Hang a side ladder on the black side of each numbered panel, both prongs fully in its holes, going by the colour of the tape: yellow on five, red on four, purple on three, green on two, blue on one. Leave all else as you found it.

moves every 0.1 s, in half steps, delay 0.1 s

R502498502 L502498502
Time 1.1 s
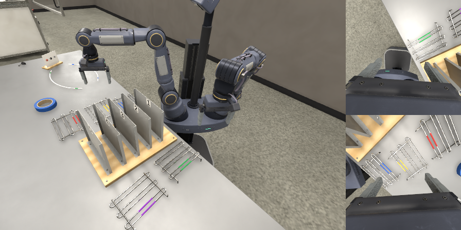C542 R404625447500600500401500486110e481566463 L548619374500600500401500485110e593575436

R502494502 L502494502
R502486502e500486500 L502486502e500486500
R502472502e500472500 L502474502e500472500
R502460502e500460500 L502460502e500460500
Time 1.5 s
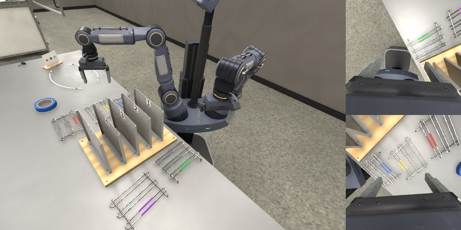C542 R404623447500600500401500486110e481565463 L547617374500600500401500485110e593574436

R502452502e500458500 L502452502e498458500
R502444502e500456500 L502444502e498458500
R502448502e500458500 L502448502e498458500
R502452502e500458500 L502454502e500456500
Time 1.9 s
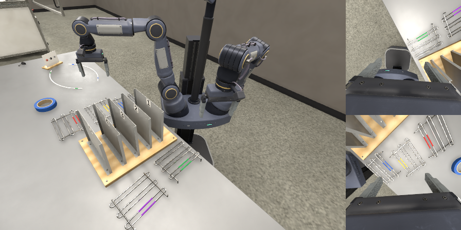C542 R404611447500600500401500486110e481554463 L547605374500600500401500485110e592563436

R502456502e500458500 L502458502e500456500
R502458502e500458500 L504458503e500458500
R502458502e500458500 L502456502e500458500
R504458503e500458500 L501458504e500458500
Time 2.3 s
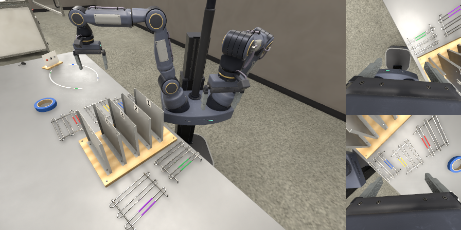C542 R404602447500600500401500486110e481545463 L547596374500600500401500485110e592554436

R502456502e500458500 L502456502e500458500
R501456504e500458500 L504456503e500458500
R501458504e500458500 L502458502e500458500
R502458502e500458500 L502458502e500456500
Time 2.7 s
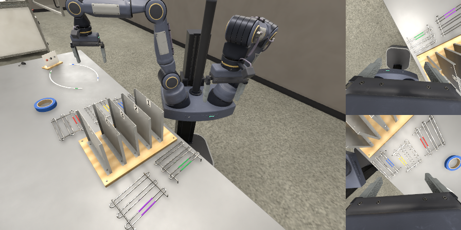C542 R404594447500600500401500486110e481538463 L548588374500600500401500485110e592547436

R502460502e500458500 L502460502e500456500
R502468502e500458500 L502468502e504456503
R502480502e500472500 L502480502e504470503
hold
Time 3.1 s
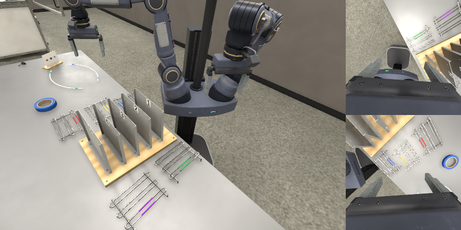C542 R404587447500600500401500486110e481528463 L547581374500600500401500485110e593538436

hold
hold
R504496503
hold
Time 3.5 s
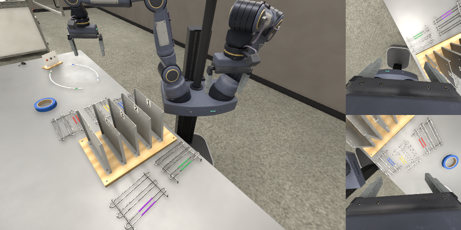C542 R404587447500600500401500486110e481527463 L547581374500600500401500485110e593536436

R503506505500498500492
R503530507500494500500
R503556509500488500478
R504580511500482500500
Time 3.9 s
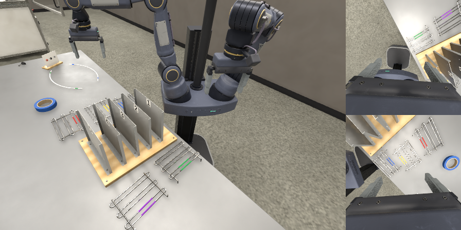C542 R405594448500600501402500481110e481527463 L547581374500600500401500485110e593536436

R504594511498478502464
R506600511498478502500
R506598513500478500479
R506600513500478500500
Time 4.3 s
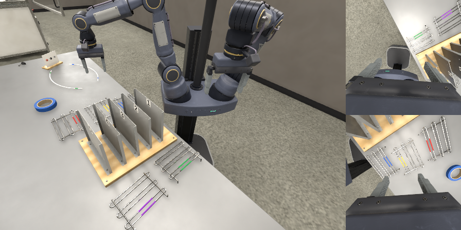C542 R405612450500600500406500467067e479528462 L547581374500600500401500485110e593536436

R504598513500478502486
R506596513500478502500
R506598513500478500486 L503498505
R506598513500478500500
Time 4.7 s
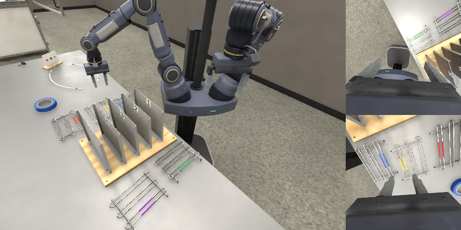C542 R406635452500600500413500451040e471530459 L547581374500600500401500485110e593536436

R506598513500478502486
R506598513500478502500
R504590513500480500492e438536492
R502572510500484500500
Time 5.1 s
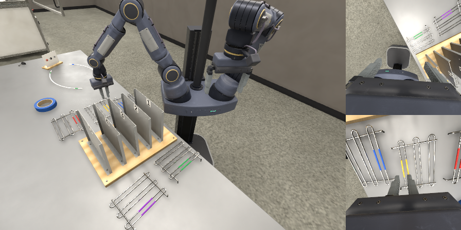C542 R407659455500600500423500436011e455538455 L547581374500600500401500485110e593536436

R503548507500490502500
R504522503
hold
hold
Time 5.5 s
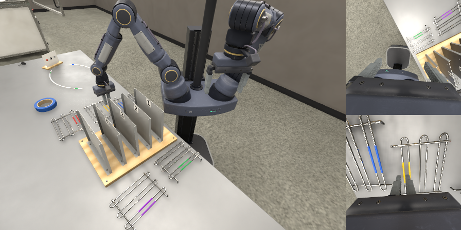C542 R407666455500600500426500433011e450542454 L547581374500600500401500485110e593536436

R502498502
R502506502
R500522502500498500500
R500534502
R500534502
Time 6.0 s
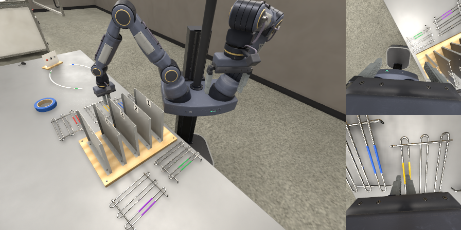C542 R407669455500600500426500432011e447544454 L548581374500600500401500485110e593536436

R502526502
R502520500
R502514500
hold
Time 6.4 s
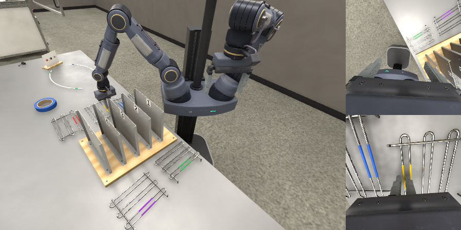C542 R407675455500600500427500432011e444547454 L547581374500600500401500485110e593536436

hold
R502502502500500500489
hold
hold
hold
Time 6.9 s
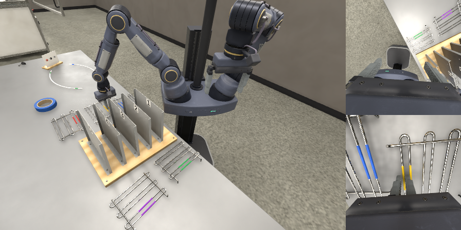C542 R407675455500600500426500432005e444547453 L547581374500600500401500485110e593536436

R502502502
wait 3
R500482502503500494500
R500458500508500489500
R499434496517500480500
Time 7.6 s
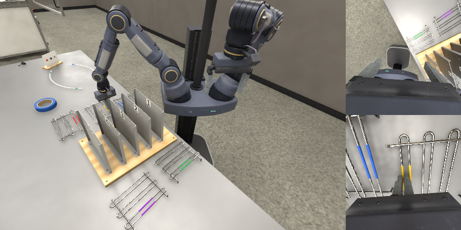C542 R407673455503600502427503432004e446546452 L547581374500600500401500485110e593536436

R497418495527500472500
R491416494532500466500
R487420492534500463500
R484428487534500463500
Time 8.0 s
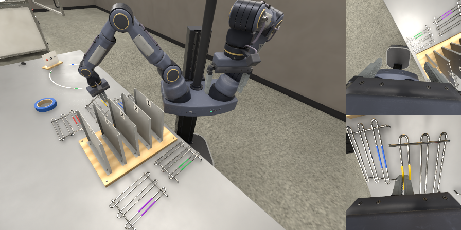C542 R405659454520596518429527435004e447545448 L548581374500600500401500485110e593536436

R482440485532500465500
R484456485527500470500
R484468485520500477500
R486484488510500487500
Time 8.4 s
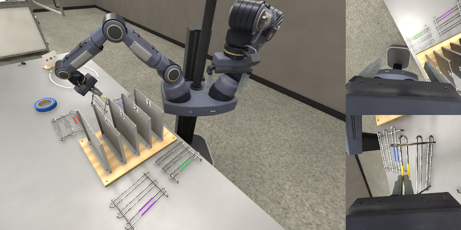C542 R401646450543581539440558445004e440554441 L547581374500600500401500485110e593536437

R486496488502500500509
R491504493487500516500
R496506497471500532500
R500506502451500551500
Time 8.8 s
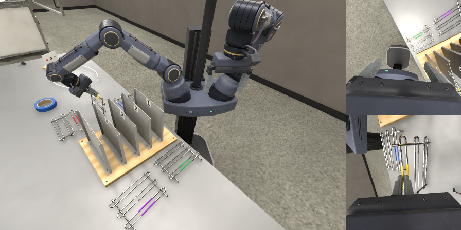C542 R398645448541583538439556444004e441553442 L547581374500600500401500485110e593536437

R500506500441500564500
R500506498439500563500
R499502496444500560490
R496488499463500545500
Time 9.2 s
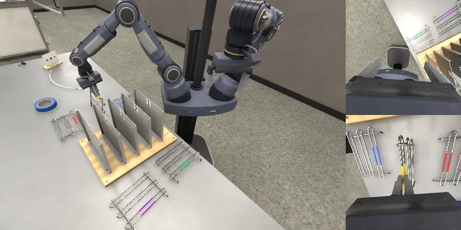C542 R398647447500600498427498432005e459536455 L548580374500600500401500485110e593536436

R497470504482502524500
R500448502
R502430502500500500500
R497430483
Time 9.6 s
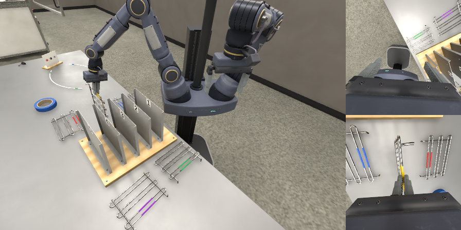C542 R398639447484598485428479434004e469531458 L547581374500600500401500485110e593536436

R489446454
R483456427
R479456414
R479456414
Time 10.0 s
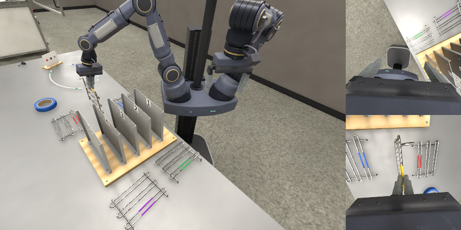C542 R395629438485598486428479434004e470531459 L547581374500600500401500485110e593536436

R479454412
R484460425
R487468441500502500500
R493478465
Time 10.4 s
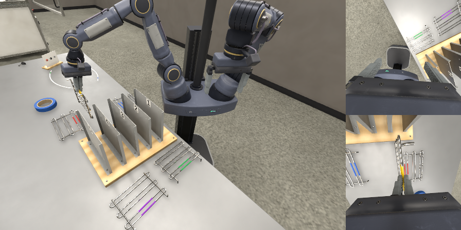C542 R390620417485598486428479434004e465533456 L547581374500600500401500485110e593536436

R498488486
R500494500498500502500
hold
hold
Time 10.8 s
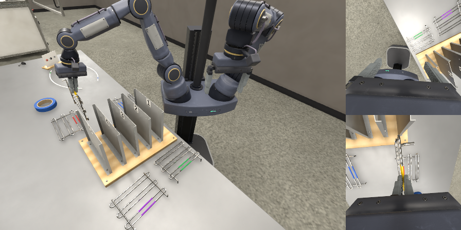C542 R390618414484598486427479435004e465533455 L547581374500600500401500485110e593536437

R511498492
R528498474
R546496455500500498500
R560496439
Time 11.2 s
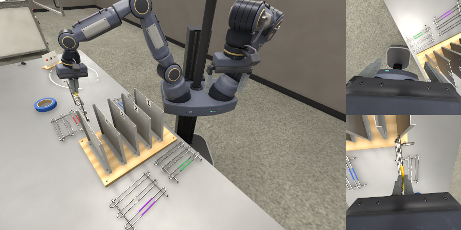C542 R393618410484598486427479435004e466533456 L547581374500600500401500485110e593536436

R568496430502500498500
R568496430502498498500
R568498430500498498500
R570500428
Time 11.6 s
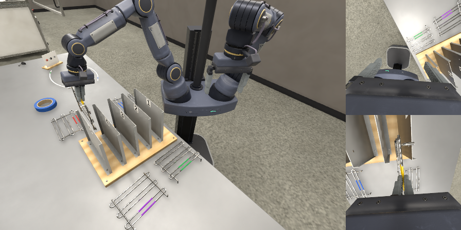C542 R405618397485598488427481434004e467532455 L548581374500600500401500485110e593536436

R567512432500500498500
R563526435
R556540438
R554550440
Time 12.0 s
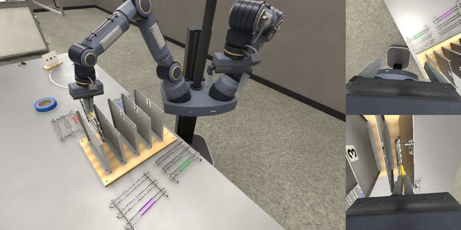C542 R419621381486598488427482434004e464534451 L548581374500600500401500485110e593536437

R546550453
R531540468
R517526482498502498500
R507510493
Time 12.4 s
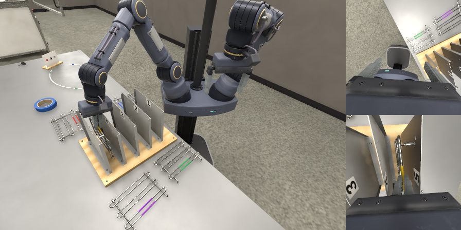C542 R429632370487598488427482434004e461537443 L547581374500600500401500485110e593536437

R502498500
hold
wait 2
R502496502500500502500
R501494504
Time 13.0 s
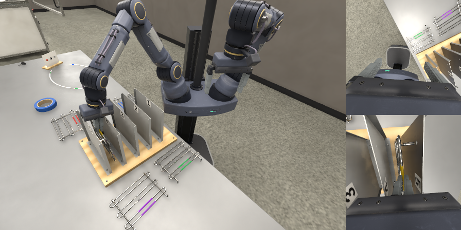C542 R429634369488598488426482435004e460538441 L547581374500600500401500485110e593536437

hold
hold
hold
R500498500
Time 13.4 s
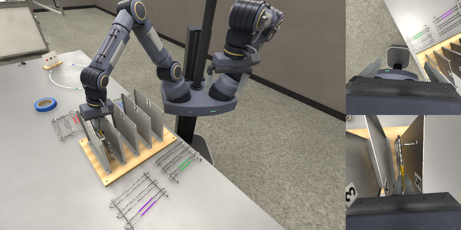C542 R429633369487598488426482435004e461538442 L547581374500600500401500485110e593536437

R498498498502498500500
R498498498
R498496498
R498496500
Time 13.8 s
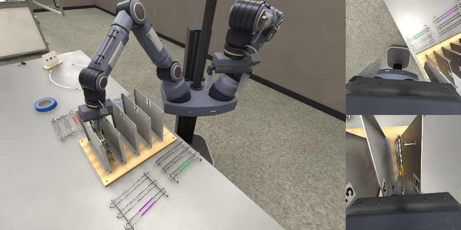C542 R429634368487598489427483434004e460539441 L547581374500600500401500485110e593536437

R498496500
R496496497497500504500
R495496495495500505500
R494494497
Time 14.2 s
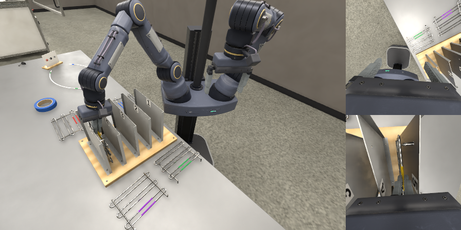C542 R428634368486598488427481434004e460539440 L548581374500600500401500485110e593536437

hold
hold
hold
R502494502498500502510
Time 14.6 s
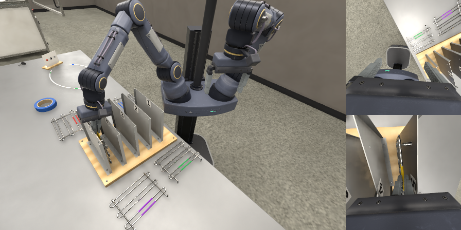C542 R427634367485598487427480434004e460539440 L547581374500600500401500485110e593536437

R502494502498500502505
R502492502
R503480505
R505468507
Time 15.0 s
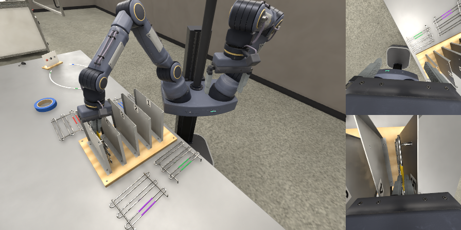C542 R427633367485598486427479434012e460539440 L547581374500600500401500485110e593536437

R511474510502500498500
R514488512505500495500
R516498515507500491500
R516506515509500491500
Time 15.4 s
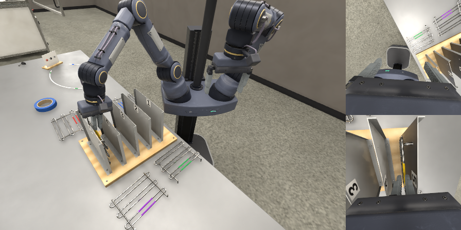C542 R429629369487598488427482434008e461537443 L547581374500600500401500485110e593536437

R510520512507500493500
R505530505505500495500
R498522500e482514487
R493508495
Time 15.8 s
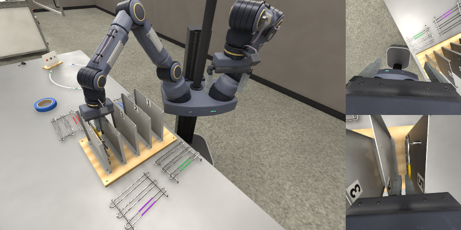C542 R431634370492599493426490433008e460539440 L547581374500600500401500485110e593536437

R489500492
R489500492
R491500493
R491500494
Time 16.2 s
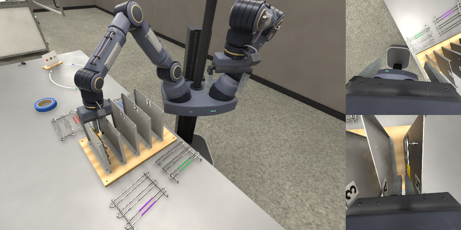C542 R430634369493600494426490433007e458541439 L548581374500600500401500485110e593536437

hold
hold
hold
hold
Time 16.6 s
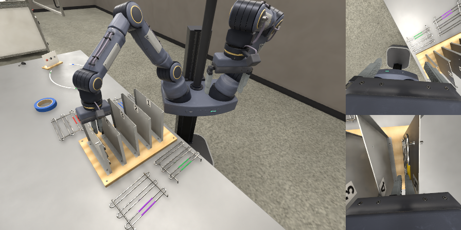C542 R429634368492600493426490433008e457541438 L548581374500600500401500485110e593536436

R505476507
R510448512500500500500
R512416514503500496500
R506404515505500495500
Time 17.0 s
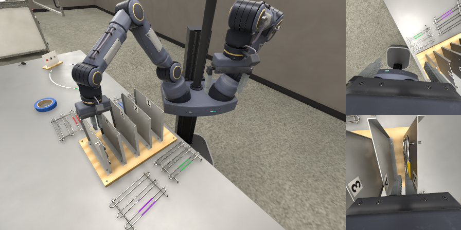C542 R430627370493600494426491433008e459539441 L547581374500600500401500485110e593536436

R479422533
R451454557
R432484572
R425500575
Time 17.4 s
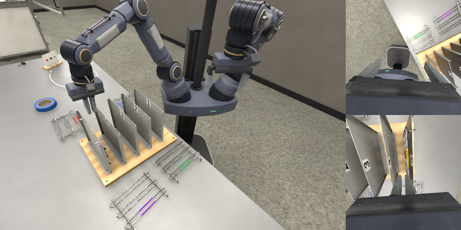C542 R423613378495600496426493433008e462536447 L548581374500600500401500485110e593536437

R426514573498500502500
R425524575497502504503
R430538574
R435550567497500504500
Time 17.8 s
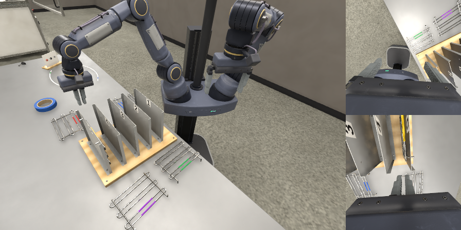C542 R404619396494600494426492434011e461535451 L548581374500600500401500485110e593536437

R440562559
R444572558497502504500
R451578551
R454582549
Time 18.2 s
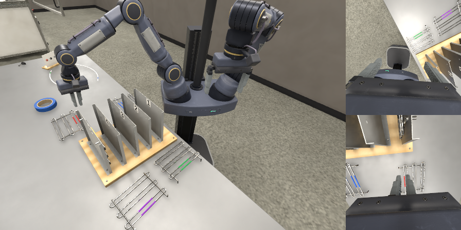C542 R393632406492599493425489434011e457538450 L547581374500600500401500485110e593536436

R454584547498500502500
R454586547497502504500
R456584546
R456582546499500504500
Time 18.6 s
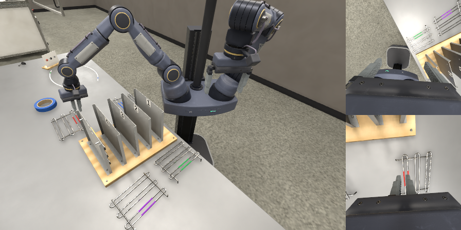C542 R383651416491599492425488435011e447545447 L547581374500600500401500485110e593536437

R464568539497500504500
R473550530
R487524516
R497506508
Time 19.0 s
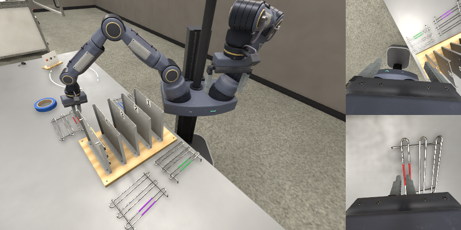C542 R375665423490599491425486435011e438554448 L547581374500600500401500485110e593536437

hold
hold
R498516500
R496534497
R496534497
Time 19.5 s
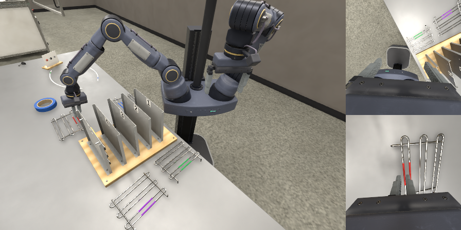C542 R375668423490599491425486435011e435557447 L548581374500600500401500485110e593536437

R498522498
R500508500
R502502502
hold
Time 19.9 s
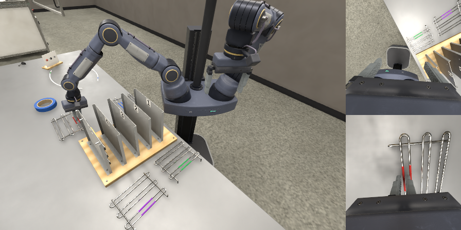C542 R374672422490599491425486435011e434559447 L547581374500600500401500485110e593536437

R502498502500500500489
hold
hold
hold
hold
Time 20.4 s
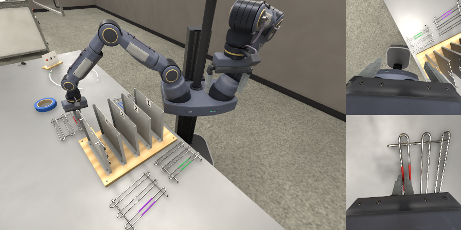C542 R374672422489599491425486435004e434559447 L547581374500600500401500485110e593536437

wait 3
R502476502502500498500
R502450500505500495500
R496428497510500487500
R492418497515500482500
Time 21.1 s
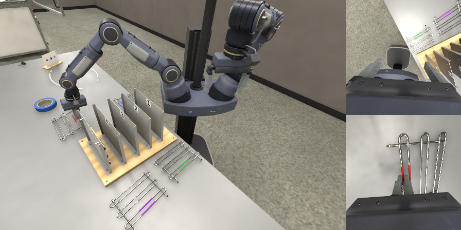C542 R374667422491599493425489435004e435557446 L547581374500600500401500485110e593536437

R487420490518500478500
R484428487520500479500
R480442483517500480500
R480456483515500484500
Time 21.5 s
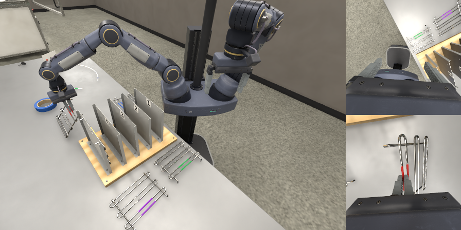C542 R371649419508599508425511435004e433563440 L547581374500600500401500485110e593536437

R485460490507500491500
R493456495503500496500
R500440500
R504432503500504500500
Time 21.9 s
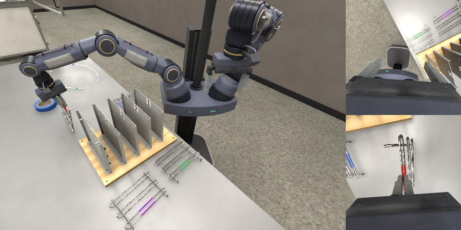C542 R368642417514598513426519436004e431567438 L547581374500600500401500485110e593536437

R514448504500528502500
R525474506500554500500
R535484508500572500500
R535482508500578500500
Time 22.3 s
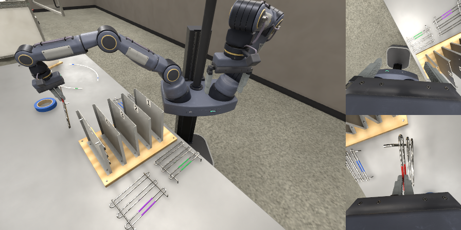C542 R371632417517598509411519459004e435560440 L547581374500600500401500485110e593536437

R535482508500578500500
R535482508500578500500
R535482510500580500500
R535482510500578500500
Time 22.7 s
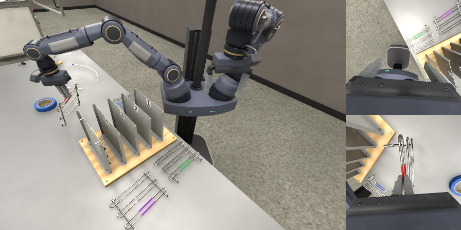C542 R378629418519598499402519509004e440554443 L547581374500600500401500485110e593536437

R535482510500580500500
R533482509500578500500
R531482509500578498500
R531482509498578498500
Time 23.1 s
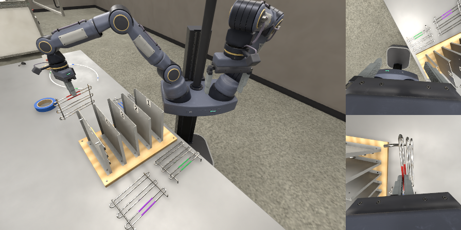C542 R385626420514598488429518568004e451543447 L548581374500600500401500485110e593536437

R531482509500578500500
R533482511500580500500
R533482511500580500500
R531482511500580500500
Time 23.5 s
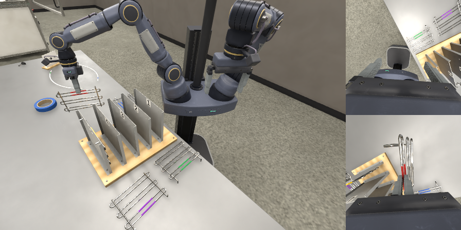C542 R391623421506598482471519594004e459537451 L547581374500600500401500485110e593536437

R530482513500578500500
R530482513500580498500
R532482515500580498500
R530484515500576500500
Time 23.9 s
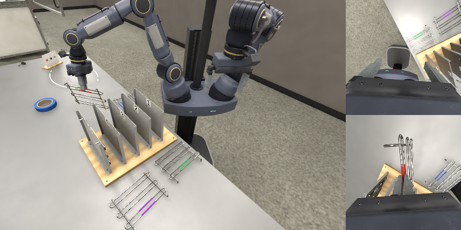C542 R397620424494598482530519594004e469531457 L547581374500600500401500485110e593536436

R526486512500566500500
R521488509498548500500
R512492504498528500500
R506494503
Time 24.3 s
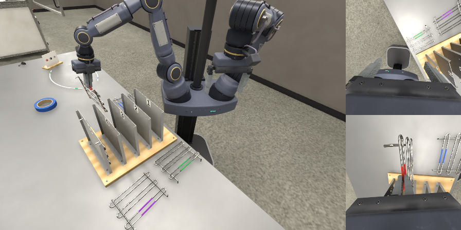C542 R403618426486598486571519567004e476528464 L547581374500600500401500485110e593536436

hold
hold
R519496485
R536496465500500502500
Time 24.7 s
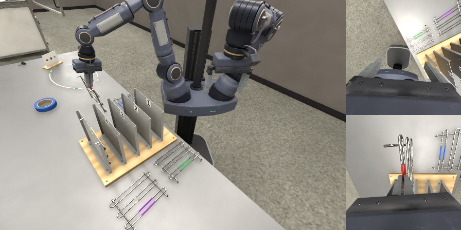C542 R403617426486598487573519566004e476528464 L547581374500600500401500485110e593536436

R551496445
R561496435498502502500
R566498427497500504500
R570498428497500504500
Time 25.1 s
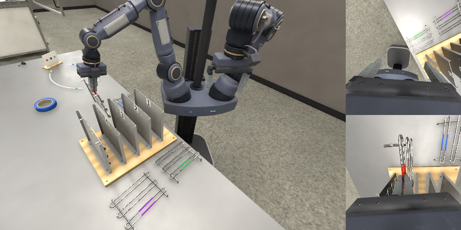C542 R413617415485598487573520565004e478528467 L548581374500600500401500485110e593536436

R568498430498500502500
R566502429496500501500
R565518431
R561534435
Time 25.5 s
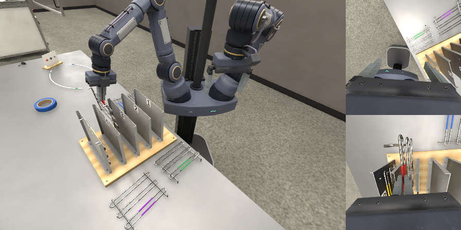C542 R427618399482597485572523565004e477528467 L547581374500600500401500485110e593536436

R556548440500500500500
R551552445
R541546458
R531538472
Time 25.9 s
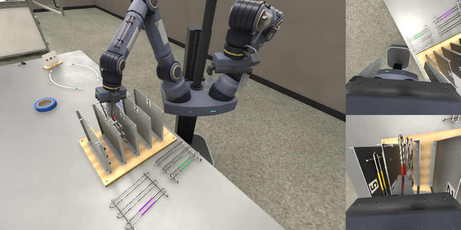C542 R440629384482597485572524565004e469531456 L547581374500600500401500485110e593536437

R516520488
hold
hold
hold
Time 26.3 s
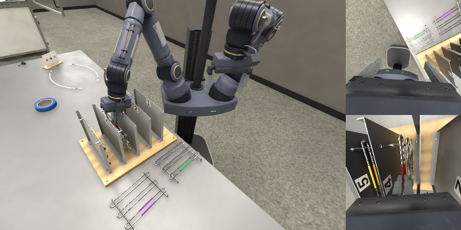C542 R443634381482597484572524565004e467532453 L547581374500600500401500485110e593536437

hold
R498496500500500502500
R496496497
R496496497500500502500
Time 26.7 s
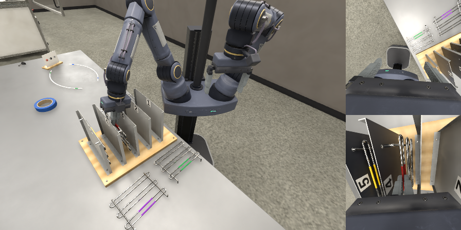C542 R442634380482597484572524565004e467532453 L547581374500600500401500485110e593536437

R498496500
R498496500
R498496498
R495498495502500498500
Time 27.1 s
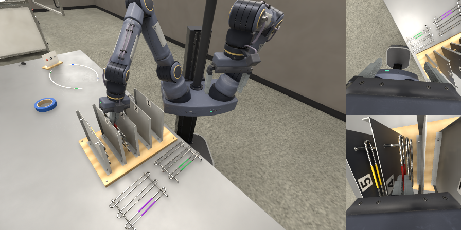C542 R441634380481597484572524565004e467532452 L547581374500600500401500485110e593536437

R493500495505500495500
hold
hold
hold
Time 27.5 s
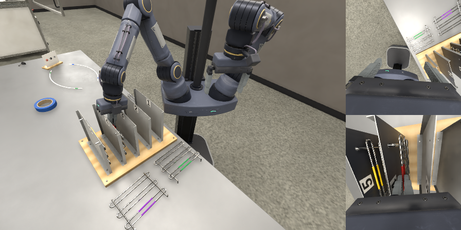C542 R440634378484598487572521566004e466533450 L547581374500600500401500485110e593536437

R502498502500500500510
R502498502500500500505
R502494502
R505482505
R507470507500500498500
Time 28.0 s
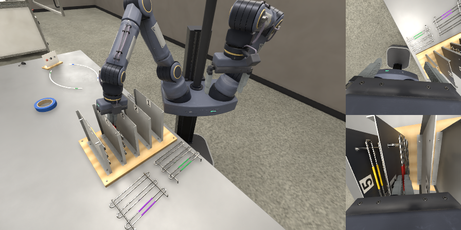C542 R440634379484598487573521566012e465533450 L547581374500600500401500485110e593536437

R509472507501500496500
R514486512503500494500
R516498515507500491500
R516506515507500491500
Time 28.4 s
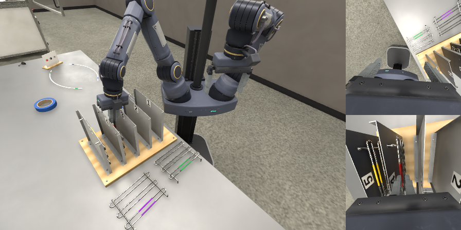C542 R442629380487598488573517566008e467532453 L547581374500600500401500485110e593536437

R511520510505500493500
R503528507505500495500e480512485
R496522499
R491508494
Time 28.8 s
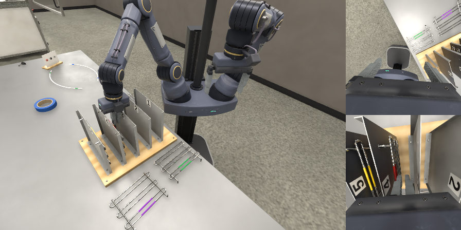C542 R444634382492599493574510567008e465534451 L548581374500600500401500485110e593536436

R493500493
R491498493
R491498493
R491500491
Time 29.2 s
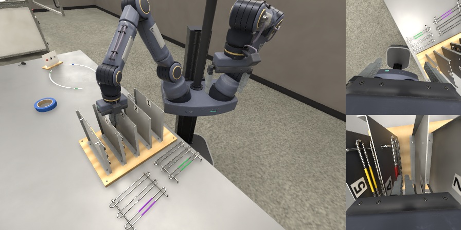C542 R442635381493600494574510567007e463535449 L548580374500600500401500485110e593536436

hold
R498500498
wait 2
R505476505
R511450508500500498500
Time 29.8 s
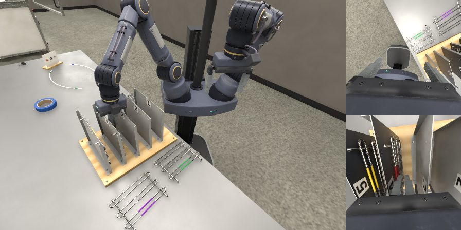C542 R442635380493600494574510567007e463535448 L548581374500600500401500485110e593536436

R511418510503500496500
R512408504503496496500
R526422476503484496500
R541450444505470497500
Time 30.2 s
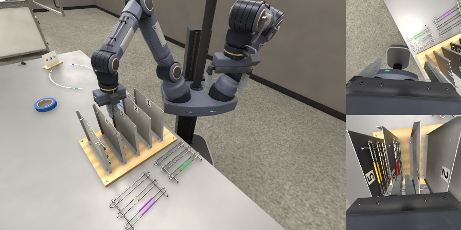C542 R443620381495600495573507567008e467532454 L547581374500600500401500485110e593536436

R549478423504462499500
R552494415502458498500
R556506414500454498500
R556514414500452500500
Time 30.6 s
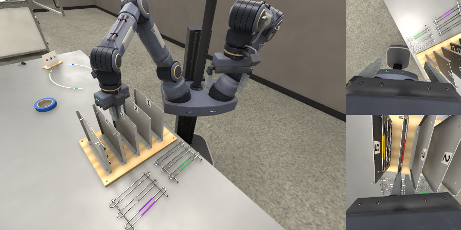C542 R453614365498600497554504584008e463536443 L547581374500600500401500485110e593536436

R553524417500452500500
R551534421500452500503e487550417
R548546425500450500500
R543556430500450500500
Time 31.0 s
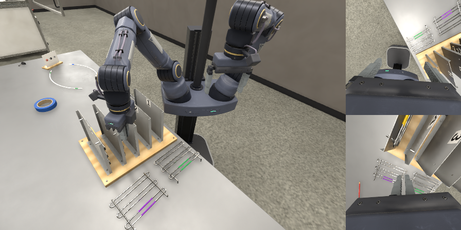C542 R465620345499600497515503599008e459549421 L548581374500600500401500485110e593536437

R542566436500450500500
R540572441500452500500
R537578443500452500500
R535578447500454500500
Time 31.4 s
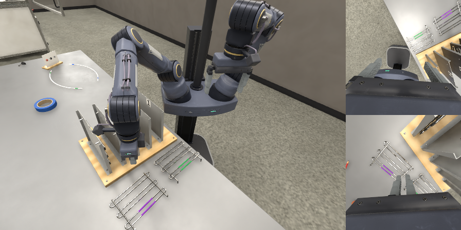C542 R473633332500600499483501598011e461558409 L547581374500600500401500485110e593536437

R535578447500454500500
R533578446500454500500
R535580445500454502500e529588442
R532574448498456502500e535586445
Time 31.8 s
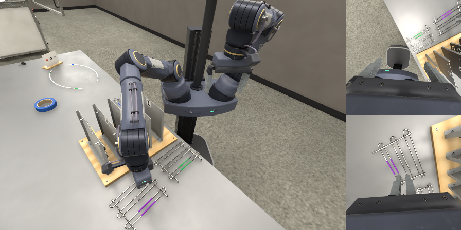C542 R481653318501600500446500584011e467578392 L547581374500600500401500485110e593536437

R529562458498462500500
R521546469500472500500
R511522483500486502500
R505506497498494502500
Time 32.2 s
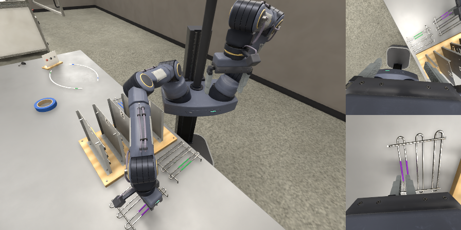C542 R486665310501600501428500569011e473589386 L547581374500600500401500485110e593536437

hold
hold
R502516502
R502532502
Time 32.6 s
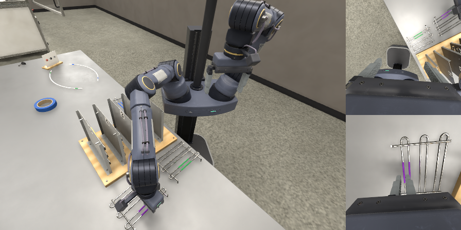C542 R487666310500600500426500567011e474590385 L547580374500600500401500485110e593536437

R501536504
R499530504
R499522504
R502516502
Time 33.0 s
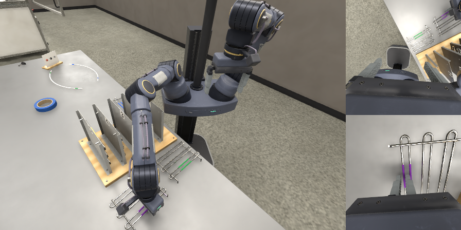C542 R486674310500600500426500567011e474594384 L547581374500600500401500485110e593536437

hold
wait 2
R502502502500500500489
hold
hold
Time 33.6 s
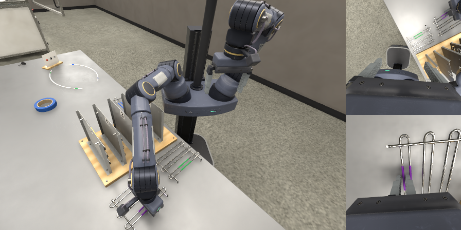C542 R486675310500600500426500567011e474595384 L548581374500600500401500485110e593536437

hold
hold
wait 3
R502480502497500495500
R501458504490500488500
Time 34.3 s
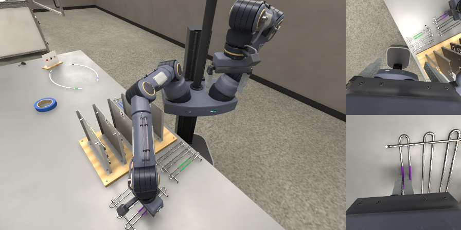C542 R486675310500600500426500567004e473593385 L548581374500600500401500485110e593536437

R497432506481500479500
R494418509474500472500
R492410511469500465500e410448569
R490416515467500462500e409464575
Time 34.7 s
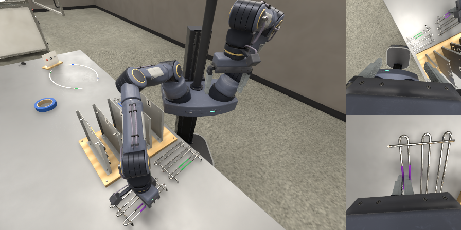C542 R486663310514598487427519566004e462584392 L547581374500600500401500485110e593536437

R483426518465500462500e410478581
R483440520467500464500e421494575
R483454520474500472500e438506561
R483466520479500478500
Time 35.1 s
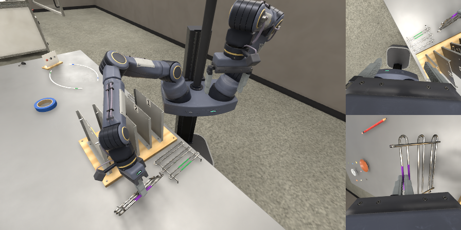C542 R482647314541583462439556556004e440578412 L547581374500600500401500485110e593536437

R485482518488500488500
R485496516500500498509
R492502513516500515500
R497506508529500533500
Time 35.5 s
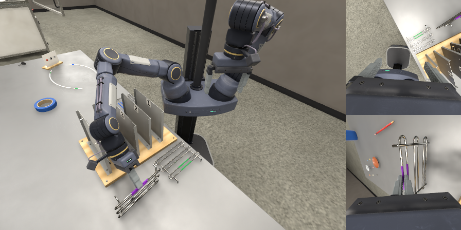C542 R478644317547577457443564552004e436579417 L547581374500600500401500485110e593536437

R501512504547500552500
R499512504557500564500
R497508504559500564500
R495506505553500559500
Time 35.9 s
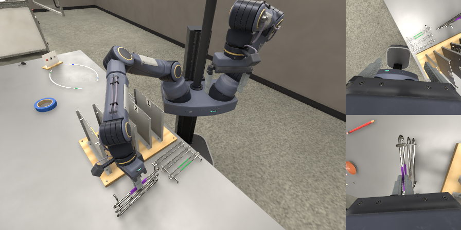C542 R478646317517597485428523566005e455572402 L548581374500600500401500485110e593536437

R497496506543500549490
R501478506
R501454504507498509500 L501498504
R497432506
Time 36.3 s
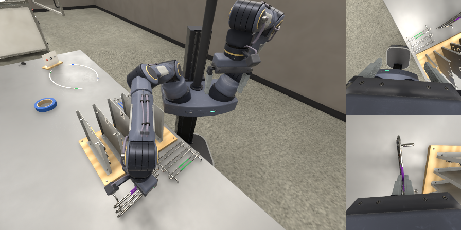C542 R478645318486598514428480566005e476580388 L548581374500600500401500485110e593536437

R508432511500488500500e503478509
R518452527498466500500
R526468543500444500500
R528472553500434500500
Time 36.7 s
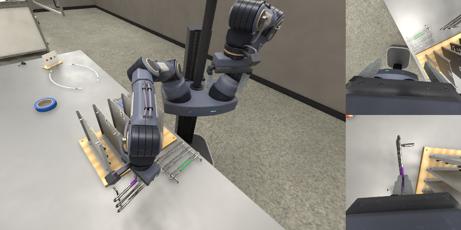C542 R479633320483598512420479557004e476573391 L547581374500600500401500485110e593536437

R532470554500430500500
R534468554502428500500
R536468554502428500500e474460549
R534470554500428498500
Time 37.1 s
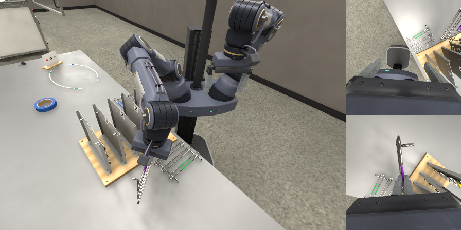C542 R486626332479598500402479502004e467557406 L547581374500600500401500485110e593536437

R534470552500428498500
R534470552500428500500
R533472550500436500500
R528476541500448500500
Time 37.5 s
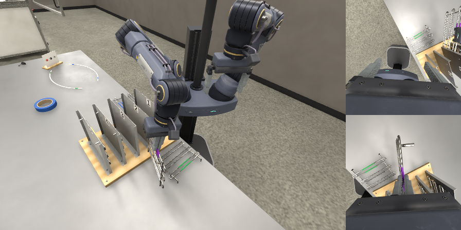C542 R492621342482598490412479457004e464551415 L547581374500600500401500485110e593536437

R518484527502466500500
R508492513502484500500
hold
hold
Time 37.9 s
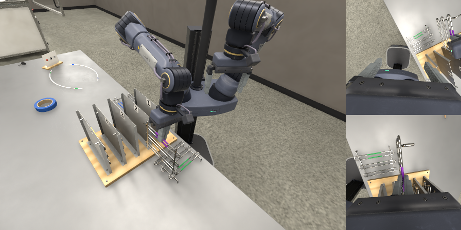C542 R496618348485598486427480434004e462547421 L547581374500600500401500485110e593536437

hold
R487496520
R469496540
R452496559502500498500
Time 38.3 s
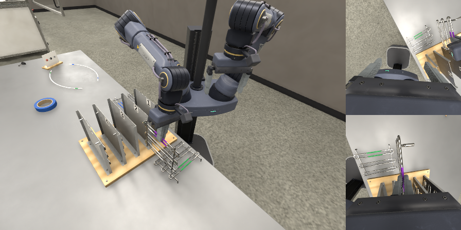C542 R494618350485598487427480435004e462546422 L547581374500600500401500485110e593536437

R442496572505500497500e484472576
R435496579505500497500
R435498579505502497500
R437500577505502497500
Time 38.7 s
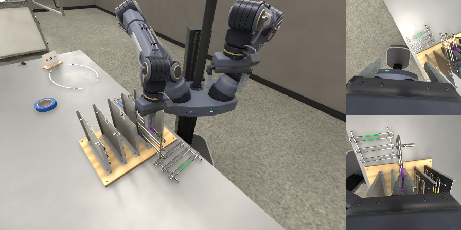C542 R479618367488599489426484434004e461537444 L547581374500600500401500485110e593536437

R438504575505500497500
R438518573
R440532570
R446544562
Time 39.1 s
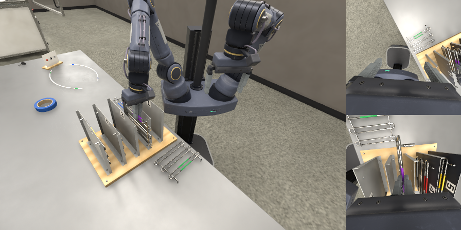C542 R465623382490599491426486434004e470531458 L547581374500600500401500485110e593536436

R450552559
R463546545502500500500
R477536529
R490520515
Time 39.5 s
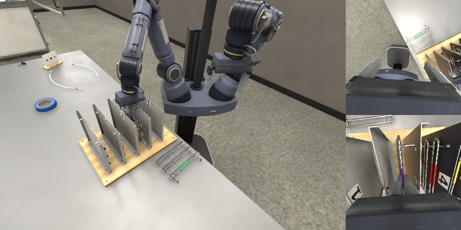C542 R456633391490599492426487434004e472530460 L547581374500600500401500485110e593536436

R497506508
L504498503
hold
hold
R502500500
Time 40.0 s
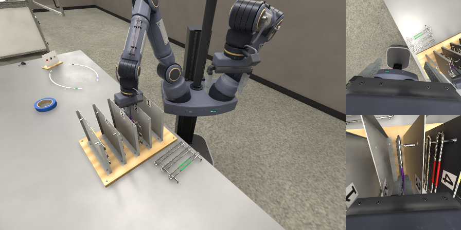C542 R456634392490599492426487434004e472530460 L547581374500600500401500485110e593536436

R500502498498498500500
R498502498
R498498500500500500500
R498496500
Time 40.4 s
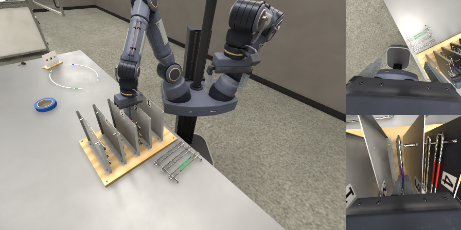C542 R455635391490599492427487433004e471530459 L547581374500600500401500485110e593536436

R498496498
R498496500
R498496500498500502500
R494496497493500507500
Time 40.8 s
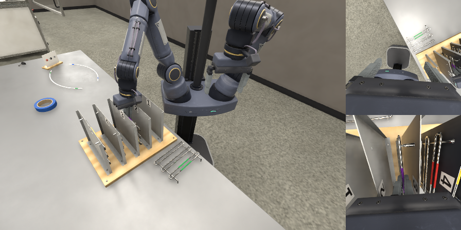C542 R455635391490599491427487433004e470531459 L547581374500600500401500485110e593536436

R493496495490500513500
R494494497493500509500
R496494497
hold
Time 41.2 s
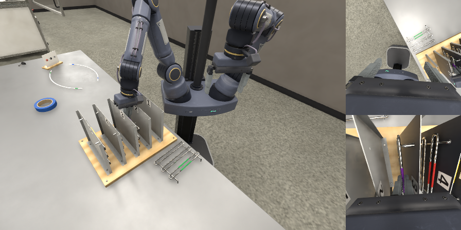C542 R454635390485598487428480434004e472530460 L548581374500600500401500485110e593536436

hold
R502496502502502498500
R505496507509504495500
R510496512511504494500
R510496512511502494500
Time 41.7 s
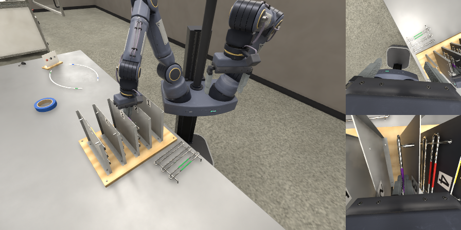C542 R454635390487599490427483434004e470530459 L547581374500600500401500485110e593536436

R509496507507500495500
hold
hold
hold
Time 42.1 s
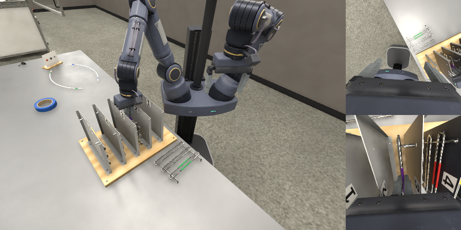C542 R456635392490599495426490434004e469531458 L547581374500600500401500485110e593536436

R500498502
R498500502500500502500
R496500499
R498498500
R498496498
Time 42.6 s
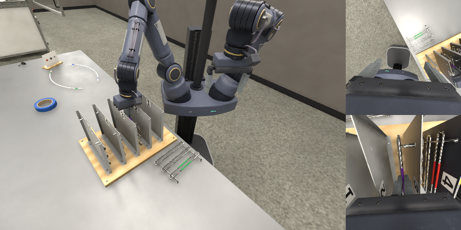C542 R455636391490599495426489434004e468531457 L547581374500600500401500485110e593536436

R498496498498500502500
R495496495493500509500
R493496495485500516500
hold
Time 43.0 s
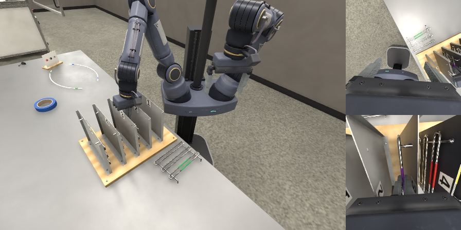C542 R453636390484598490427481434004e470531458 L547581374500600500401500485110e593536436

R500494502495500505500
hold
hold
R500496502500500500510
R500496502500500500505
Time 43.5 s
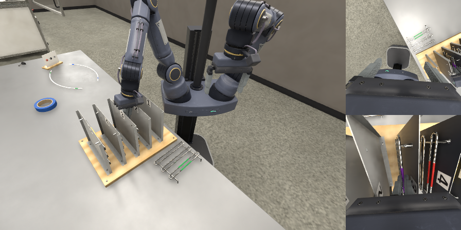C542 R453636390482598488427479435004e470531459 L547581374500600500401500485110e593536436

R502492502
R505476505
R506458503498500500500
R512468512503500496500
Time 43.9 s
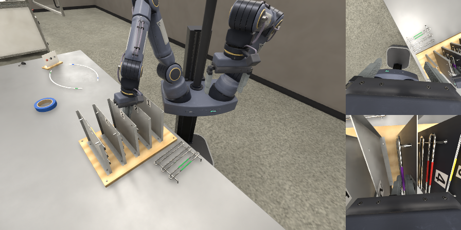C542 R454633390482598488427479435008e472530460 L547581374500600500401500485110e593536436

R514484514505500493500
R514498516506500491500
R514506516506500489500
R510520512504500490500
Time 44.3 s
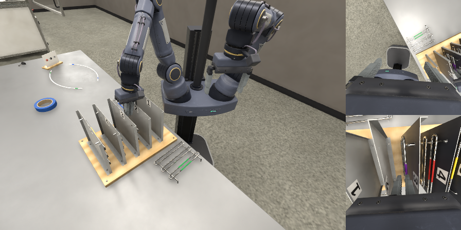C542 R456630393487599491426485434008e475529462 L547581374500600500401500485110e593536436

R503530505501500492500
R496522499
R491508494
R491500493
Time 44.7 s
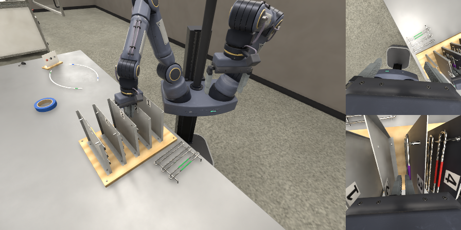C542 R456635393493599493426490434008e471530459 L548581374500600500401500485110e593536436

R489498492
R491500493
R491500493
hold
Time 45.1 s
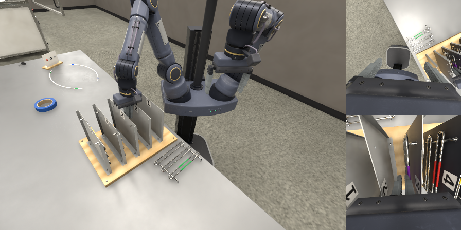C542 R455635392493600493426490434007e470531459 L548580374500600500401500485110e593536436

hold
hold
R503474505 L526498500500494500500
R511446510500500500500 L553498496500486500500
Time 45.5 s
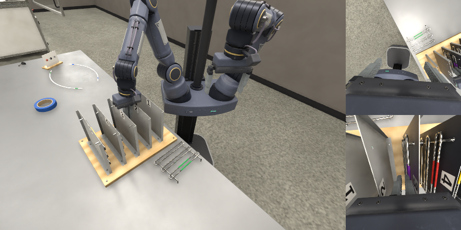C542 R455634392493600493426490434008e470531458 L548581374500600500401500485110e593536436

R513412510502498498500 L582498495500480502500
R519400505505494495500 L598498495500476500500
R545424485505480495500 L604498492500474500500
R573460463505466495500 L601498492500476500500
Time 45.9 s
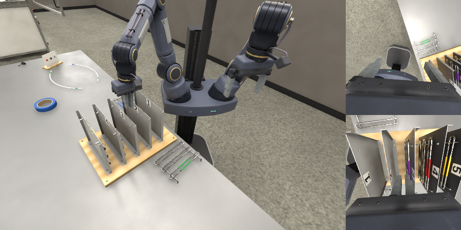C542 R458617392495600495428493431008e478528465 L566580372500600500405500470110e601534440

R589486451507456495500 L601500490500474500500
R595500448507452497500 L597498491500474500500
R597512448505448497500e431534426 L582498493500480500500
R595524450505448497503e431544410 L561498497500486500500
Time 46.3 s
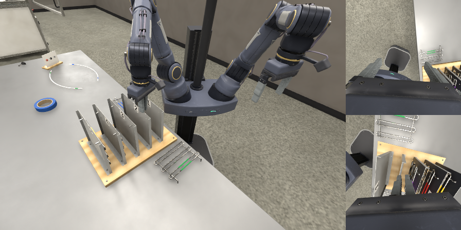C542 R478615381499600499455498411008e470531458 L587580370499600500412499452110e610533443

R586538453505448497500 L532498501498492498500
R584550455507446497500
R575562459506448499500 L500500502500500500500
R571574463504448501500
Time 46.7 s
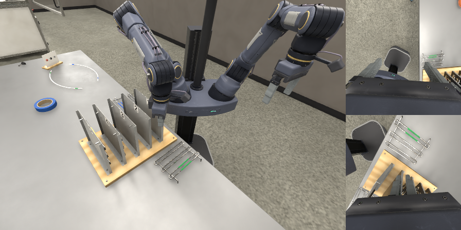C542 R496624371500600504493504400011e458542436 L593580369500600500415500448110e612533445

R564580466504448501500
R560584467506450501500
R558584469504452501500
R557584471504452501500e528574413
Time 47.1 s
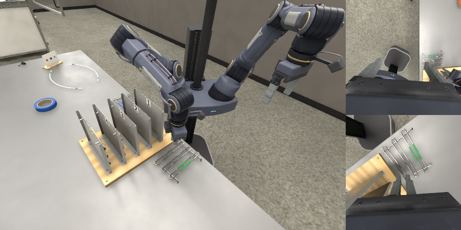C542 R510642363497600508531509405011e459556413 L593581369500600500415500448110e612533445

R558586469504450503500e537578417
R554582468504452503500
R544566475502460502500
R535550481502468502500
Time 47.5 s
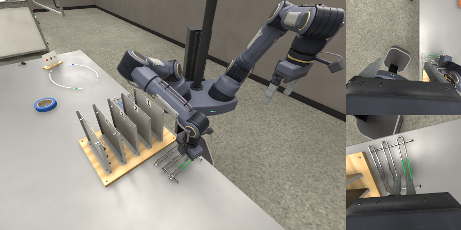C542 R523662355492599510564513425011e469574393 L593581369500600500415500448110e612533445

R518526491
R504508499498496500500
hold
hold
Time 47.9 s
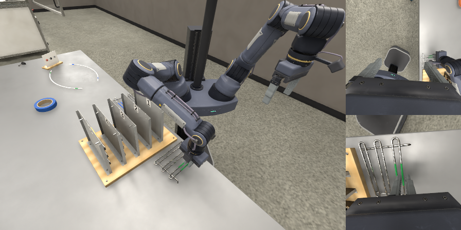C542 R525665354490599510570514430011e472577390 L593581369500600500415500448110e612533445

hold
hold
L501498504
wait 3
R497516504
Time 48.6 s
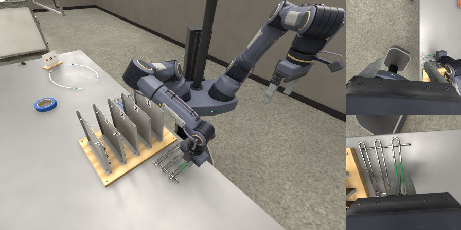C542 R525665354490599509570513430011e472577390 L593580369500600500415500448110e612533445

R497534506
R497534506
R497522504
R497510504500500500500
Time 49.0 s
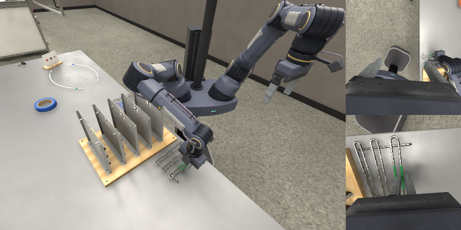C542 R525671354490599509570513430011e472580389 L593580369500600500415500448110e612533445

hold
hold
R502498502500500500489
hold
hold
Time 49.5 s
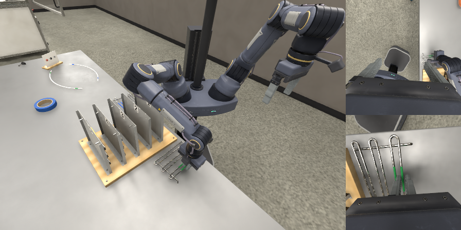C542 R524672355490599510570514430011e472580389 L593580369500600500415500448110e612533445

hold
hold
hold
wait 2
R500476502496500497500
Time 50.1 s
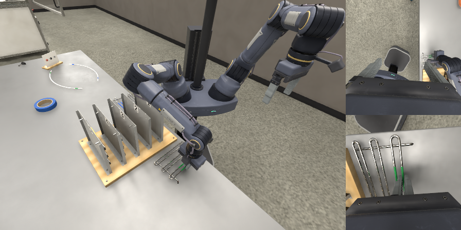C542 R524672355490599510570514430004e472580389 L593580369500600500415500448110e612533445

R498450502493500495500e479476519
R495428505488500488500
R493420509484500483500
R488420514481500481500
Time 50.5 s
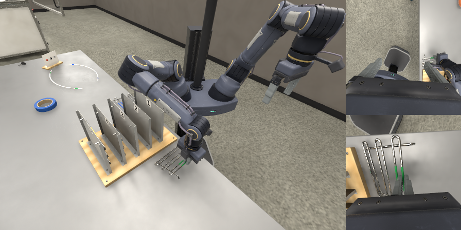C542 R524661355497600503570504429004e467575393 L593580369500600500415500448110e612533445

R485430520481500481500
R480444521483500481500
R480456521484500483500
R485460518
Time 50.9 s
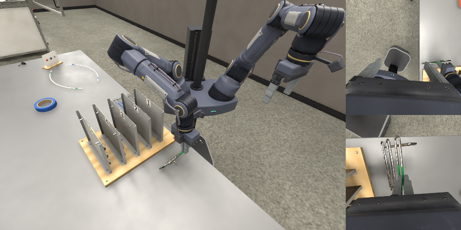C542 R519647359513598487569482430004e454561411 L593580369500600500415500448110e612533445

R492454513496500497500e487482528
R499440506
R500434502500504500500
R496446499500528500500
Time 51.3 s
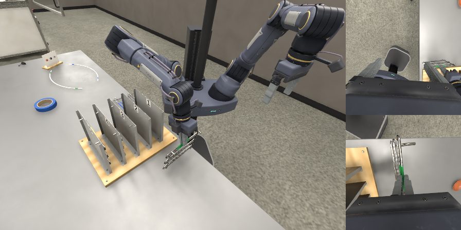C542 R518637361514598486569480430004e452558416 L593580369500600500415500448110e612533445

R490466500500554500500
R486472498500570500500
R486472500500576500500
R486470500500580502500e526474512
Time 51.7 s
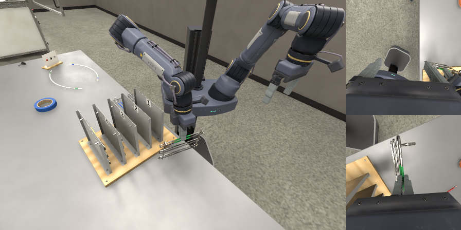C542 R516629360506598481528480406004e458548423 L593580369500600500415500448110e612533445

R486470500500580502500
R484470499500578500500
R484470501500578500500
R486470502500580500500
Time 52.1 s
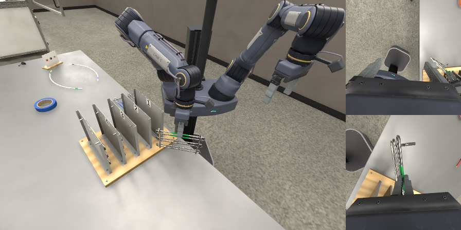C542 R512623359494598481471480406004e463544425 L593580369500600500415500448110e612533445

R487472504500578500500
R490476502500564500500
R491480503500550500500e507502493
R495488503500526500500
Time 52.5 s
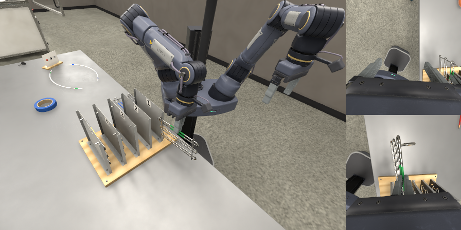C542 R510618360486598487430481431004e467542424 L593580369500600500415500448110e612533445

R498494502500508500500
hold
hold
R486498522
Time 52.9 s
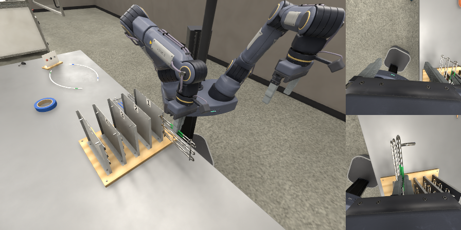C542 R509617360486598487427481434004e467542424 L593580369500600500415500448110e612533445

R467498541498500502500
R450496559
R440496570498500502500
R436498575497500504500
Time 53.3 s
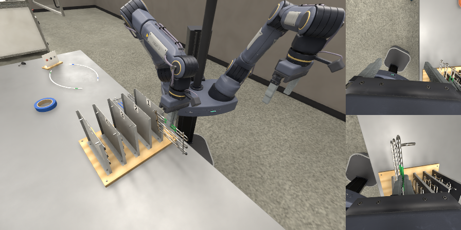C542 R501617369485598486427479434004e465538435 L593580369500600500415500448110e612533445

R435498577
R435498577499500504500
R436504575497500504500
R436518573
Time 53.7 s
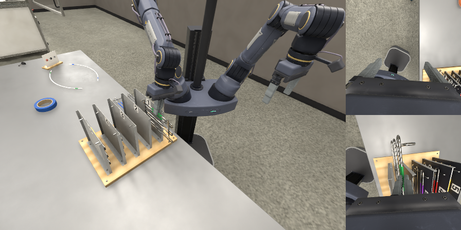C542 R487618385483597484428477435004e471530459 L593580369500600500415500448110e612533445

R441534568
R443548564
R448554559
R463546545
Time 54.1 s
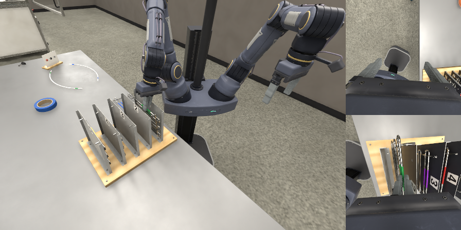C542 R474627399483597483428476435004e481528474 L593580369500600500415500448110e612533445

R475538532
R489520517
hold
hold
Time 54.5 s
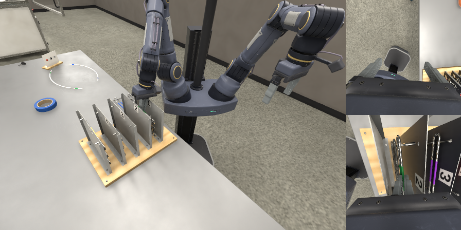C542 R469634404483597484428476435004e482528475 L593580369500600500415500448110e612533445

R500496502
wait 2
R498498500
R494498497498502502500
R494498497
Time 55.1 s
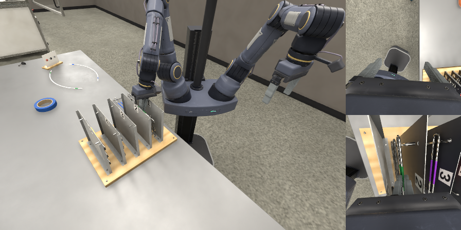C542 R469634404483597484428476435004e482528475 L593580369500600500415500448110e612533445

R496496497
R496496499
R496498499
R494498497503500496500
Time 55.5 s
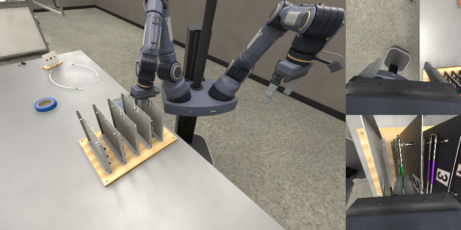C542 R467634403482597483428475436004e482528474 L593580369500600500415500448110e612533445

R493500495505500495500
R494500497 L500498502
hold
hold
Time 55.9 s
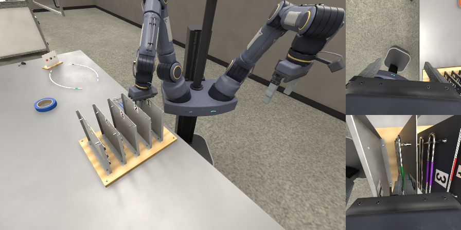C542 R466634402484598485427478435004e480528472 L593580369500600500415500448110e612533445

R502498502500500500510
R502498502500500500505
R502496502
R503484505
R503470507500500500500
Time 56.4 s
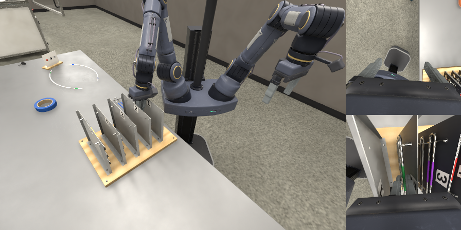C542 R466633402484598485427478435008e481528473 L593580369500600500415500448110e612533445

R510474512505500497500
R514486512505500493500
R514498514507500491500
R512508514509500491500
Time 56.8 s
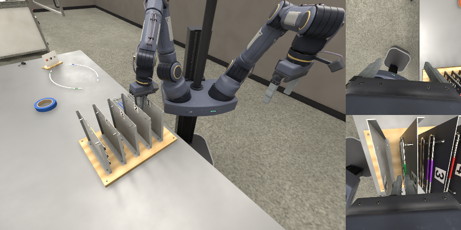C542 R469629404488598488427483434008e482528476 L593580369500600500415500448110e612533445

R509522509507500493500
R503530505505500495500
R496522499
R491508494
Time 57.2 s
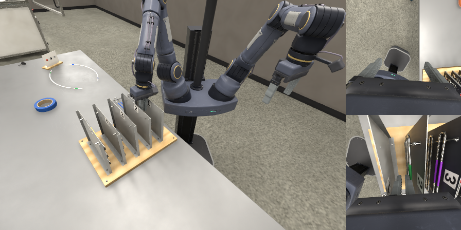C542 R470634405492599493426490434008e480528472 L593580369500600500415500448110e612533444

R489500494
R489500494
R491500494
R489500492
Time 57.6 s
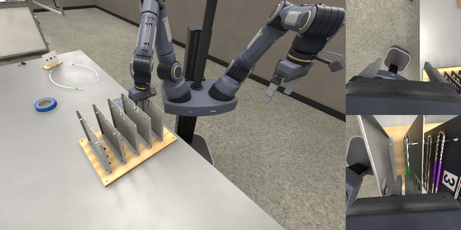C542 R469635404493600494426490434007e478528469 L593580370499600500415499448110e612533445

hold
hold
hold
hold
R501476506
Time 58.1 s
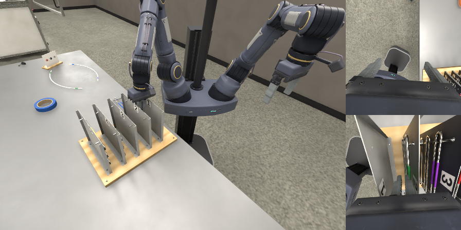C542 R468635403493600493426490434007e478528469 L593580369499600500415499448110e612533444

R506450511500500500500
R508418511502500498500
R504404515505500495500e537498546
R478422535505500493500
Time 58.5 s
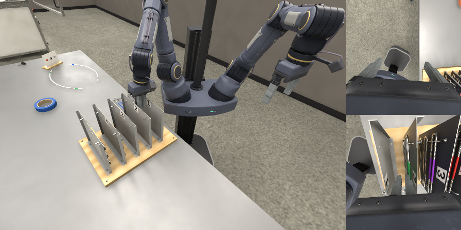C542 R469622405494600495426492434008e484528478 L593580369500600500415500448110e612533445

R454456562505500493500
R440482576505498495500
R433494581505498495500
R430502582505500495500
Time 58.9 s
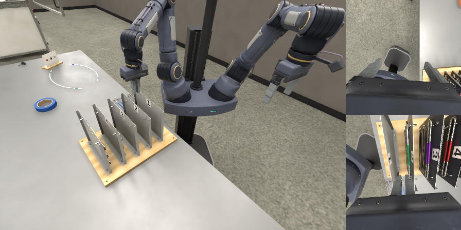C542 R458614418498600498426497433008e491529486 L593580369500600500415500448110e612533445

R428506582505500495500
R433518581507500497500
R435534579507500497503
R440552574507500497500
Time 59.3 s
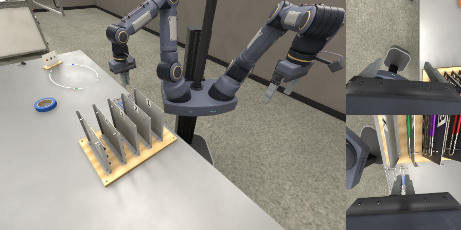C542 R445616432502600501426502433008e493529486 L593580369500600500415500448110e612533444

R448568563505498497500
R460584550505498497500
R467592539505500497500
R473598532505500497500
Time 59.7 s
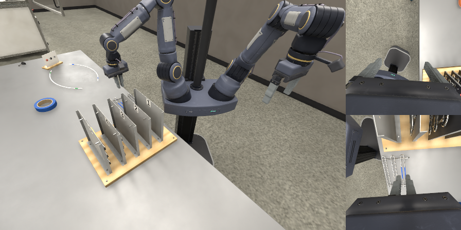C542 R434630446506600504427507432011e486527477 L593580369500600500415500448110e612533444

R477600529504500499500
R480602527504500499500
R482598527504500499500
R482584524502500498500
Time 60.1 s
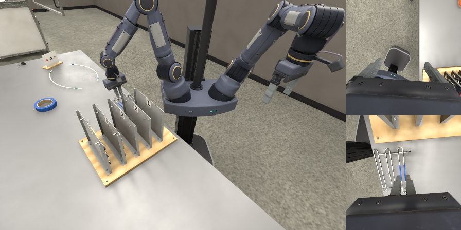C542 R429651452509599508427512432011e470531458 L593580369500600500415500448110e612533445

R487560518e443536461
R494532511500500500500
hold
R502498500
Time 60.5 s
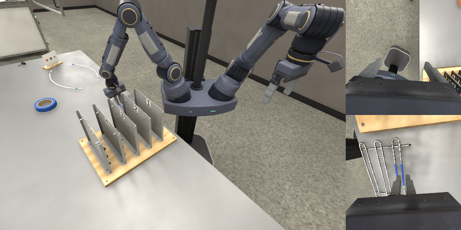C542 R425666455510599509427514433011e457539446 L593580369500600500415500448110e612533445

hold
R502502502
R503516505
R507530505
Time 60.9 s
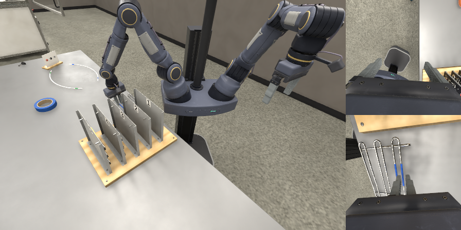C542 R426666455510599509427513433011e456540446 L593580369500600500415500448110e612533444

R507532505
R505522505
R501510504
hold
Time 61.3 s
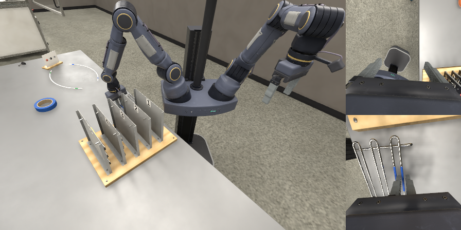C542 R426672456510599509427514433011e452542444 L593580369500600500415500448110e612533444

hold
R502498502502500500489
hold
hold
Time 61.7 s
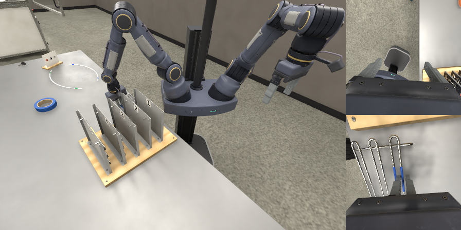C542 R426672456510599510427514433011e452543443 L593580369500600500415500448110e612533444

hold
hold
hold
R502478502495500503500
R504452503493500507500
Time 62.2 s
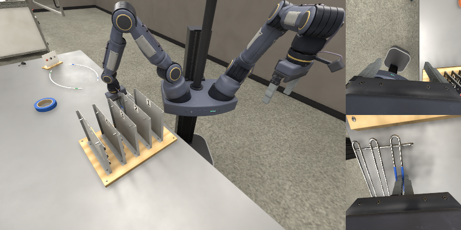C542 R426672456510599510427514433004e452543443 L593580369500600500415500448110e612533444

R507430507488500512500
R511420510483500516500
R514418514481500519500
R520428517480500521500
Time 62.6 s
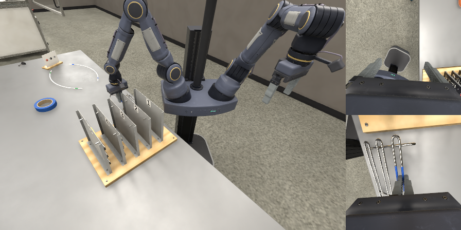C542 R428657457500600500427499432004e471530459 L593580369500600500415500448110e612533445

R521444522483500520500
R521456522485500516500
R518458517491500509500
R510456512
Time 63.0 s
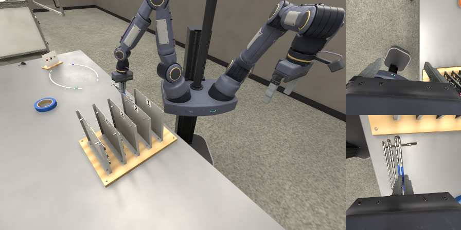C542 R431647461487598488428482433004e486526470 L593580369500600500415500448110e612533444

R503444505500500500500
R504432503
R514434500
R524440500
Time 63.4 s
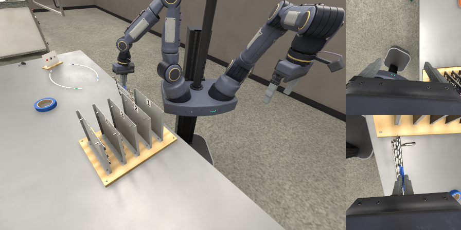C542 R433635462486598487428481433004e500526476 L593580369500600500415500448110e612533444

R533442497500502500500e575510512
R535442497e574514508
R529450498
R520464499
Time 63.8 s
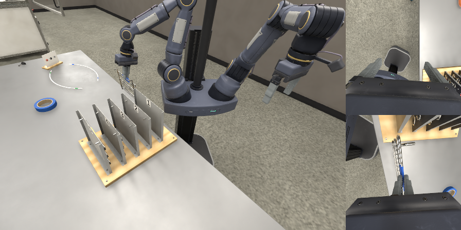C542 R439622461486598487427481434004e516528479 L593580369500600500415500448110e612533444

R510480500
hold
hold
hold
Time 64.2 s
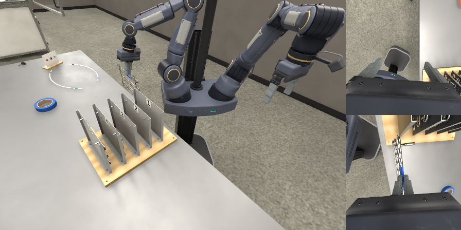C542 R442618461486598487427481434004e521530481 L593580369500600500415500448110e612533444

R500498502500502500500
hold
Re500502510
Re499508532
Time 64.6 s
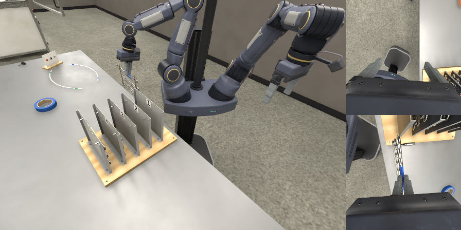C542 R442618461486598488427481434004e521530480 L593580369500600500415500448110e612533444

Re496512550
Re493514556
Re491516555
R502498502e489518557
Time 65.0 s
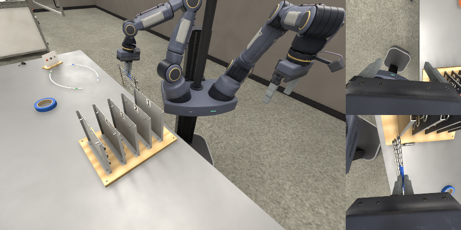C542 R442618461486598487427481434004e520532489 L593580369500600500415500448110e612533444

R504498499e490518551
R519498483498500502500e503514531
R534498463e519510511
R553498444498500502500e525512508
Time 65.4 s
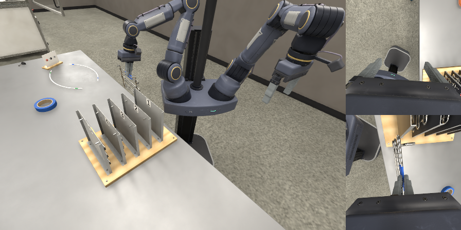C542 R444617458485598487427480435004e519536499 L593580370500600500415500448110e612533444

R563498433498500502500e517516521
R566498427497500504500e508516524
R566500425e504508511
R569502424496498501500e502500498
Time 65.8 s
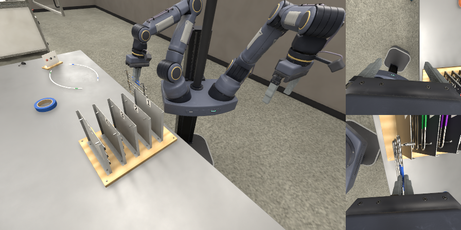C542 R459618441482597486427477435004e523539502 L593580369500600500415500448110e612533445

R568506426496498501500e498492490
R564522429e487484478
R561538433498500500500e476476462
R554550438e468468446
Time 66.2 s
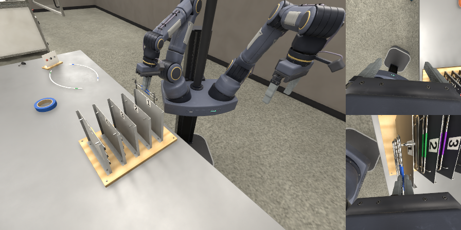C542 R472621428481597485428476435004e522537499 L593580369500600500415500448110e612533445

R549554445e464464434
R535550459e468472436
R523540471
R510520485
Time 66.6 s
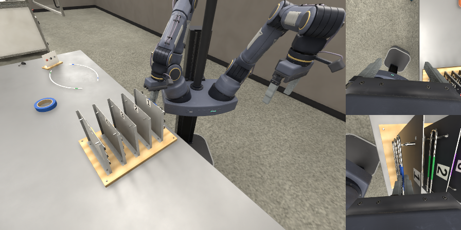C542 R481633417481597484428475435004e516530486 L593581369500600500415500448110e612533445

hold
hold
hold
hold
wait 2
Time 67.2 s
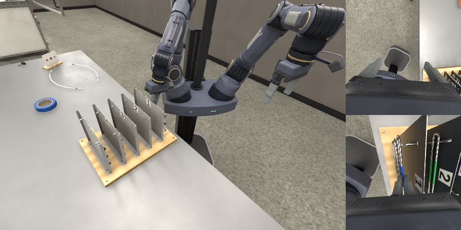C542 R482634415482597484428475435004e514529482 L593580369500600500415500448110e612533445

R498500502
hold
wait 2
R500496502
R498496500
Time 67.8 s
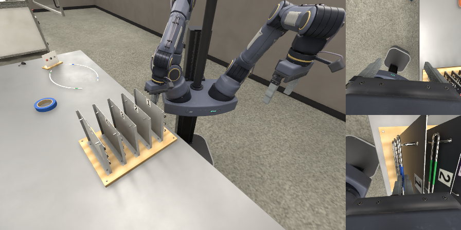C542 R481635415482597484428475435004e513528482 L593580369500600500415500448110e612533444

R496496497
R494496497
hold
R496496499
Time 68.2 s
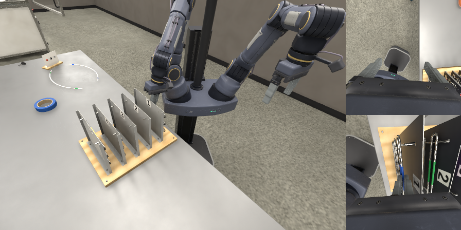C542 R481634415482597484428476435004e513528481 L593580369500600500415500448110e612533444

R494498497501500496500
R493498495505500495500
hold
R498498502
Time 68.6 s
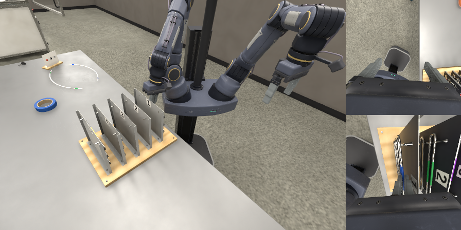C542 R479634414484598486427478435004e510527479 L593580369500600500415500448110e612533444

hold
hold
R500500502500500500510
R500500502500500500505
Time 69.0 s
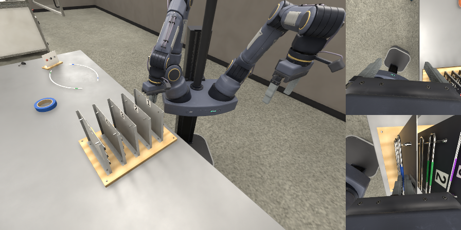C542 R479634413484598486427479435004e510527479 L593580369500600500415500448110e612533445

R500496502
R503484505
R502470502
R505472507502500498500
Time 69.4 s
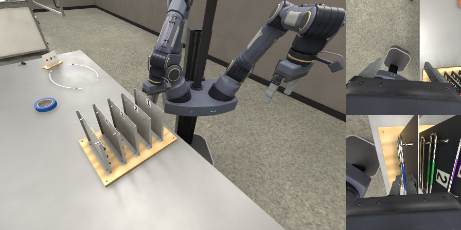C542 R480633414484598486427479434014e510527480 L593580369499600500415500448110e612533445

R512486514505500495500
R514498514507500491500
R514506514507500491500
R508520511505500493500
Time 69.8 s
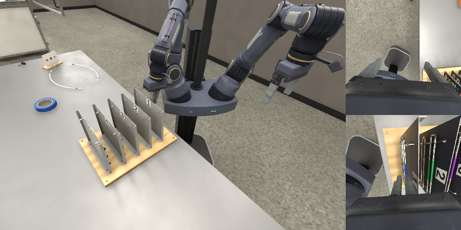C542 R482630416489599490427485434008e510528483 L593580369500600500415500448110e612533444

R501530506505500495500
R494524499
R491510493
R491500493
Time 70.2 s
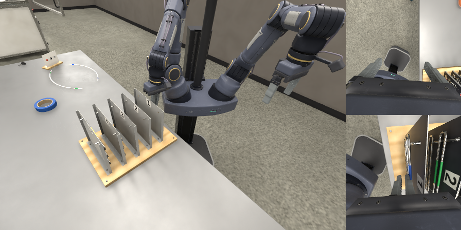C542 R482635416492599493426489433008e505527478 L593580369500600500415500448110e612533445

R489498492
R489498492e500498490
R489498492
R491500493
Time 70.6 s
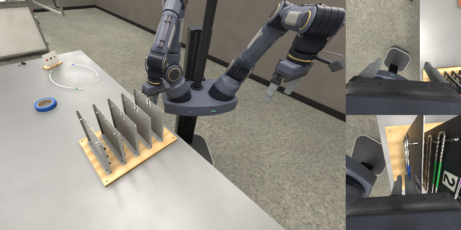C542 R481635415492599494426490433007e504526476 L593580370499600500415499448110e612533445

hold
hold
R501476504498500500500
R509450509500500498500
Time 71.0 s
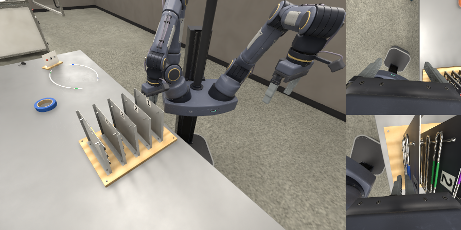C542 R481635415492599494426490433007e504526476 L593580369499600500415499448110e612533444

R511418510503500496500
R509402509505500495512e539516547
R505392507505500493500e531514535
R505396507507500493522e515510521
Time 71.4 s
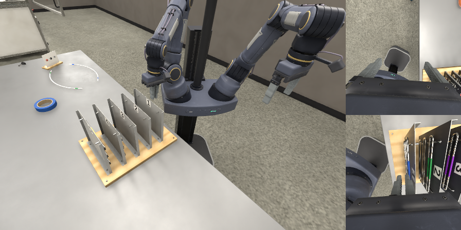C542 R482620416495600495426493433008e511529486 L593580369500600500415500448110e612533444

R503414507507500493500e504504511
R501434504505500495500
R502462502
hold
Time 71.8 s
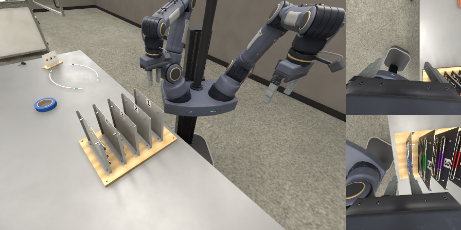C542 R483600417499600499426499433030e513530489 L593580369500600500415500448110e612533444

hold
hold
R499498504
hold
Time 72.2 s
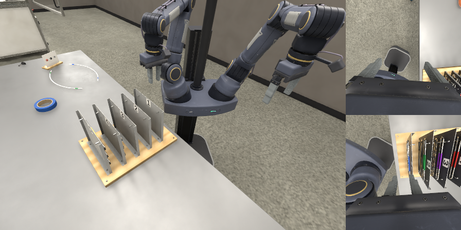C542 R483600417499600500426499433030e513530489 L593580369500600500415500448110e612533445

hold
hold
hold
hold
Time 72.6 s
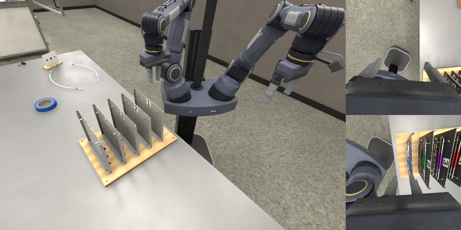C542 R483599417499600500426499433030e513530489 L593580369500600500415500448110e612533444

hold
hold
hold
hold
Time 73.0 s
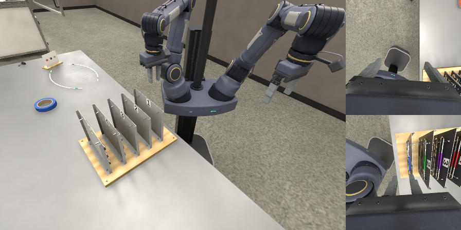C542 R483599417499600500426499433030e513530489 L593580369500600500415500448110e612533444

done
